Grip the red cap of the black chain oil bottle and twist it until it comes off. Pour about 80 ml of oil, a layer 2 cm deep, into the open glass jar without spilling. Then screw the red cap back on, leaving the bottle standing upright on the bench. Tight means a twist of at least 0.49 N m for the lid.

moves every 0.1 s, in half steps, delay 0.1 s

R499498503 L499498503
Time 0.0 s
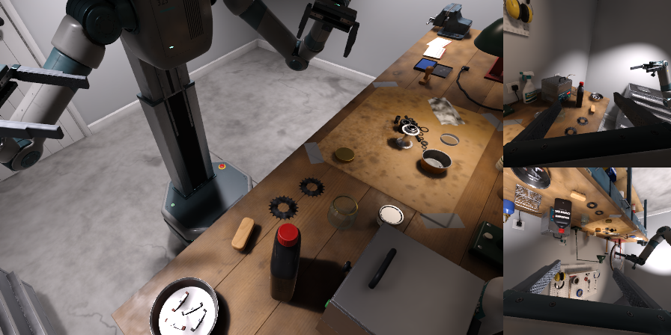C547 R415570358597523505497491600128e327627393 L545583440467517407408471527128e545641546

R504498498500502500500 L500500500
R509498491503504501497 L499502494
R520500474506508504500 L497508481501500497500
R534500453513514507496 L496514466503500496500
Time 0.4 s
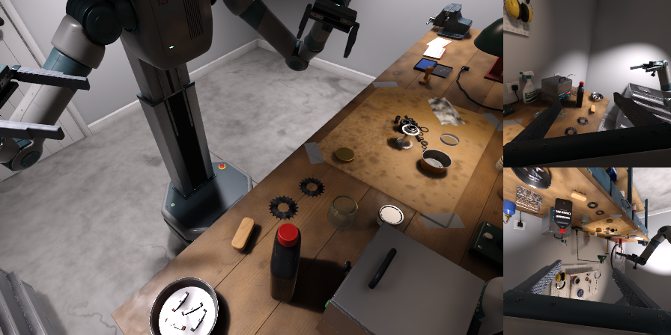C547 R416570357597523504498490600125e327626393 L545583439467517407408471527128e545641545

R550502431516522510500 L494522449504500495500
R565502412522528511495 L492528432505500493497
R575504405524532512500 L487534419507500492500
R579506401525536514496 L485538409508500489497
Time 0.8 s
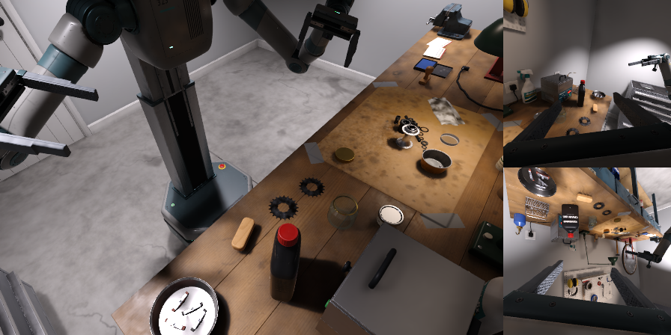C547 R425571345596528495511480597116e325620388 L544587430467521408408473527125e545641540

R580508407525536514500 L480540405508500489500
R579510412525538514496 L477540404508500489500e489498422
R579512421527538513500 L473542404508500489500e486498420
R578512428527538513496 L469542406509500491497e484498421
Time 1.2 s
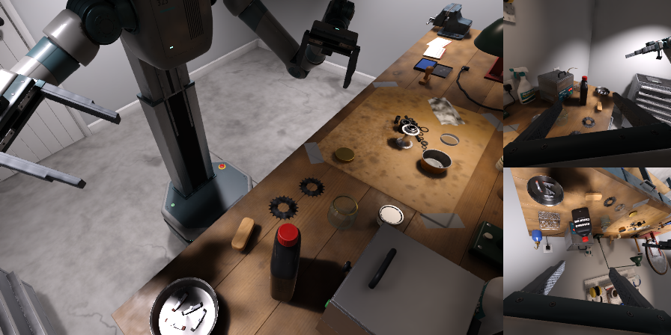C547 R439573329591538482532467589108e324603379 L540595413468527409406477526123e545641528

R573512437525536514500 L468540411508500489500e483496428
R566512448523532513500 L467536418508500489500e483494432
R557514457523532513496 L467536423508500489500e482492435
R555516463523532513500e534276478 L466536421509500491500e481492433
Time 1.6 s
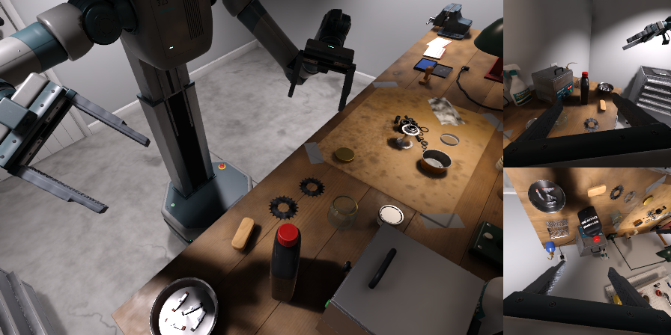C547 R451576318582549471551458575100e323576371 L535602397470533411405482525120e542641516

R558518468525534514496 L463540415510500488497e478490431
R562520477525536514500 L463542411510500488500
R563522483527536513496 L466544407510500488500
R559524492527536513500 L469544406510500488500
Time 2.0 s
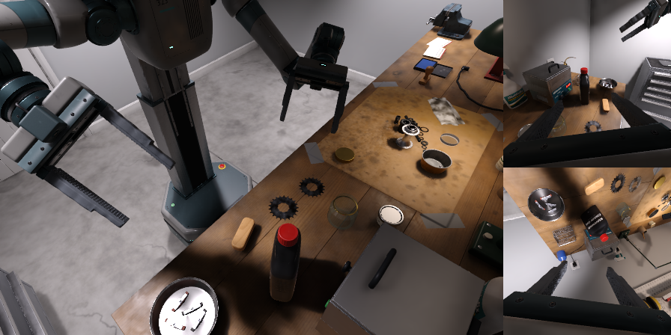C547 R460579312571560464568453557092e331540367 L529609382472540413404486525117e538639505

R554524499528534515496 L471540405510500488497
R548522507528534515500 L473540404510500488500
R545522513526534516496 L475540403510500488500
R541522519525536514500 L476542405510500488500
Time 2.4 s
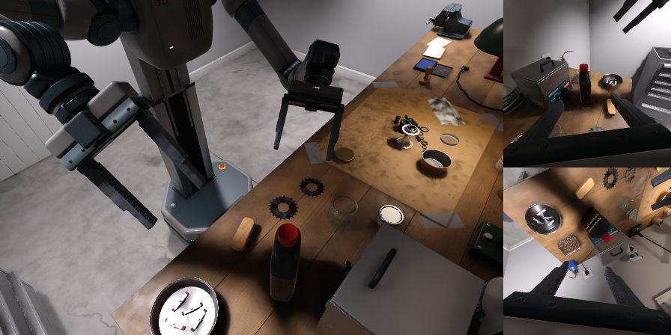C547 R470584310558572462581452533084e349519365 L524616366474547416403491525114e534635493

R539520523525536514496 L476540405510500488497e464466422
R536518526527536513500 L478536410508500489500
R536516526528534515496 L479534416508500489500
R537514528528534515500e605474498 L481528429506500490500
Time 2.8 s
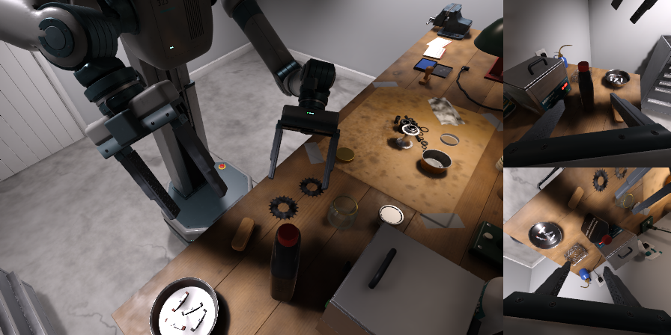C547 R476588314544582463589456508076e367508365 L520624349477553419403496525111e529630480

R540512529526534516495e602490492 L485522445505500493500
R541508528526534516500e596506486 L491514462
R544504529525534514496e595518483 L495508478503500496500
R546500528527534513500e595526483 L496502488
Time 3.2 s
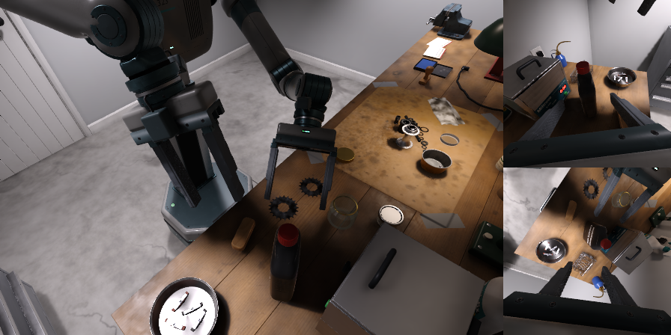C547 R483590317529591470592465483067e383504364 L518628339479557420403499525111e525624471

R547498530527534513500e594528485
R542498530524530512500e588522493
R537496528519524511497e578516498
R527496522513518507500e560510503
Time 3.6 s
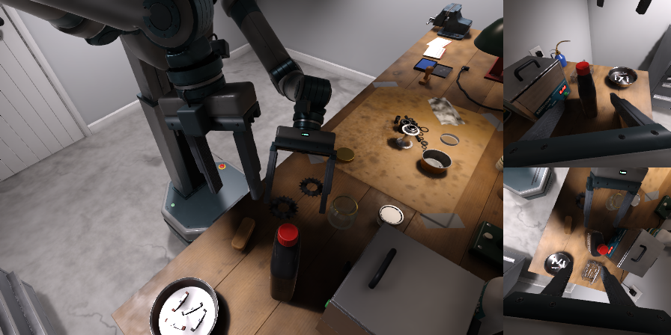C547 R491590321517596480589476461064e398507362 L517628338479558421403500525111e525623470

R517496516509512504500
hold
hold
hold
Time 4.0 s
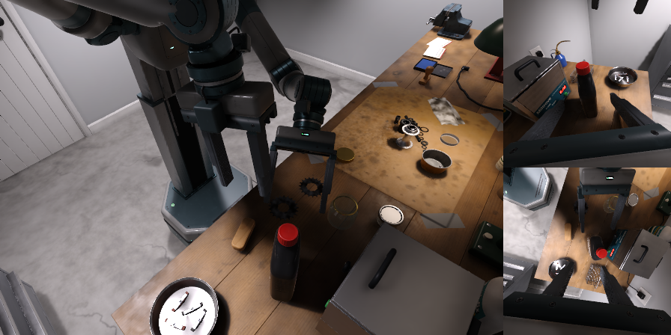C547 R494590324513598484587481454064e405508363 L517628338479557421403500525111e525623470

hold
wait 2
R500496504
R499494507 L499496507
hold
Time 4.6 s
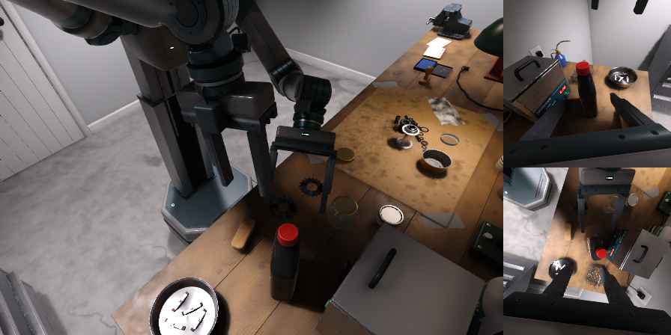C547 R494590323513598484587481454064e405508363 L517628338479557421403500525111e525623470

hold
L500496504
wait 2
L498502496500500500497
L496506488
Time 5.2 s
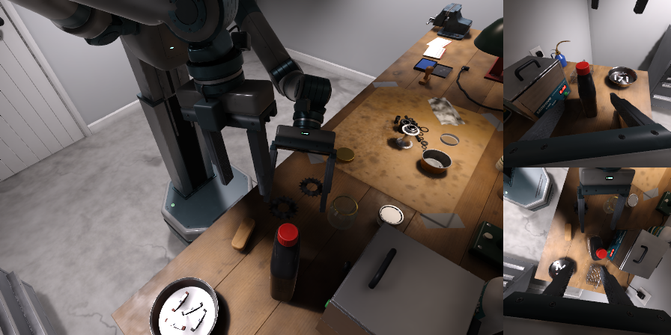C547 R494590324513598484587481454064e405508363 L517628338479557421403500525111e525623470

L492516475500500500496
L489526461
L481538442500500500494
L479546428
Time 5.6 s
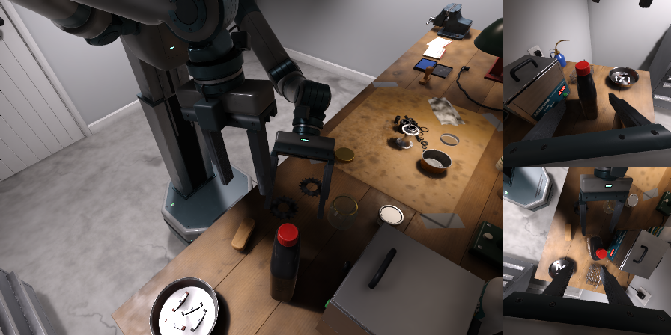C547 R494590324513598484587481454064e405508363 L516631334479558421403500525104e523622467

L478548422497500499495
L480548427e460442440
L484540438499498498495e463438445
L489534452
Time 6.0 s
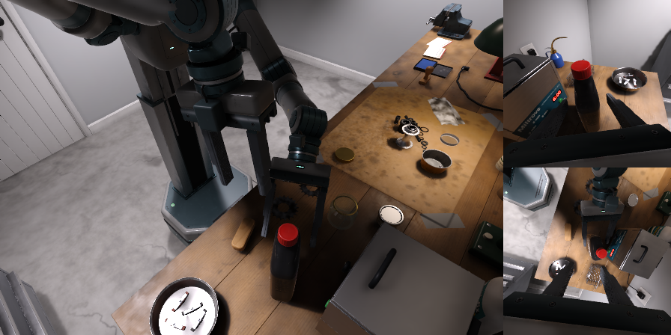C547 R494590324513598484587481454064e405508363 L513639321479557421403500526093e516615459

L492524466500498500500
L493516479
L495508491
L497500499
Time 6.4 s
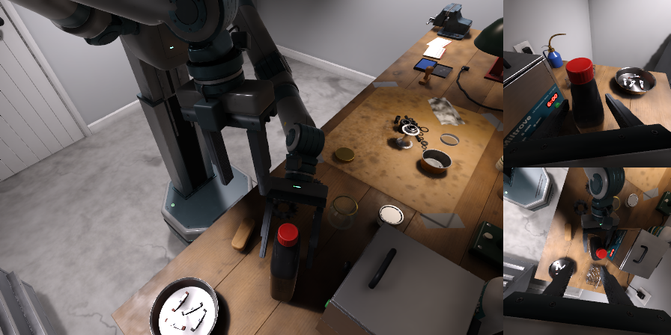C547 R494590324513598484587481454064e405508363 L511644314479557421403500525088e511607452

L499496503500500500497
L498496505500500500494
hold
L498496505499500498494
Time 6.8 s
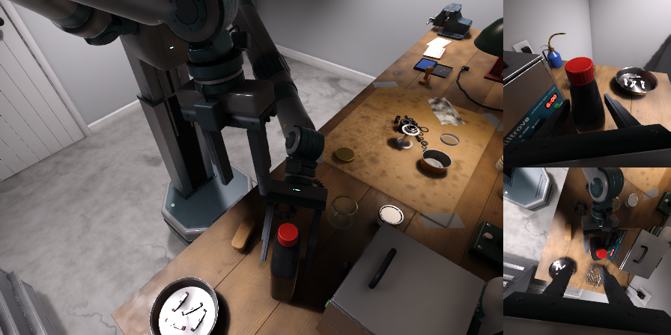C547 R494590324513598484587481454064e405508363 L511645313479557421403500525082e510606451

L498496505
L498496505500500500494
hold
L498496505500500500494
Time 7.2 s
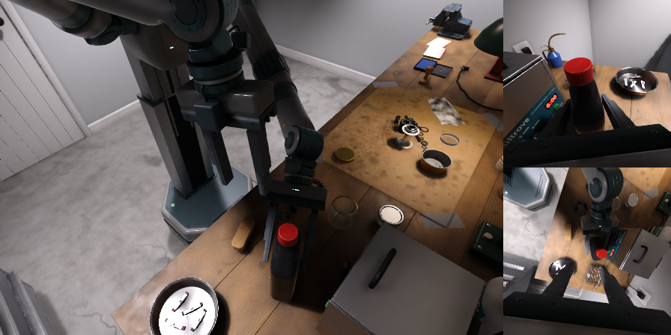C547 R494590324513598484587481454064e405508363 L511645313480557421403500525070e510606451

hold
L498496505500500500494
hold
L499496507500500500494
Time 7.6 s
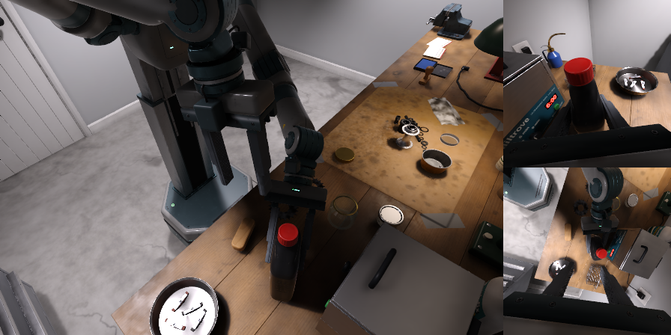C547 R494590324513598484587481454064e405508363 L511645313480558421403500525058e510606451

hold
hold
L499496507500500500494
hold
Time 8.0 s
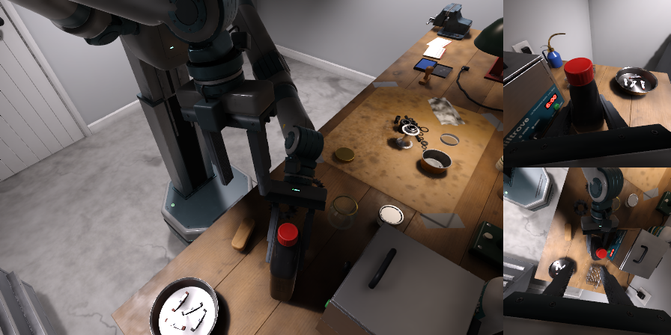C547 R494590324513598484587481454064e405508363 L511645313479557421403500525056e510606451

hold
hold
hold
hold
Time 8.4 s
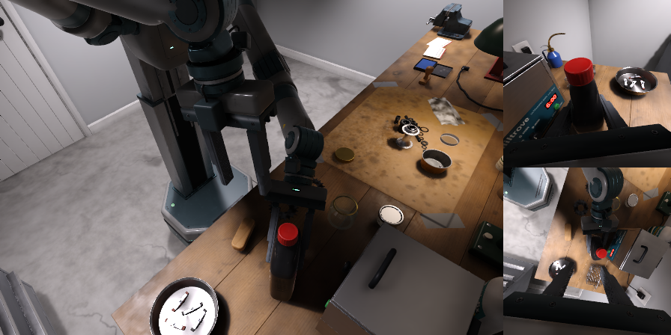C547 R494590324513598484587481454064e405508363 L511645313479558421403500525055e510606451

L497496508
hold
hold
hold
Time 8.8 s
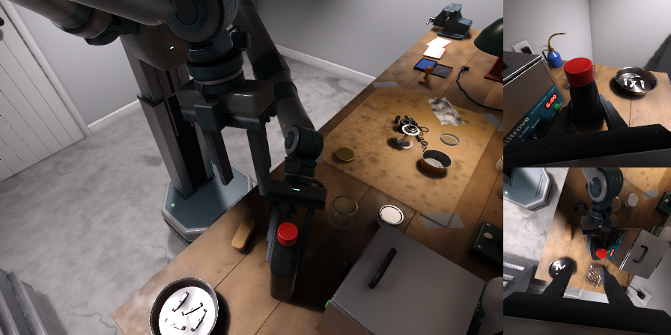C547 R494590324513598484587481454064e405508363 L511645313480557421403500525055e510607451

hold
R499498503500504500500 L498488505
R501498502502508499500e510516493 L498478505
R502500499502514499500e514518493 L498460505
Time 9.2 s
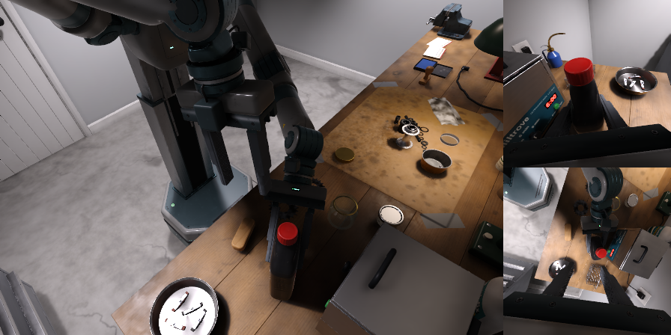C547 R494590324513598484586481453064e405508363 L511645313479558421403500525055e510607451

R504500498504520498497 L496444505497500499500
R504502498506528499500 L477436503493502495500e515490503
R505502497508534498500 L456436502486504491500e514502506
R506504495508540498500e530520493 L440448502486504489500e511506508
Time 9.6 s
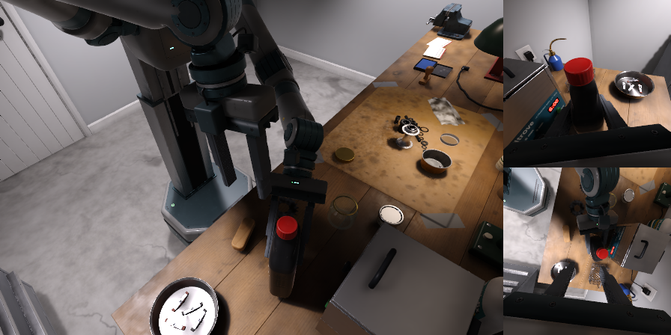C547 R494590323512598485581482444061e407509363 L510638313480557420403501525055e512606452

R505504493508542498500e528528488 L436464502486506489500e505508506
R505508493508540498500e527534486 L448478500488504490500e501504502
R505514493508536498500e524534485 L462486501490504494500
R506526495506528499500e522534486
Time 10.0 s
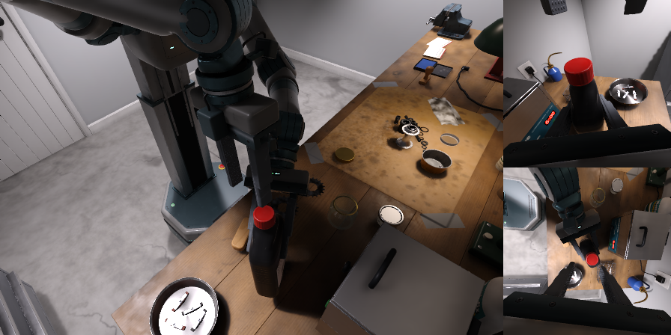C547 R495591321510599488565484426061e410512362 L500631312482552416404510527055e514608454

R506538495504518498500e522534486 L491492505
R506540499e519530488
R504532500500504500500
R501518502
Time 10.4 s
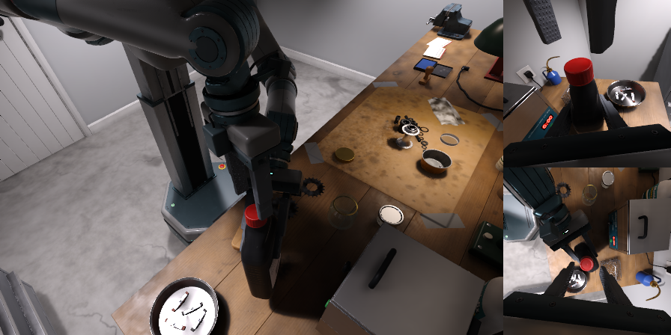C547 R496597320509599489555486418061e412516360 L498631312481550416405511528055e514609454

hold
L498496505
hold
hold
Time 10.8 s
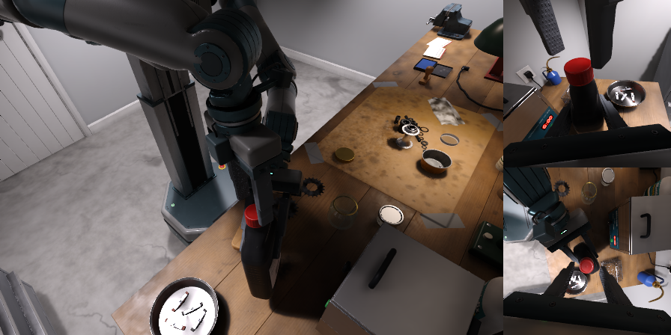C547 R497600319509599489554487417061e413517359 L498630312481550416405511528055e514609454

hold
hold
L499496503
hold
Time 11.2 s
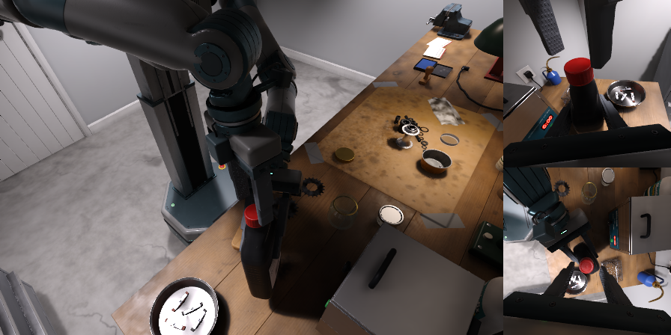C547 R497600319509599489554486417061e413517359 L498631312481550416405511528055e514609454

hold
hold
R500504504500500500497
R499512503
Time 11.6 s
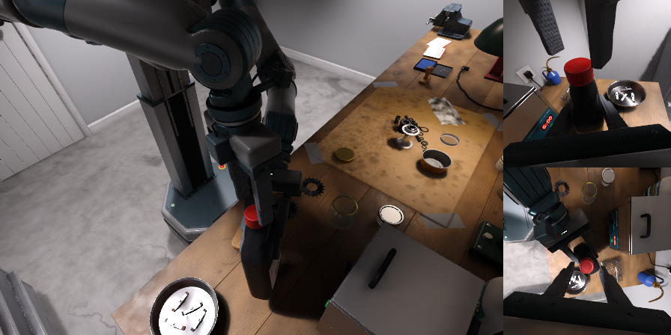C547 R497600319509599489554486417061e413517359 L498631312481550416405511528055e514608454

R501524502500500500496
R500530500500500500494
R501530502
R501524502
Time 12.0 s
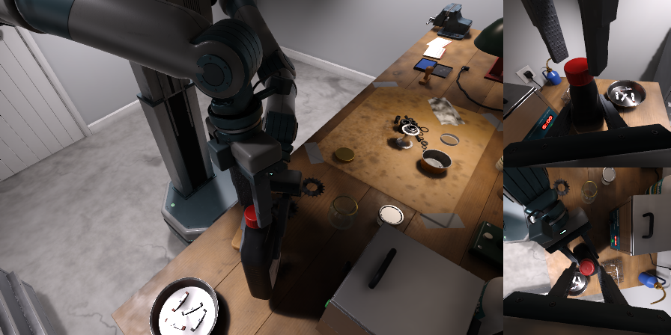C547 R497603319509599490554487417052e413519359 L498631312481550416405511528055e514608454

hold
hold
R500498504
R500498504497500499460
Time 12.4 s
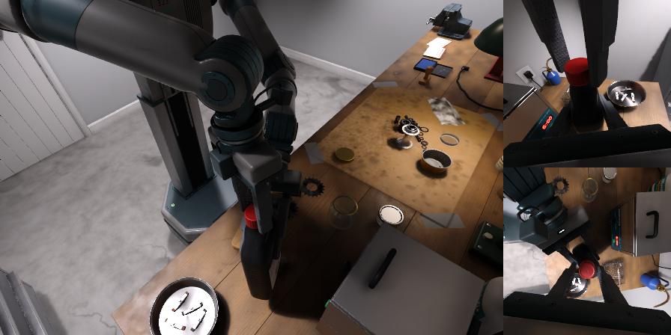C547 R497607319509599490554487417052e414520358 L498631312481550416405511528055e514608454

R500498504497500499460
R499496503500500500460
R499496503500500500500
R499496503500496500500
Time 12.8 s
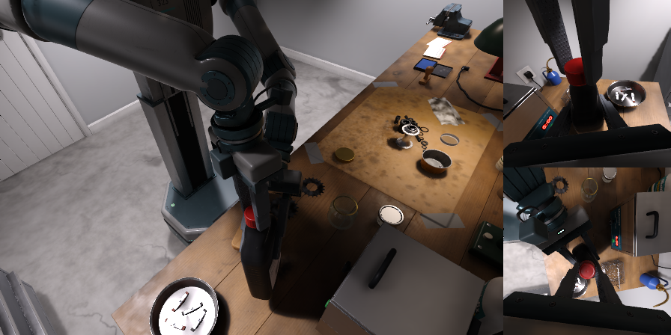C547 R497607319509599489554486417038e414520358 L498631312481550415405511528055e514609454

R500496504496482502500
R500496504496462505500
R498496505493432508500e502522490
R498496505492404511500
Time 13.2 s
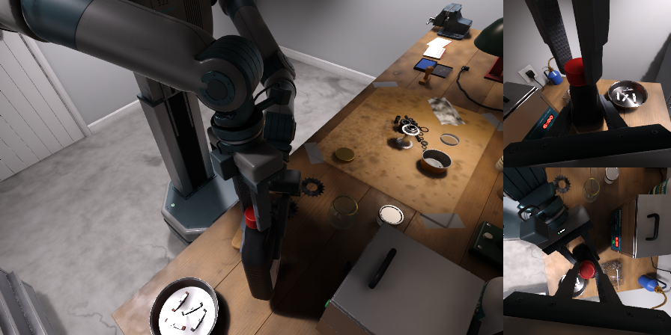C547 R497607319509599489560486421038e414520358 L498630312484550415404511525055e513609454

R497496504490382512500
R499498503489370513500e498530488
R499496503487364514500
R500496504487364514500e501530488
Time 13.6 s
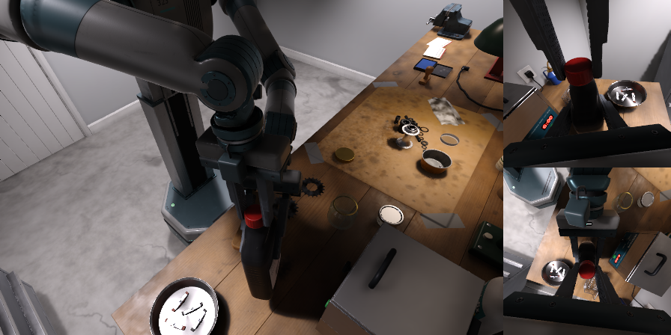C547 R497607319509599490595489470038e412523356 L498631312482550416405511527055e514608454

R500496504487364514500
R500496504487364514500
R500496504487364514500e502526490
R500496504487362514500
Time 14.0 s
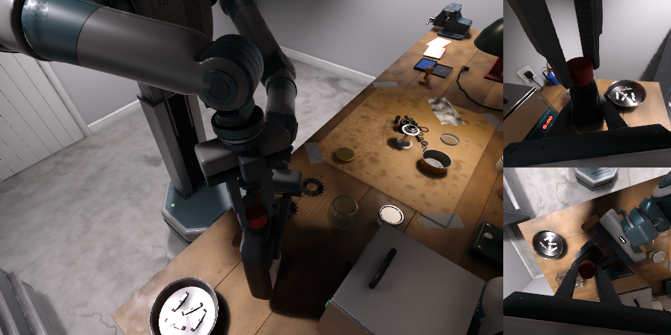C547 R497607319508599489588498547038e411527355 L498631312482550416405512528055e514608454

R500496504489362514500
R500496504489362514500e504522494
R500494504489364514500
R500496504489364513500
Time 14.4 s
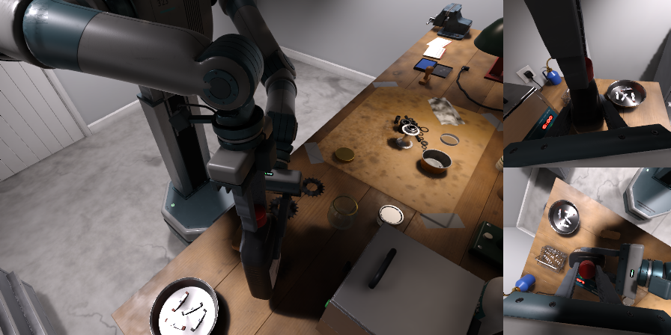C547 R497606319508599489527508596038e411529354 L498631312482550416405511528055e514608454

R500496504489364513500
R500496504489362514500
R500494504489362514500
R500496504489362514500
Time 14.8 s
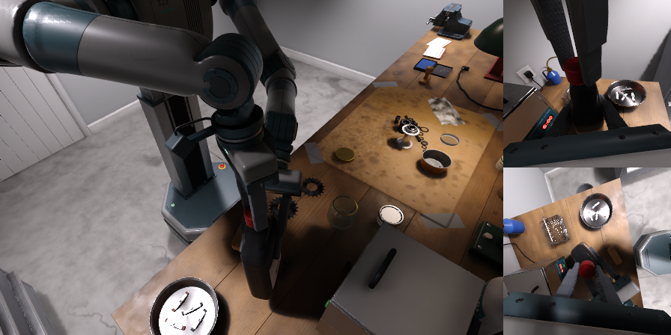C547 R497606319508599489450514586038e410531353 L498631312482550416405511528055e514608454

R500496504489364514500
R500496504489364514500
R500494504489364514500
R500494504489364514500
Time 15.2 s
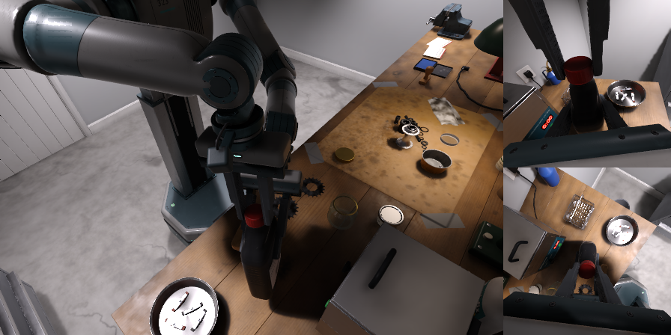C547 R497606319508599489403511523038e410531353 L498631312481551416405511528055e514608454

R500496504489368514500
R500496504489374513500
R500496504490394512500e508500503
R498496505493418508500
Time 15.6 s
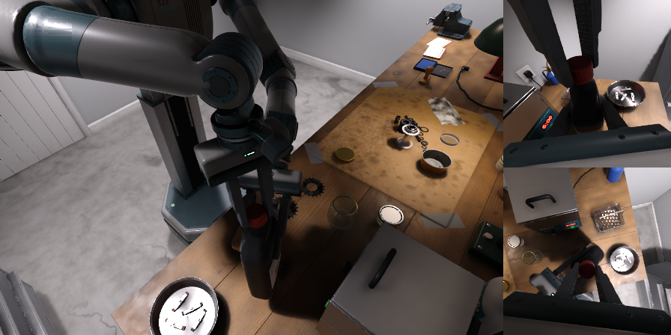C547 R497606319509599489414502448038e410532353 L498631312481550416405511528055e514608454

R498492505496450506500
R498488505
R498488505498492501500
hold
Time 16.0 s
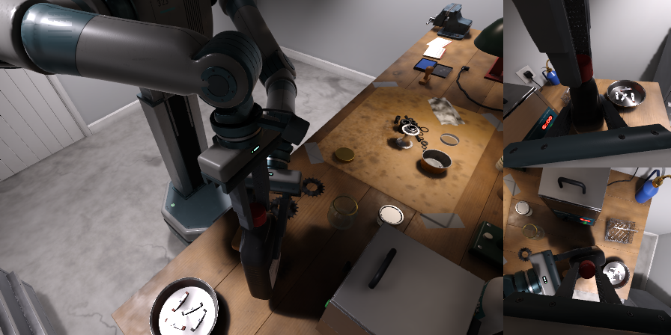C547 R497605319509599490439497421038e410531353 L498631312481550416405511528055e514608454

hold
R499496503
hold
hold
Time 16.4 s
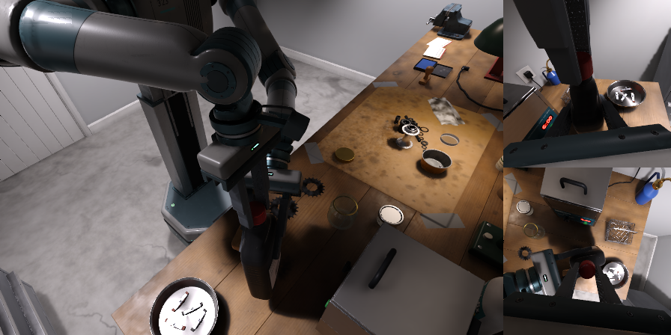C547 R497605319509599489440497420038e410531353 L498631312481550416405511528055e514608454

R498488505
R496474506
R492450506
R481436503497500499500
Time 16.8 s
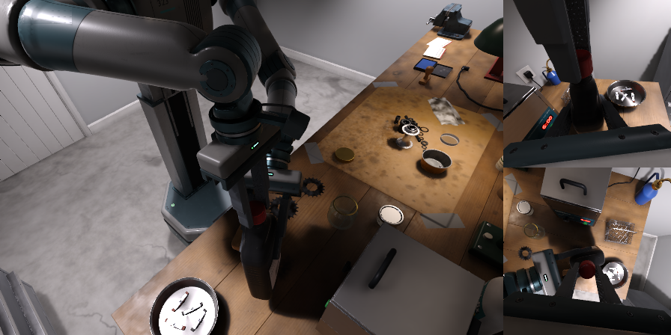C547 R497603319509599489440497420038e410530353 L498631312481550416405511528055e514608454

R453444479488500495500 L504492512501500502500
R424466454478500491500 L508490520501500506500
R401486430471502488500 L516484535503498514500
R394496424469502489500e381498496 L521478550505498522500
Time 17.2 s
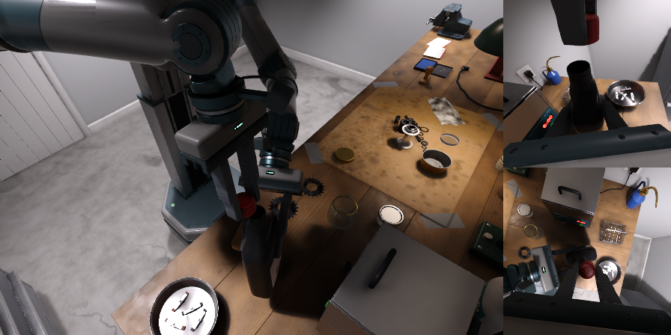C547 R491595316511598483439493421038e401525354 L499630313481550416404510528055e515609454

R402498431472502490500e394500500 L534470566508498529500
R419498443476500492500e416492507 L543464579509498536500
R441498460481500494500e440496506 L547468586510498542500
R459498474e462500504 L547476586511498544500
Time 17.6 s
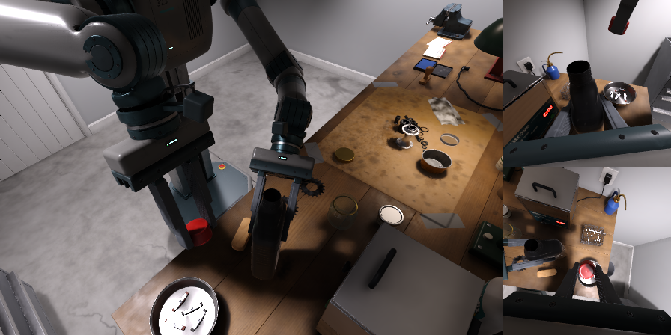C547 R474595303517593468438485423038e382525354 L503626322474551418404494526055e522612461

R477498487494500496500 L541488580511498544500
R488498495497500499500 L536498574511498544500
L532510567512496545500
L530516563512496545500
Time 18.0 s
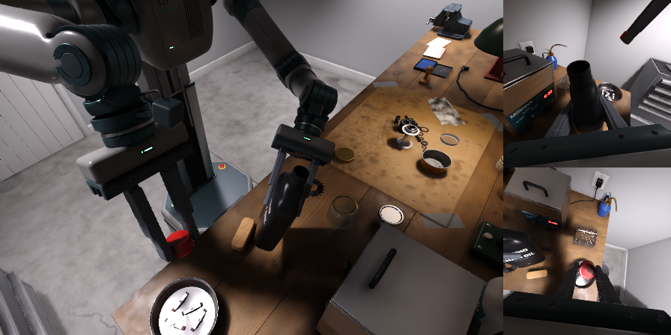C547 R469595299519591463438482424038e376525354 L511624335463549421408468524055e530617470

R500496504 L529526561512496545500
L528528558511498544500
L526534554511498544500
L526534554511496544500
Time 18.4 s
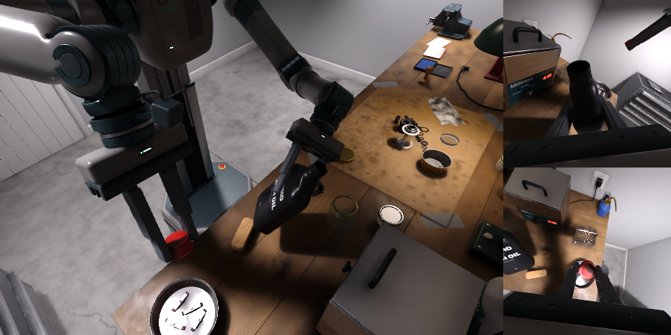C547 R469595299519591463438482424038e376524354 L515628345452543423420444518055e533624477

L525536552511496544500
L525534552511496544500
L524532546511498544500
L520528539512498545500
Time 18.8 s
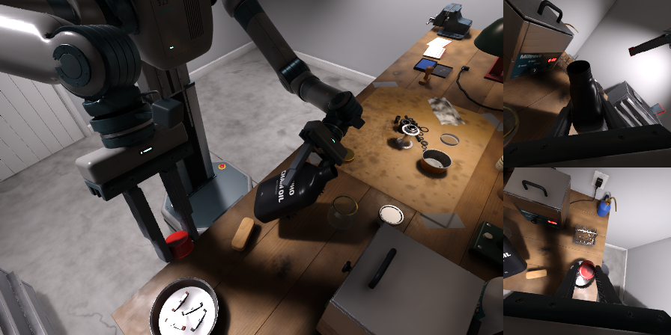C547 R469595299519591463438482424038e376524354 L520635353444535425436424512055e533630484

L515522528510498542500
L510518520509500540500e482508491
L506512512506500537500
L504508507505500536500
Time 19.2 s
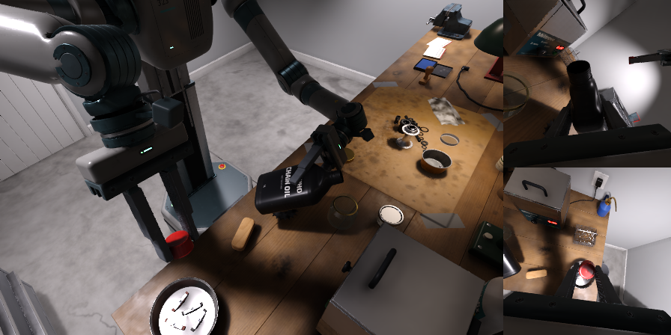C547 R469595299519591463438482424038e376525354 L523640358437525426457410506055e531633486

L505506504505498531500
L504504503504498529500
L502502504503500523500
L501502502502500517500
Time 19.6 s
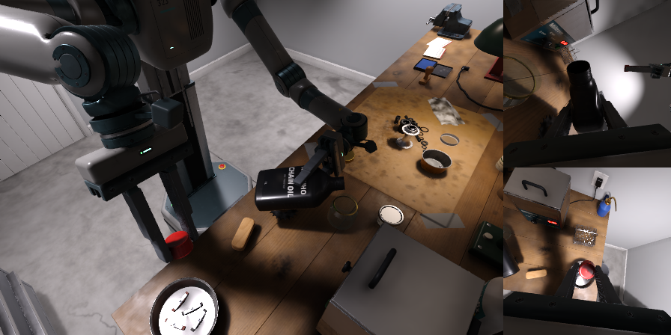C547 R469595299519591463438482424038e376525354 L524641359433514427475403504055e529634484

hold
hold
L500496504
L500496504501500502500
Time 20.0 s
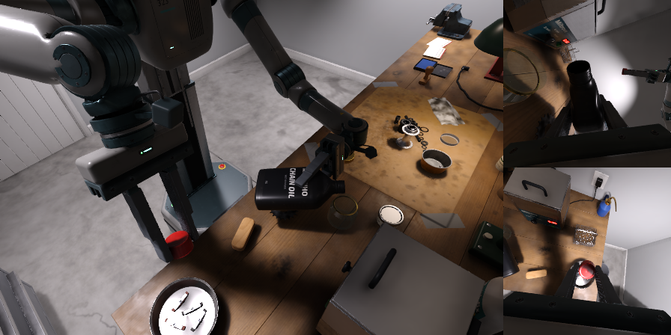C547 R469595299519591463438482424038e376525354 L524642358432510427482402503055e528633483

hold
hold
L503490501499500507500
L506486499499500512500
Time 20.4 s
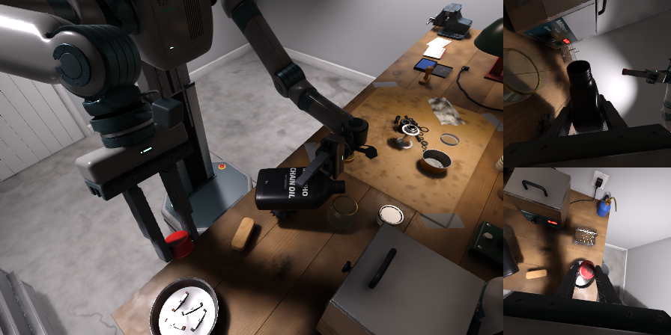C547 R469595299519591463438482424038e376525354 L524642359432511427482402502055e528633483

L507480501500500518500
L505478502502500521500
L502478504505500522500
L499482503503500519500
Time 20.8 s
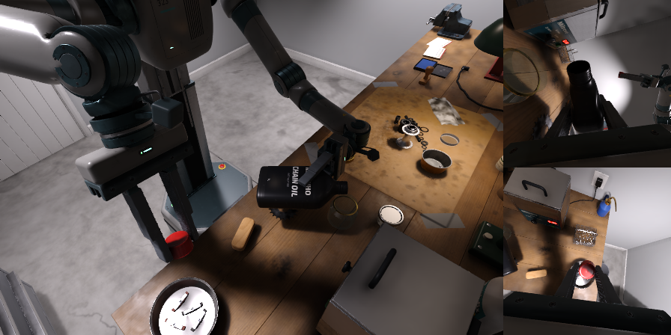C547 R469595299519591463438482424038e376525354 L525640358432505427491400502055e528632481

L499484503501500515500
L500486504502500512500
L502486504501500511500
L502486504501500511500
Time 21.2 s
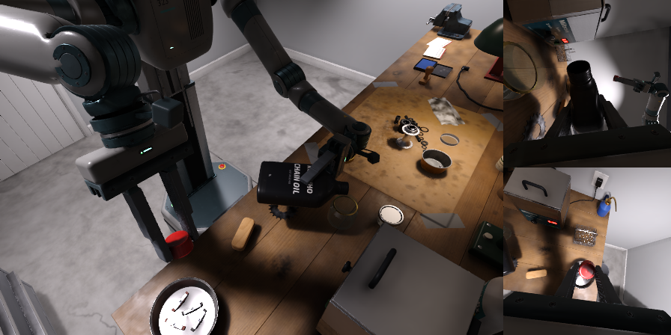C547 R469595299519591463438482424038e376525354 L525638358431500427500400500055e527632480

L502486504501500511500
L500488504500500509500
L500490504501500506500
hold
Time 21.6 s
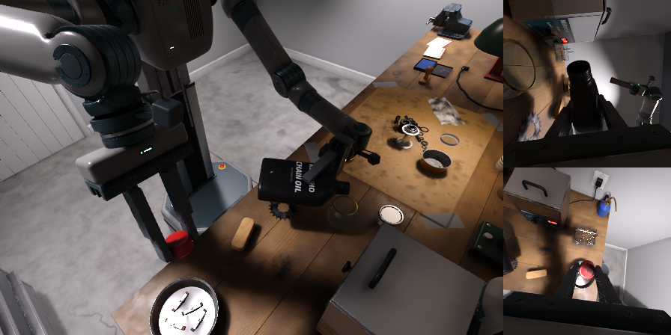C547 R469595299519591463438482424038e376525354 L526636358432496427506400499055e527631480

hold
hold
hold
hold
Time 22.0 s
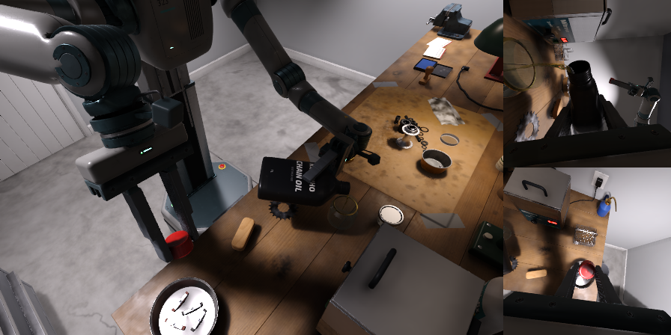C547 R469595299519591463438482424038e376525354 L526636358432496427508400499055e527631480

L500494504499500503500
L500492504500500504500
hold
hold
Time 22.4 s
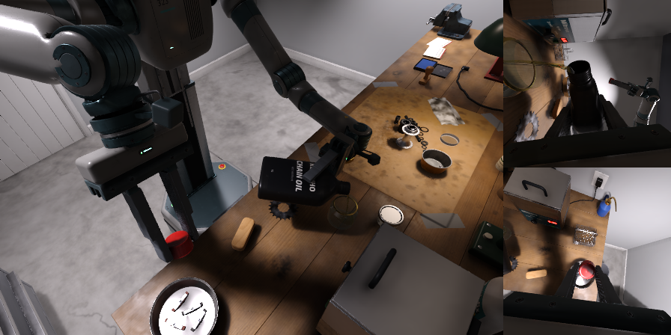C547 R469595299519591463438482424038e376525354 L526635358432495427509400499055e527631480

hold
hold
hold
hold
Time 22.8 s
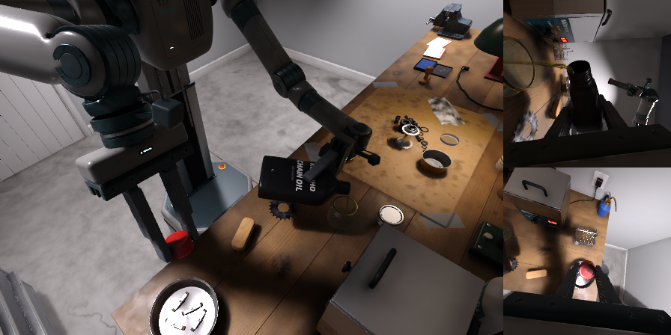C547 R469595299519591463438482424038e376525354 L526635358432495427510400498055e527631480

L499494503499500503500
L500492504500500504500
hold
hold
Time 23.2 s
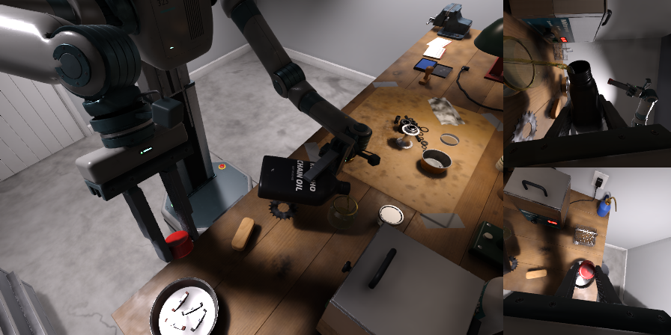C547 R469595299519591463438482424038e376525354 L526635358432494427511401498055e527631479

hold
hold
hold
hold
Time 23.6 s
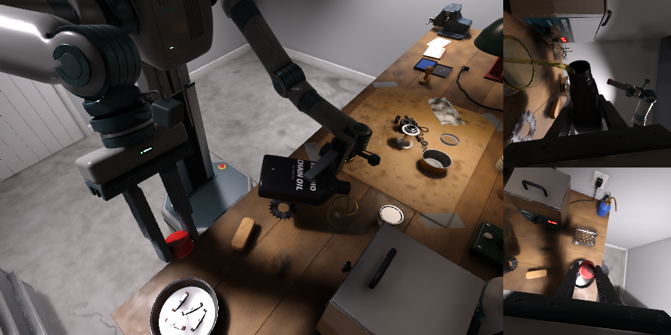C547 R469595299519591463438482424038e376525354 L526635358432493427511401498055e527631479

L497494504
hold
hold
L500496504
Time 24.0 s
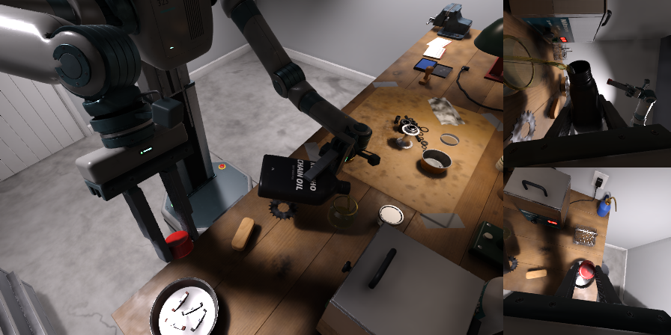C547 R469595299519591463438482424038e376525354 L526634358432494427511401498055e527631480

hold
hold
hold
hold
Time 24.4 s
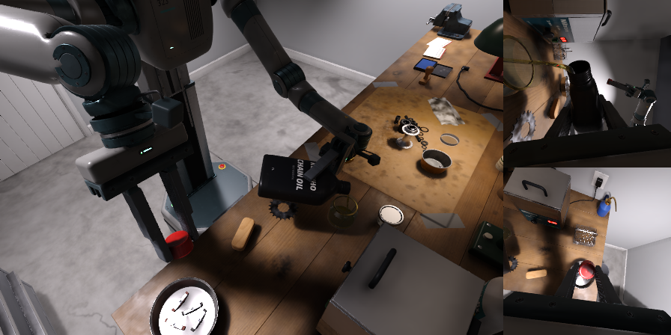C547 R469595299519591463438482424038e376525354 L526634358432494427511401498055e527631479

hold
L497496504499500503500
hold
hold
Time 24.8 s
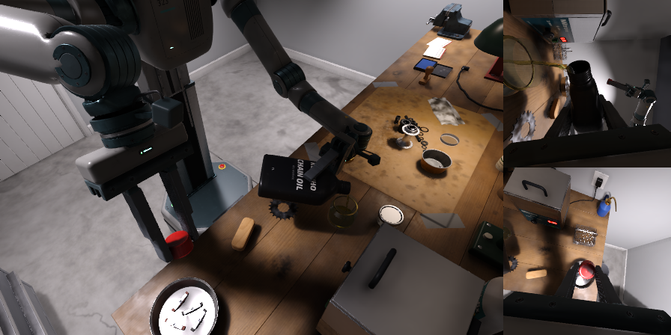C547 R469595299519591463438482424038e376525354 L526634358432493427512401498055e527631479

L500496504
hold
hold
hold
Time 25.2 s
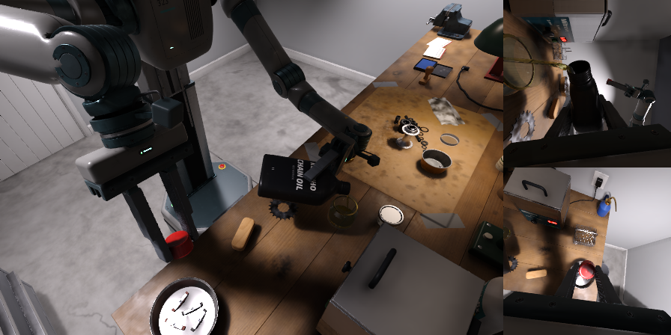C547 R469595299519591463438482424038e376525354 L526634358432493427513401498055e527631479

hold
hold
hold
hold
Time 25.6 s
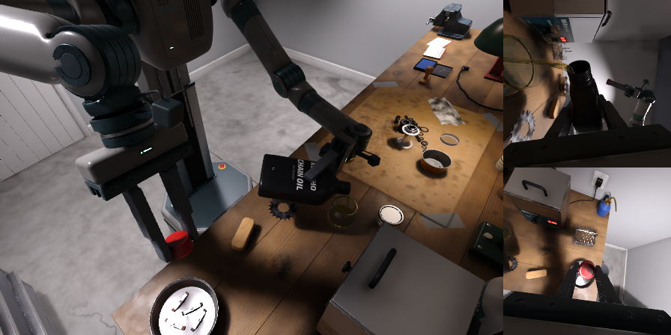C547 R469595299519591463438482424038e376525354 L526634358432493427513401498055e527631479

hold
hold
hold
hold
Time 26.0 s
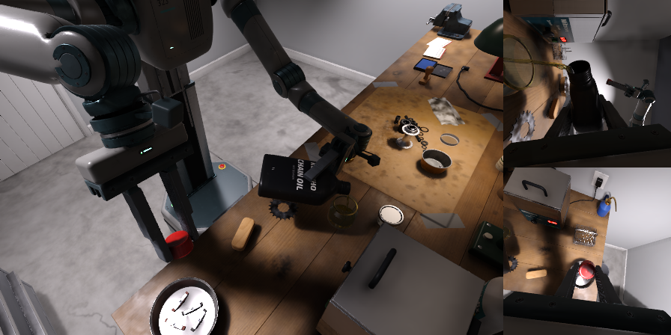C547 R469595299519591463438482424038e376525354 L526634358432493427512401498055e527631479

hold
hold
hold
hold
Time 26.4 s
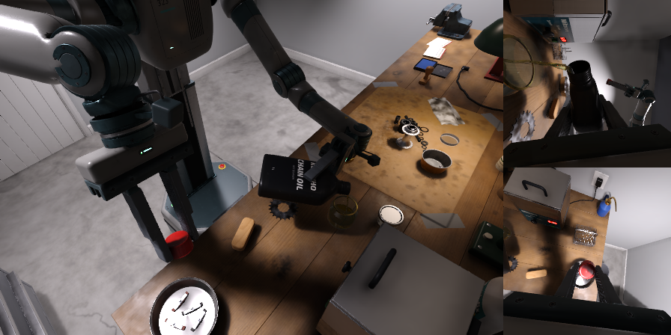C547 R469595299519591463438482424038e376525354 L526634358432493427513401498055e527631479

hold
hold
hold
hold
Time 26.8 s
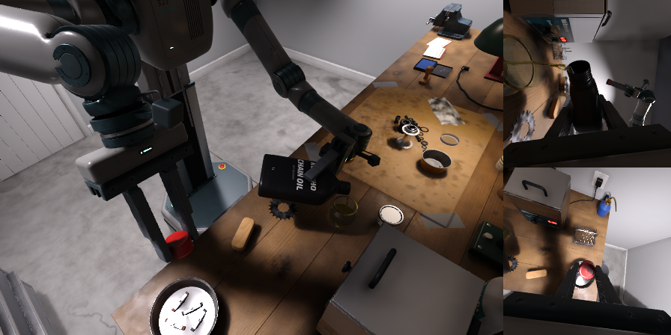C547 R469595299519591463438482424038e376525354 L526634358432493427513401498055e527631479

L497496504499500498500
L497504504498500492500
L496512505498500483500
L494522505498500474500
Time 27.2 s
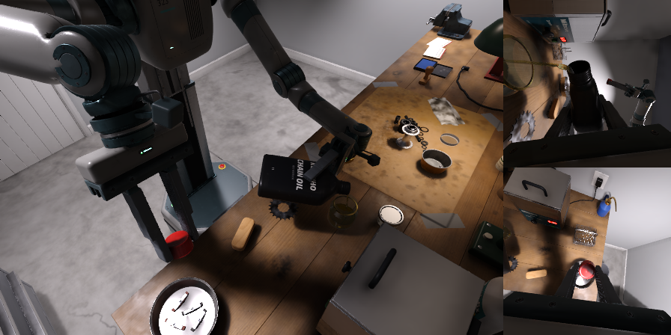C547 R469595299519591463438482424038e376525354 L526635358432493427511401499055e527631479

L494526505496500466500
L494524505494500467500
L498518505495500473500
L497510504498500483500
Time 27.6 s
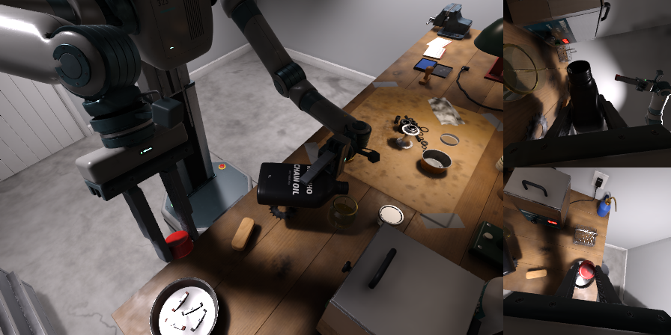C547 R469595299519591463438482424038e376525354 L525639358431504427494400501055e528632481

L500504504498500492500
hold
hold
hold
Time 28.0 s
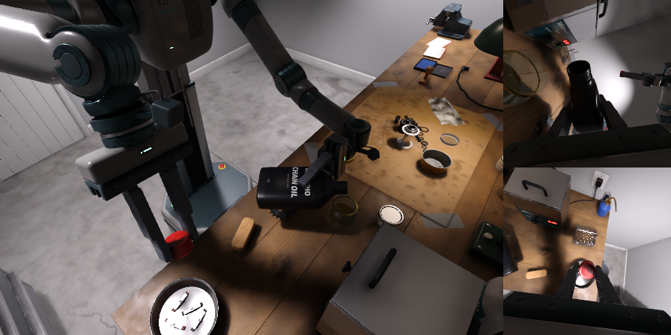C547 R469595299519591463438482424038e376525354 L525641358432508427486401502055e529632482

hold
L497496504
hold
hold
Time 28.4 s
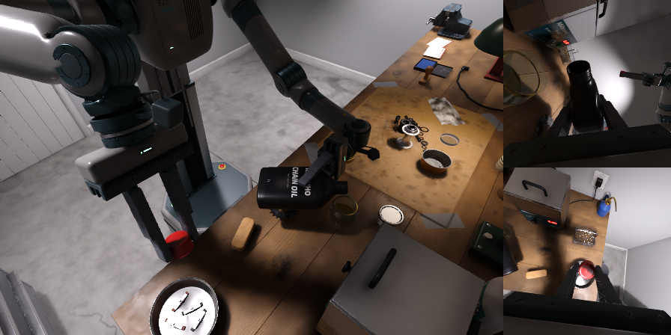C547 R469595299519591463438482424038e376525354 L525641358432508427486401502055e529632482

hold
hold
hold
hold
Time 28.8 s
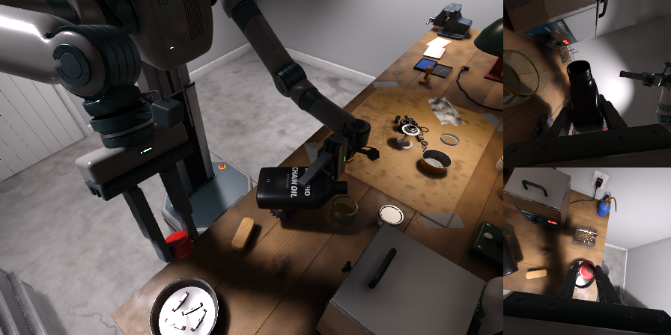C547 R469595299519591463438482424038e376525354 L525641358432508427486401502055e529632482

hold
L500496504501500497500
L497494504498500492500
L497494504497500486500
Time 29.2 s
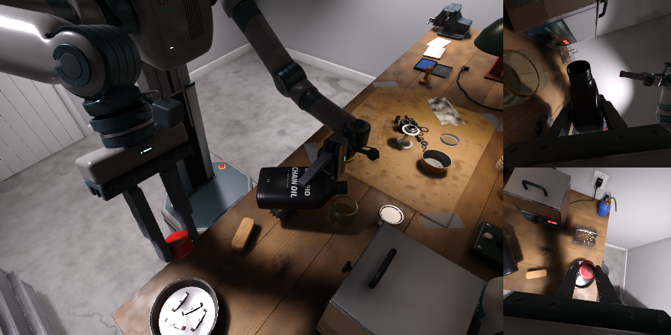C547 R469595299519591463438482424038e376525354 L525641358432508427486401502055e529632482

L496492505496500479500
L496492505496500471500
L496488505495500464500
L493486499492500459500e509496504
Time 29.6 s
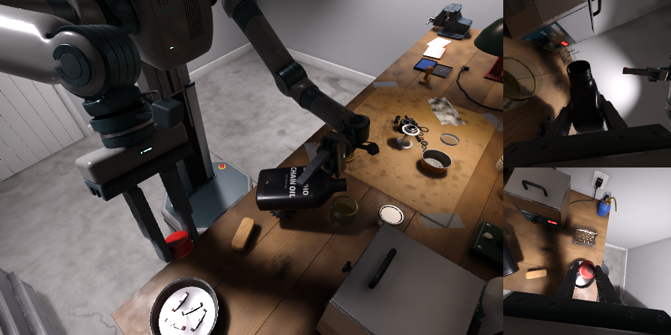C547 R469595299519591463438482424038e376525354 L525640358433515427475403503055e530632483

L490482494491500457500
L486478487490502458500
L483472480490502458500
L478466471490502458500
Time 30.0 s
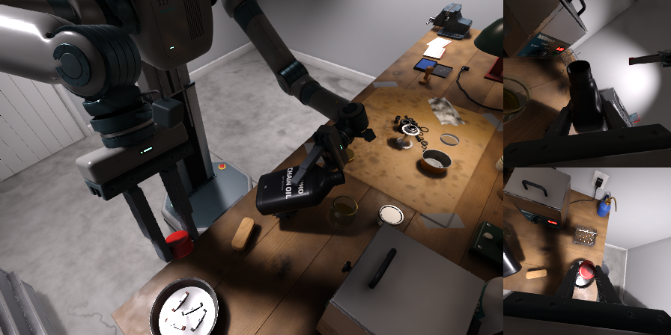C547 R469595299519591463438482424038e376525354 L523638357438528426452413508055e532632485

L476462463487502457500
L474458457487504457500
L473458456487504457500
L473458456487502457500
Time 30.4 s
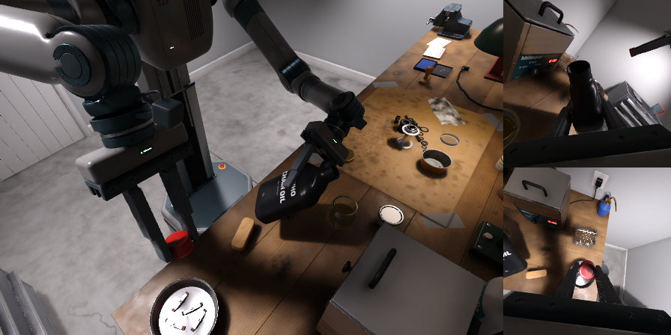C547 R469595299519591463438482424038e376525354 L520633350446537425432428514055e533627481

L472460454487502457500
L471464452487502457500
R501496506499500498500 L470466450487504457500
R505496509 L468474447487504457500
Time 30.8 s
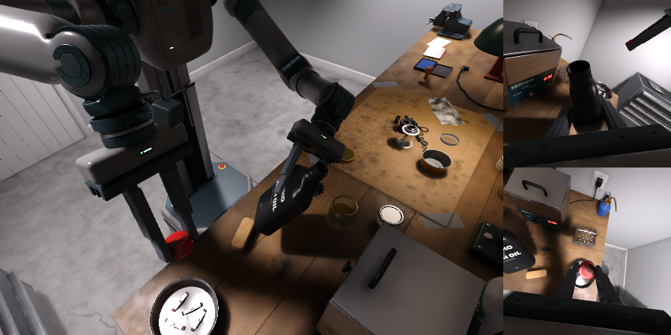C547 R469595299519591463438482424038e376525354 L515627342455544423416450520055e533621475

R513496516501500497500 L465482441487504457500
R526496529504498494500 L461494437487502457500e461468446
R543496543508496489500 L458502432487502457500e450470442
R561496561511494486500 L455516426487502457500
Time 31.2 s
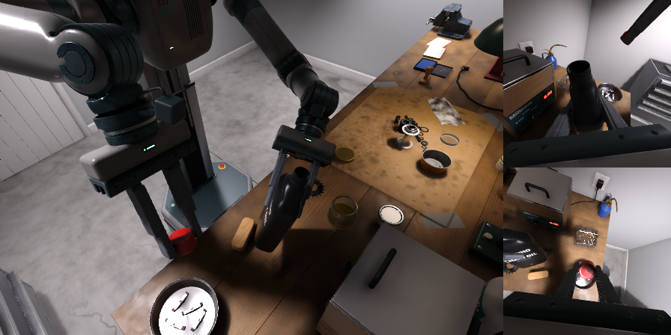C547 R471595301521591463438483424038e376524355 L509624331465549420407474525055e529615468

R574494574513494482500 L454524425488502459500
R582494581515494481500 L457526430490502463500
R584494580515492481500e536506495 L464524442491502469500
R576502569512492485500e535512493 L473518460493500477500
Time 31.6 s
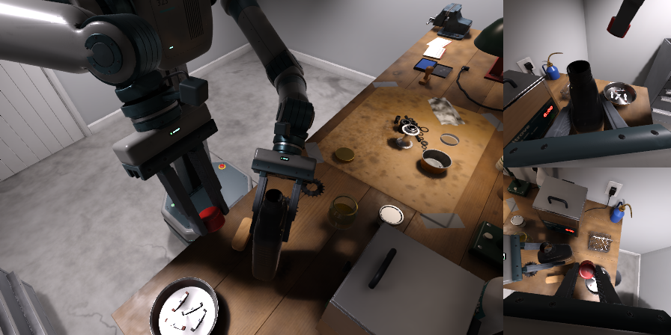C547 R482594311530591470439494421038e380523354 L502628318476550417404499527055e520611458

R561510552510494488500 L483512475496500484500
R541514531 L491504487498500492500
R523516515
R512510505501500497500
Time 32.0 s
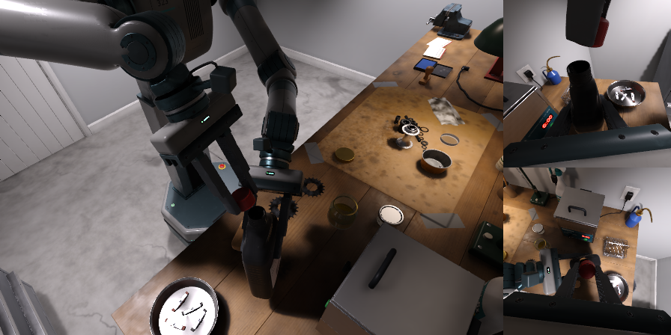C547 R493596320537590477442503419038e385524354 L498631312481550416404511528055e514608454

hold
hold
hold
hold
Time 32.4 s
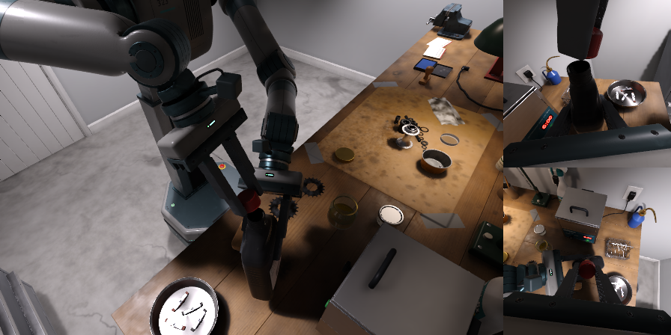C547 R495598320538590477442504419038e386525353 L498631312481550416405511528055e514608454

R503510501 L498496505
R506520499e519504497 L498496505499500498500
R505526497e522500500
R506520499e523494502
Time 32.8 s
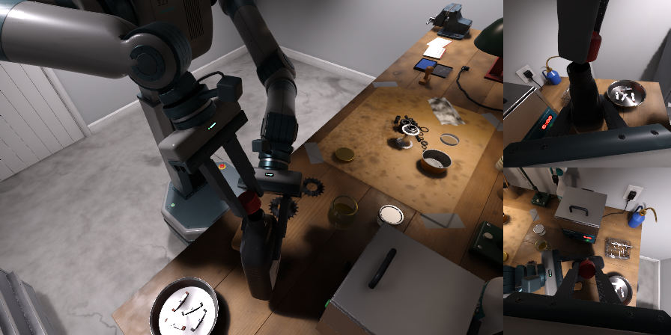C547 R495599320538590477442504419038e386525353 L498631312481550416405511528055e514608454

R504512500
R507506501
R509504500501500502500
R512502498503500505500
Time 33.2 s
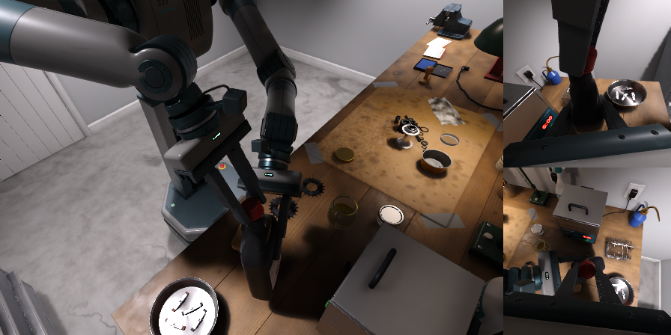C547 R496602319538590477442504419038e388524354 L498631312482550416405512528055e514608454

R511502499506502515500 L500496504
R508502498509502527500
R505504502513502534500
R504506503514502536500
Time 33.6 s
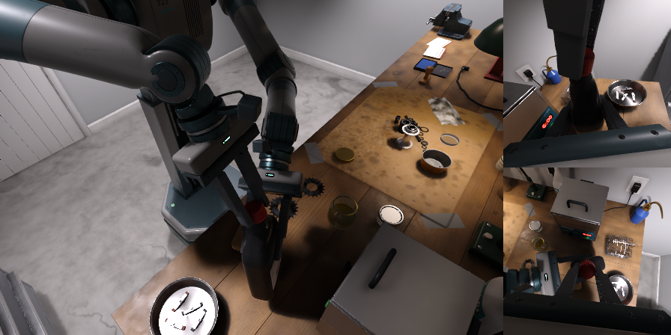C547 R497603318531593481441503419038e396524354 L498631311481551416404511527055e514608454

R500514504511502530500e587516507
R497520504510504524500e571528502
R497518504506518512500e546526499
R497508504506536504500
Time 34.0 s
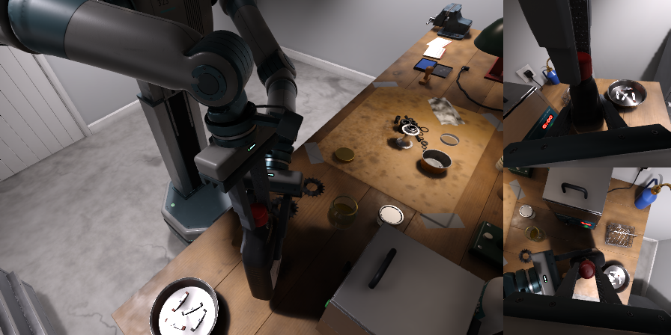C547 R498606318512599488440498420038e410524355 L498631312481550416405511528055e514608454

R498502505506564495500
R498500505507586492500
R498500505510606488500
R500500504511620487500
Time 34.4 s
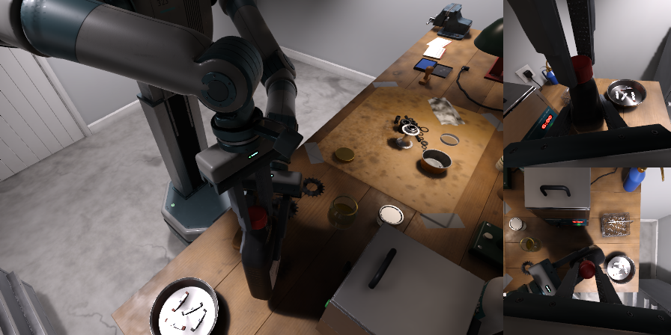C547 R497607318509599489419501442038e412524356 L498632312481550416405511528055e514608454

R500502504513628486500e518492509
R500502504512632485500e516498505
R498502505512632485500e512504501
R498502505512632485500e508508498
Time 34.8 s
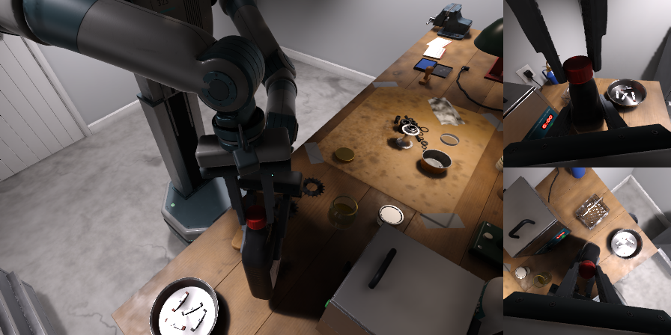C547 R497607318508599489401509509038e414521358 L498631312482551416405512528055e514608454

R499500507512632485500e507510496
R501502506512632485500e507512496
R501502506511632483500e505510497
R503502505511632483500e505510497
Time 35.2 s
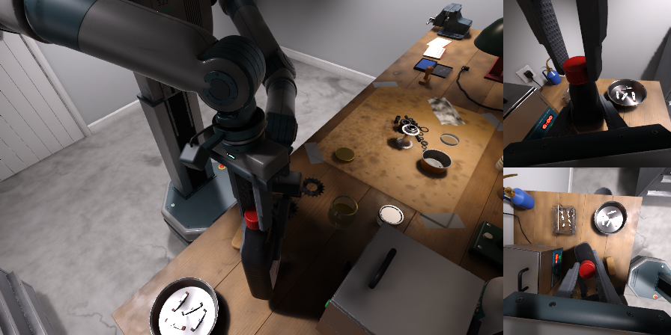C547 R497607318507599489436513576038e414521358 L498631312482551416405512528055e514608454

R501502506511632483500e503512496
R501502506511632483500e503510496
R500502504511632481500e503508496
R502502504511632481500e503510496
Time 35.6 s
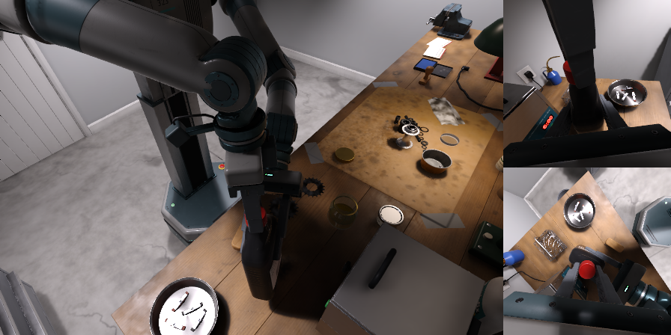C547 R497607318507599489507510599038e415521358 L498631312482550415405512528055e514608454

R502500504511632483500e503510496
R502500504510632484500e505510497
R502500504510632484500e504508498
R502502504510632484500e504508498
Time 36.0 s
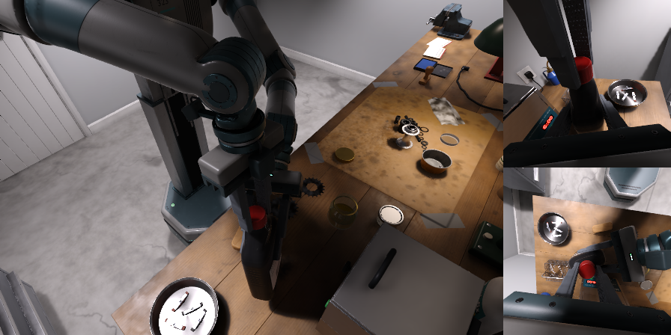C547 R497607318507599490574501567038e415521358 L498631312482550415405512528055e514608454

R502502504510632484500e504508498
R502502504508632485500e504508498
R502502504508628485500e504508498
R500502504508622485500e504508495
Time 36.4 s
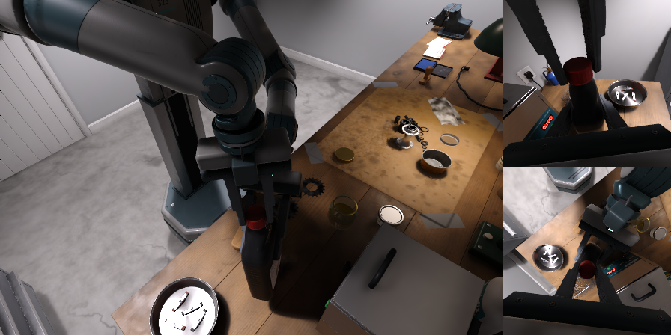C547 R497607318508599491600492497038e414521358 L498631312482550415405512528055e514609454

R499500503507602487500
R499500503504580491500e508506498
R501500502502552495500
R501502502500530496500
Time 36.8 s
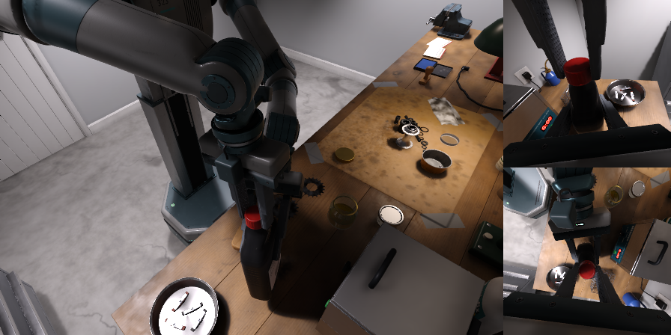C547 R497607319509599490580487441038e414521358 L498631312480550416405512530055e514608454

hold
hold
hold
R501500502499508498512
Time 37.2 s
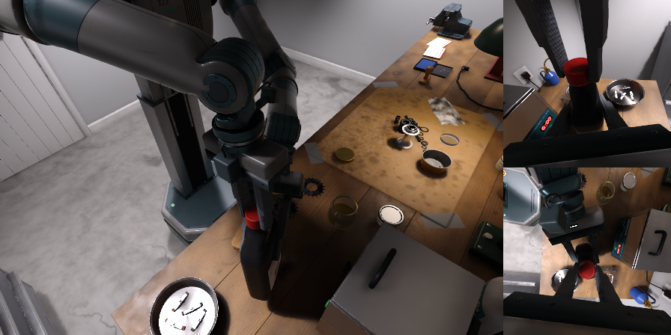C547 R497607319508599490574487434038e414521358 L498631312479551416406511531055e514607453

hold
hold
R499498503
R499496503500502500512
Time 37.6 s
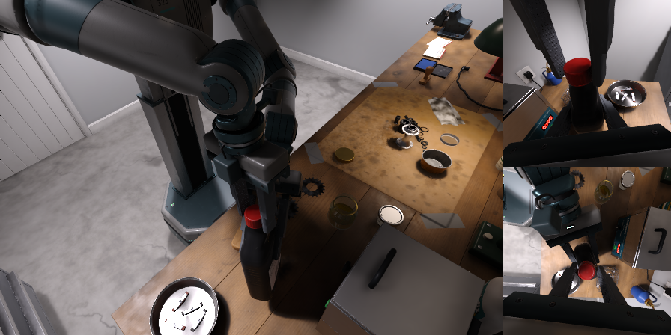C547 R497608318509599490572487432050e414521358 L498631312482550415405512528055e514608454

R497494504500502500500
R498490505
R498482505
R496470506500500500504
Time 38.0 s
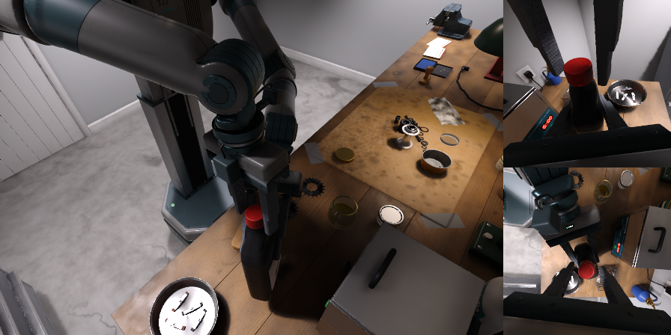C547 R497607318509599490571487431062e414521358 L498631312482550415405512528055e514608454

R490450507497498499500
R479432507495496498505
R453432495485488497500e441468503 L505498506501500502500
R426440482475480495505e405470499 L515500508505498504500
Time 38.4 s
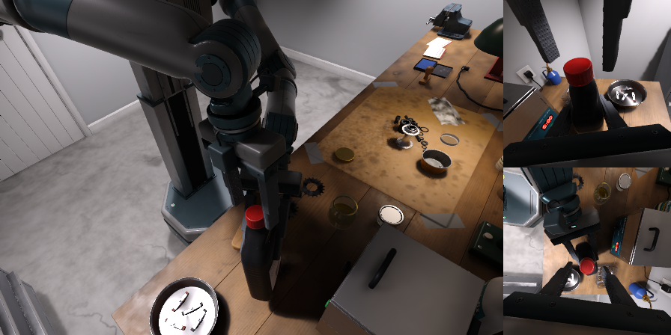C547 R496601319509599488572486432071e412517359 L498631312482550416405512528055e514608454

R406454474468474494500e379478497 L534506509508496507500
R399462471468472494503 L548512511512496510500
R410468474470472495500 L560530512514496511500
R425474478473476496500 L560542512513496511500
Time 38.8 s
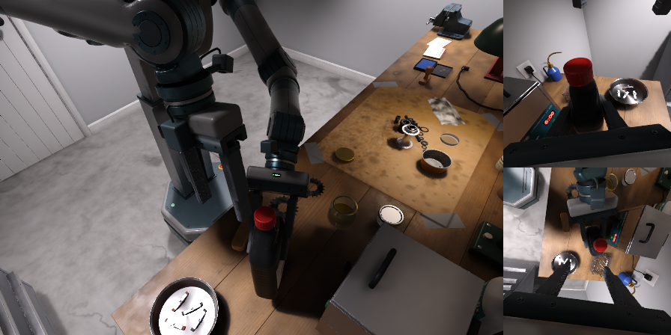C547 R482592315515595474579473445079e392512359 L502633312481553417404507527055e515606453

R446480487480482497500 L542552512509496509500
R465486493486488498500 L521552510
R481490498 L505540506
L500528504
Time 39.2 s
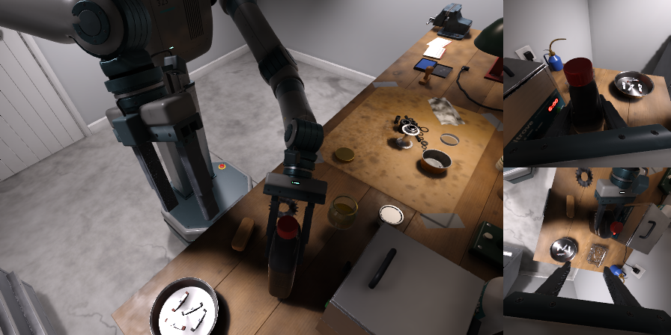C547 R472589311521591464584465459079e377512360 L510641313479557420403500525055e515604452

L498514505
hold
hold
L501498506500500500516
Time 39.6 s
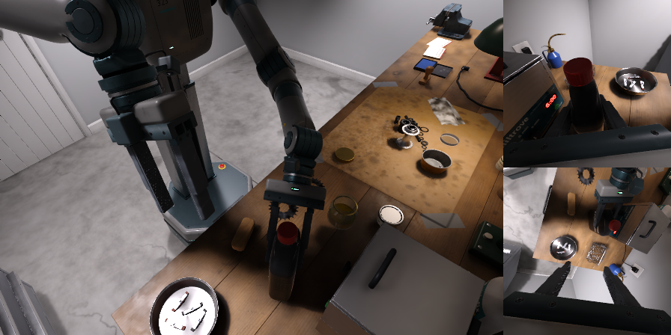C547 R471589311521591463585464461079e376512361 L510645313480557420403500525055e514605452

hold
R499498503
L498496505
L498496505500500500521
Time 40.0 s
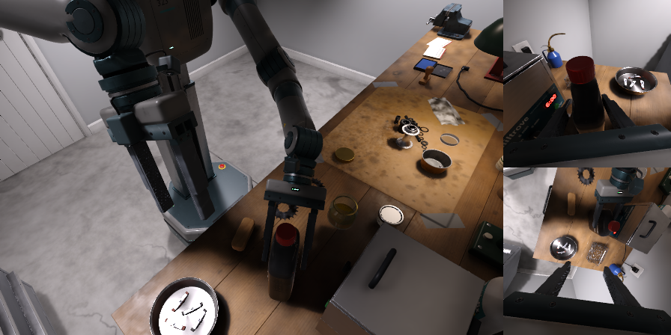C547 R471589311521591463585464460079e376512361 L511645313480557421403500525071e514605452

hold
L499496507
L500490513
L503484523500500500503
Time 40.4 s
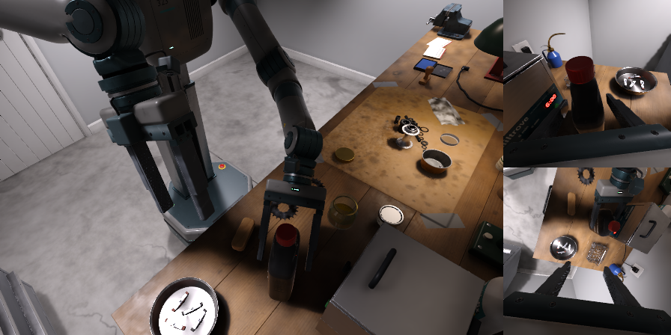C547 R471589311521591463585464460079e376512361 L511645313479557421403500525092e513605452

L509470543
L513456561500500500503
L521440584
L522428599500500500503e575536572
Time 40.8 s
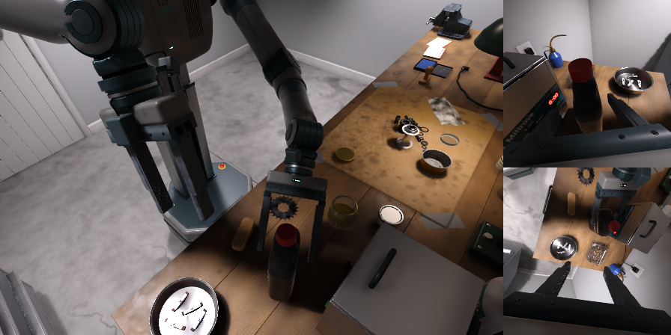C547 R470589311521591463585464460079e376512361 L512641318480557421403500525098e520609457

L525416604
L524410603
L519414589
L515424573
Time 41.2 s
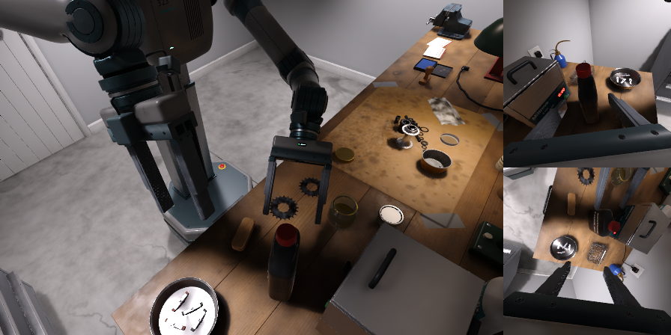C547 R471589311521591463585464460079e376512361 L516629334481557420403501524101e533614470

L510442551
L507458535501502502503
L504478521
hold
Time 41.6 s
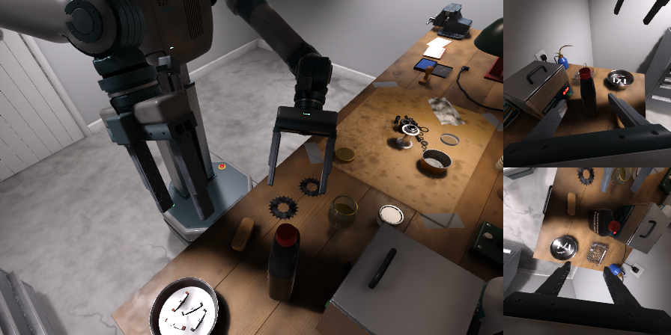C547 R471589311521591463585464460079e376512361 L519618344480558421403500524103e540613476

hold
L500496504
hold
hold
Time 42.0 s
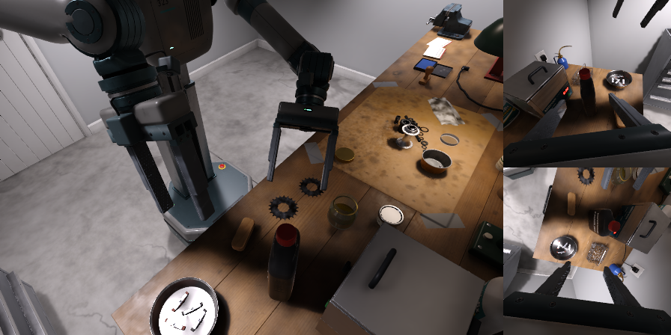C547 R471589311521591463585464460079e376512361 L519617345479558421403500525104e541613476

hold
hold
hold
hold
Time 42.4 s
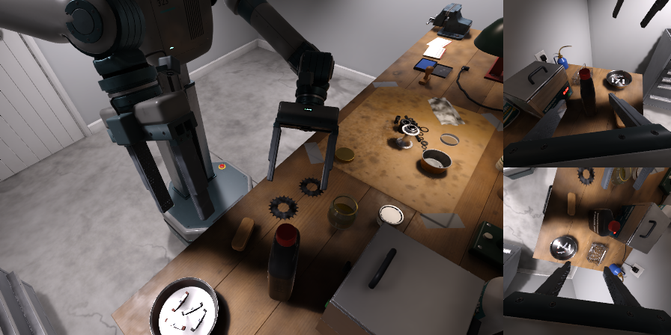C547 R471589311521591463585464460079e376512361 L519617345479558421403500525104e541612476

hold
hold
hold
hold
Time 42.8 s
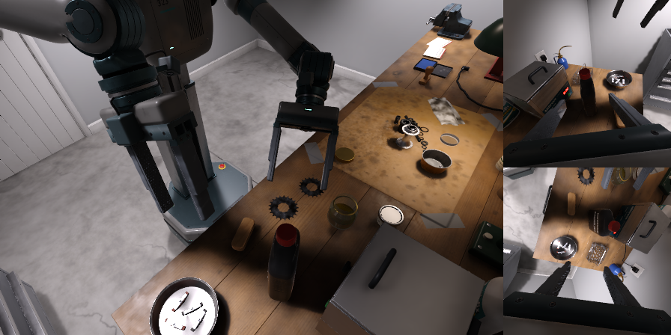C547 R471589311521591463585464460079e376512361 L519617345479558421403500525104e541612476

hold
hold
hold
hold
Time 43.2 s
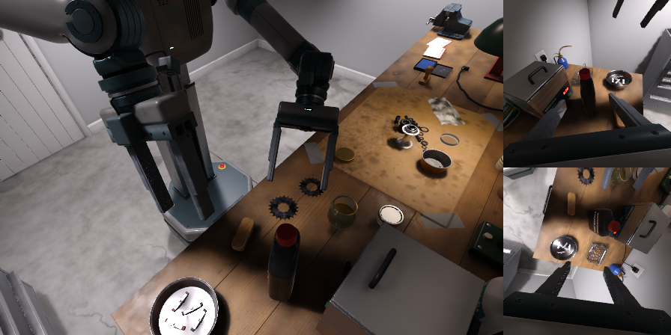C547 R471589311521591463585464460079e376512361 L519617345479558421403500525104e541612476

hold
hold
hold
hold
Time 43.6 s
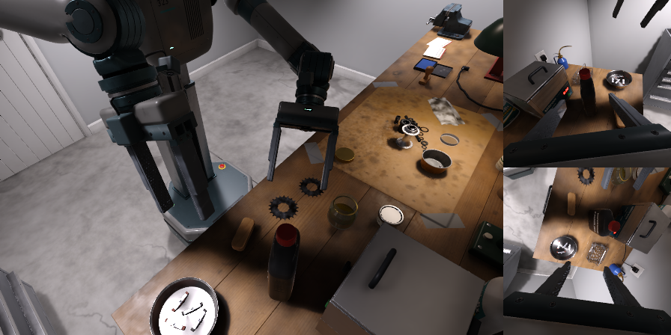C547 R471589311521591463585464460079e376512361 L519617345479558421403500525104e541612476

done
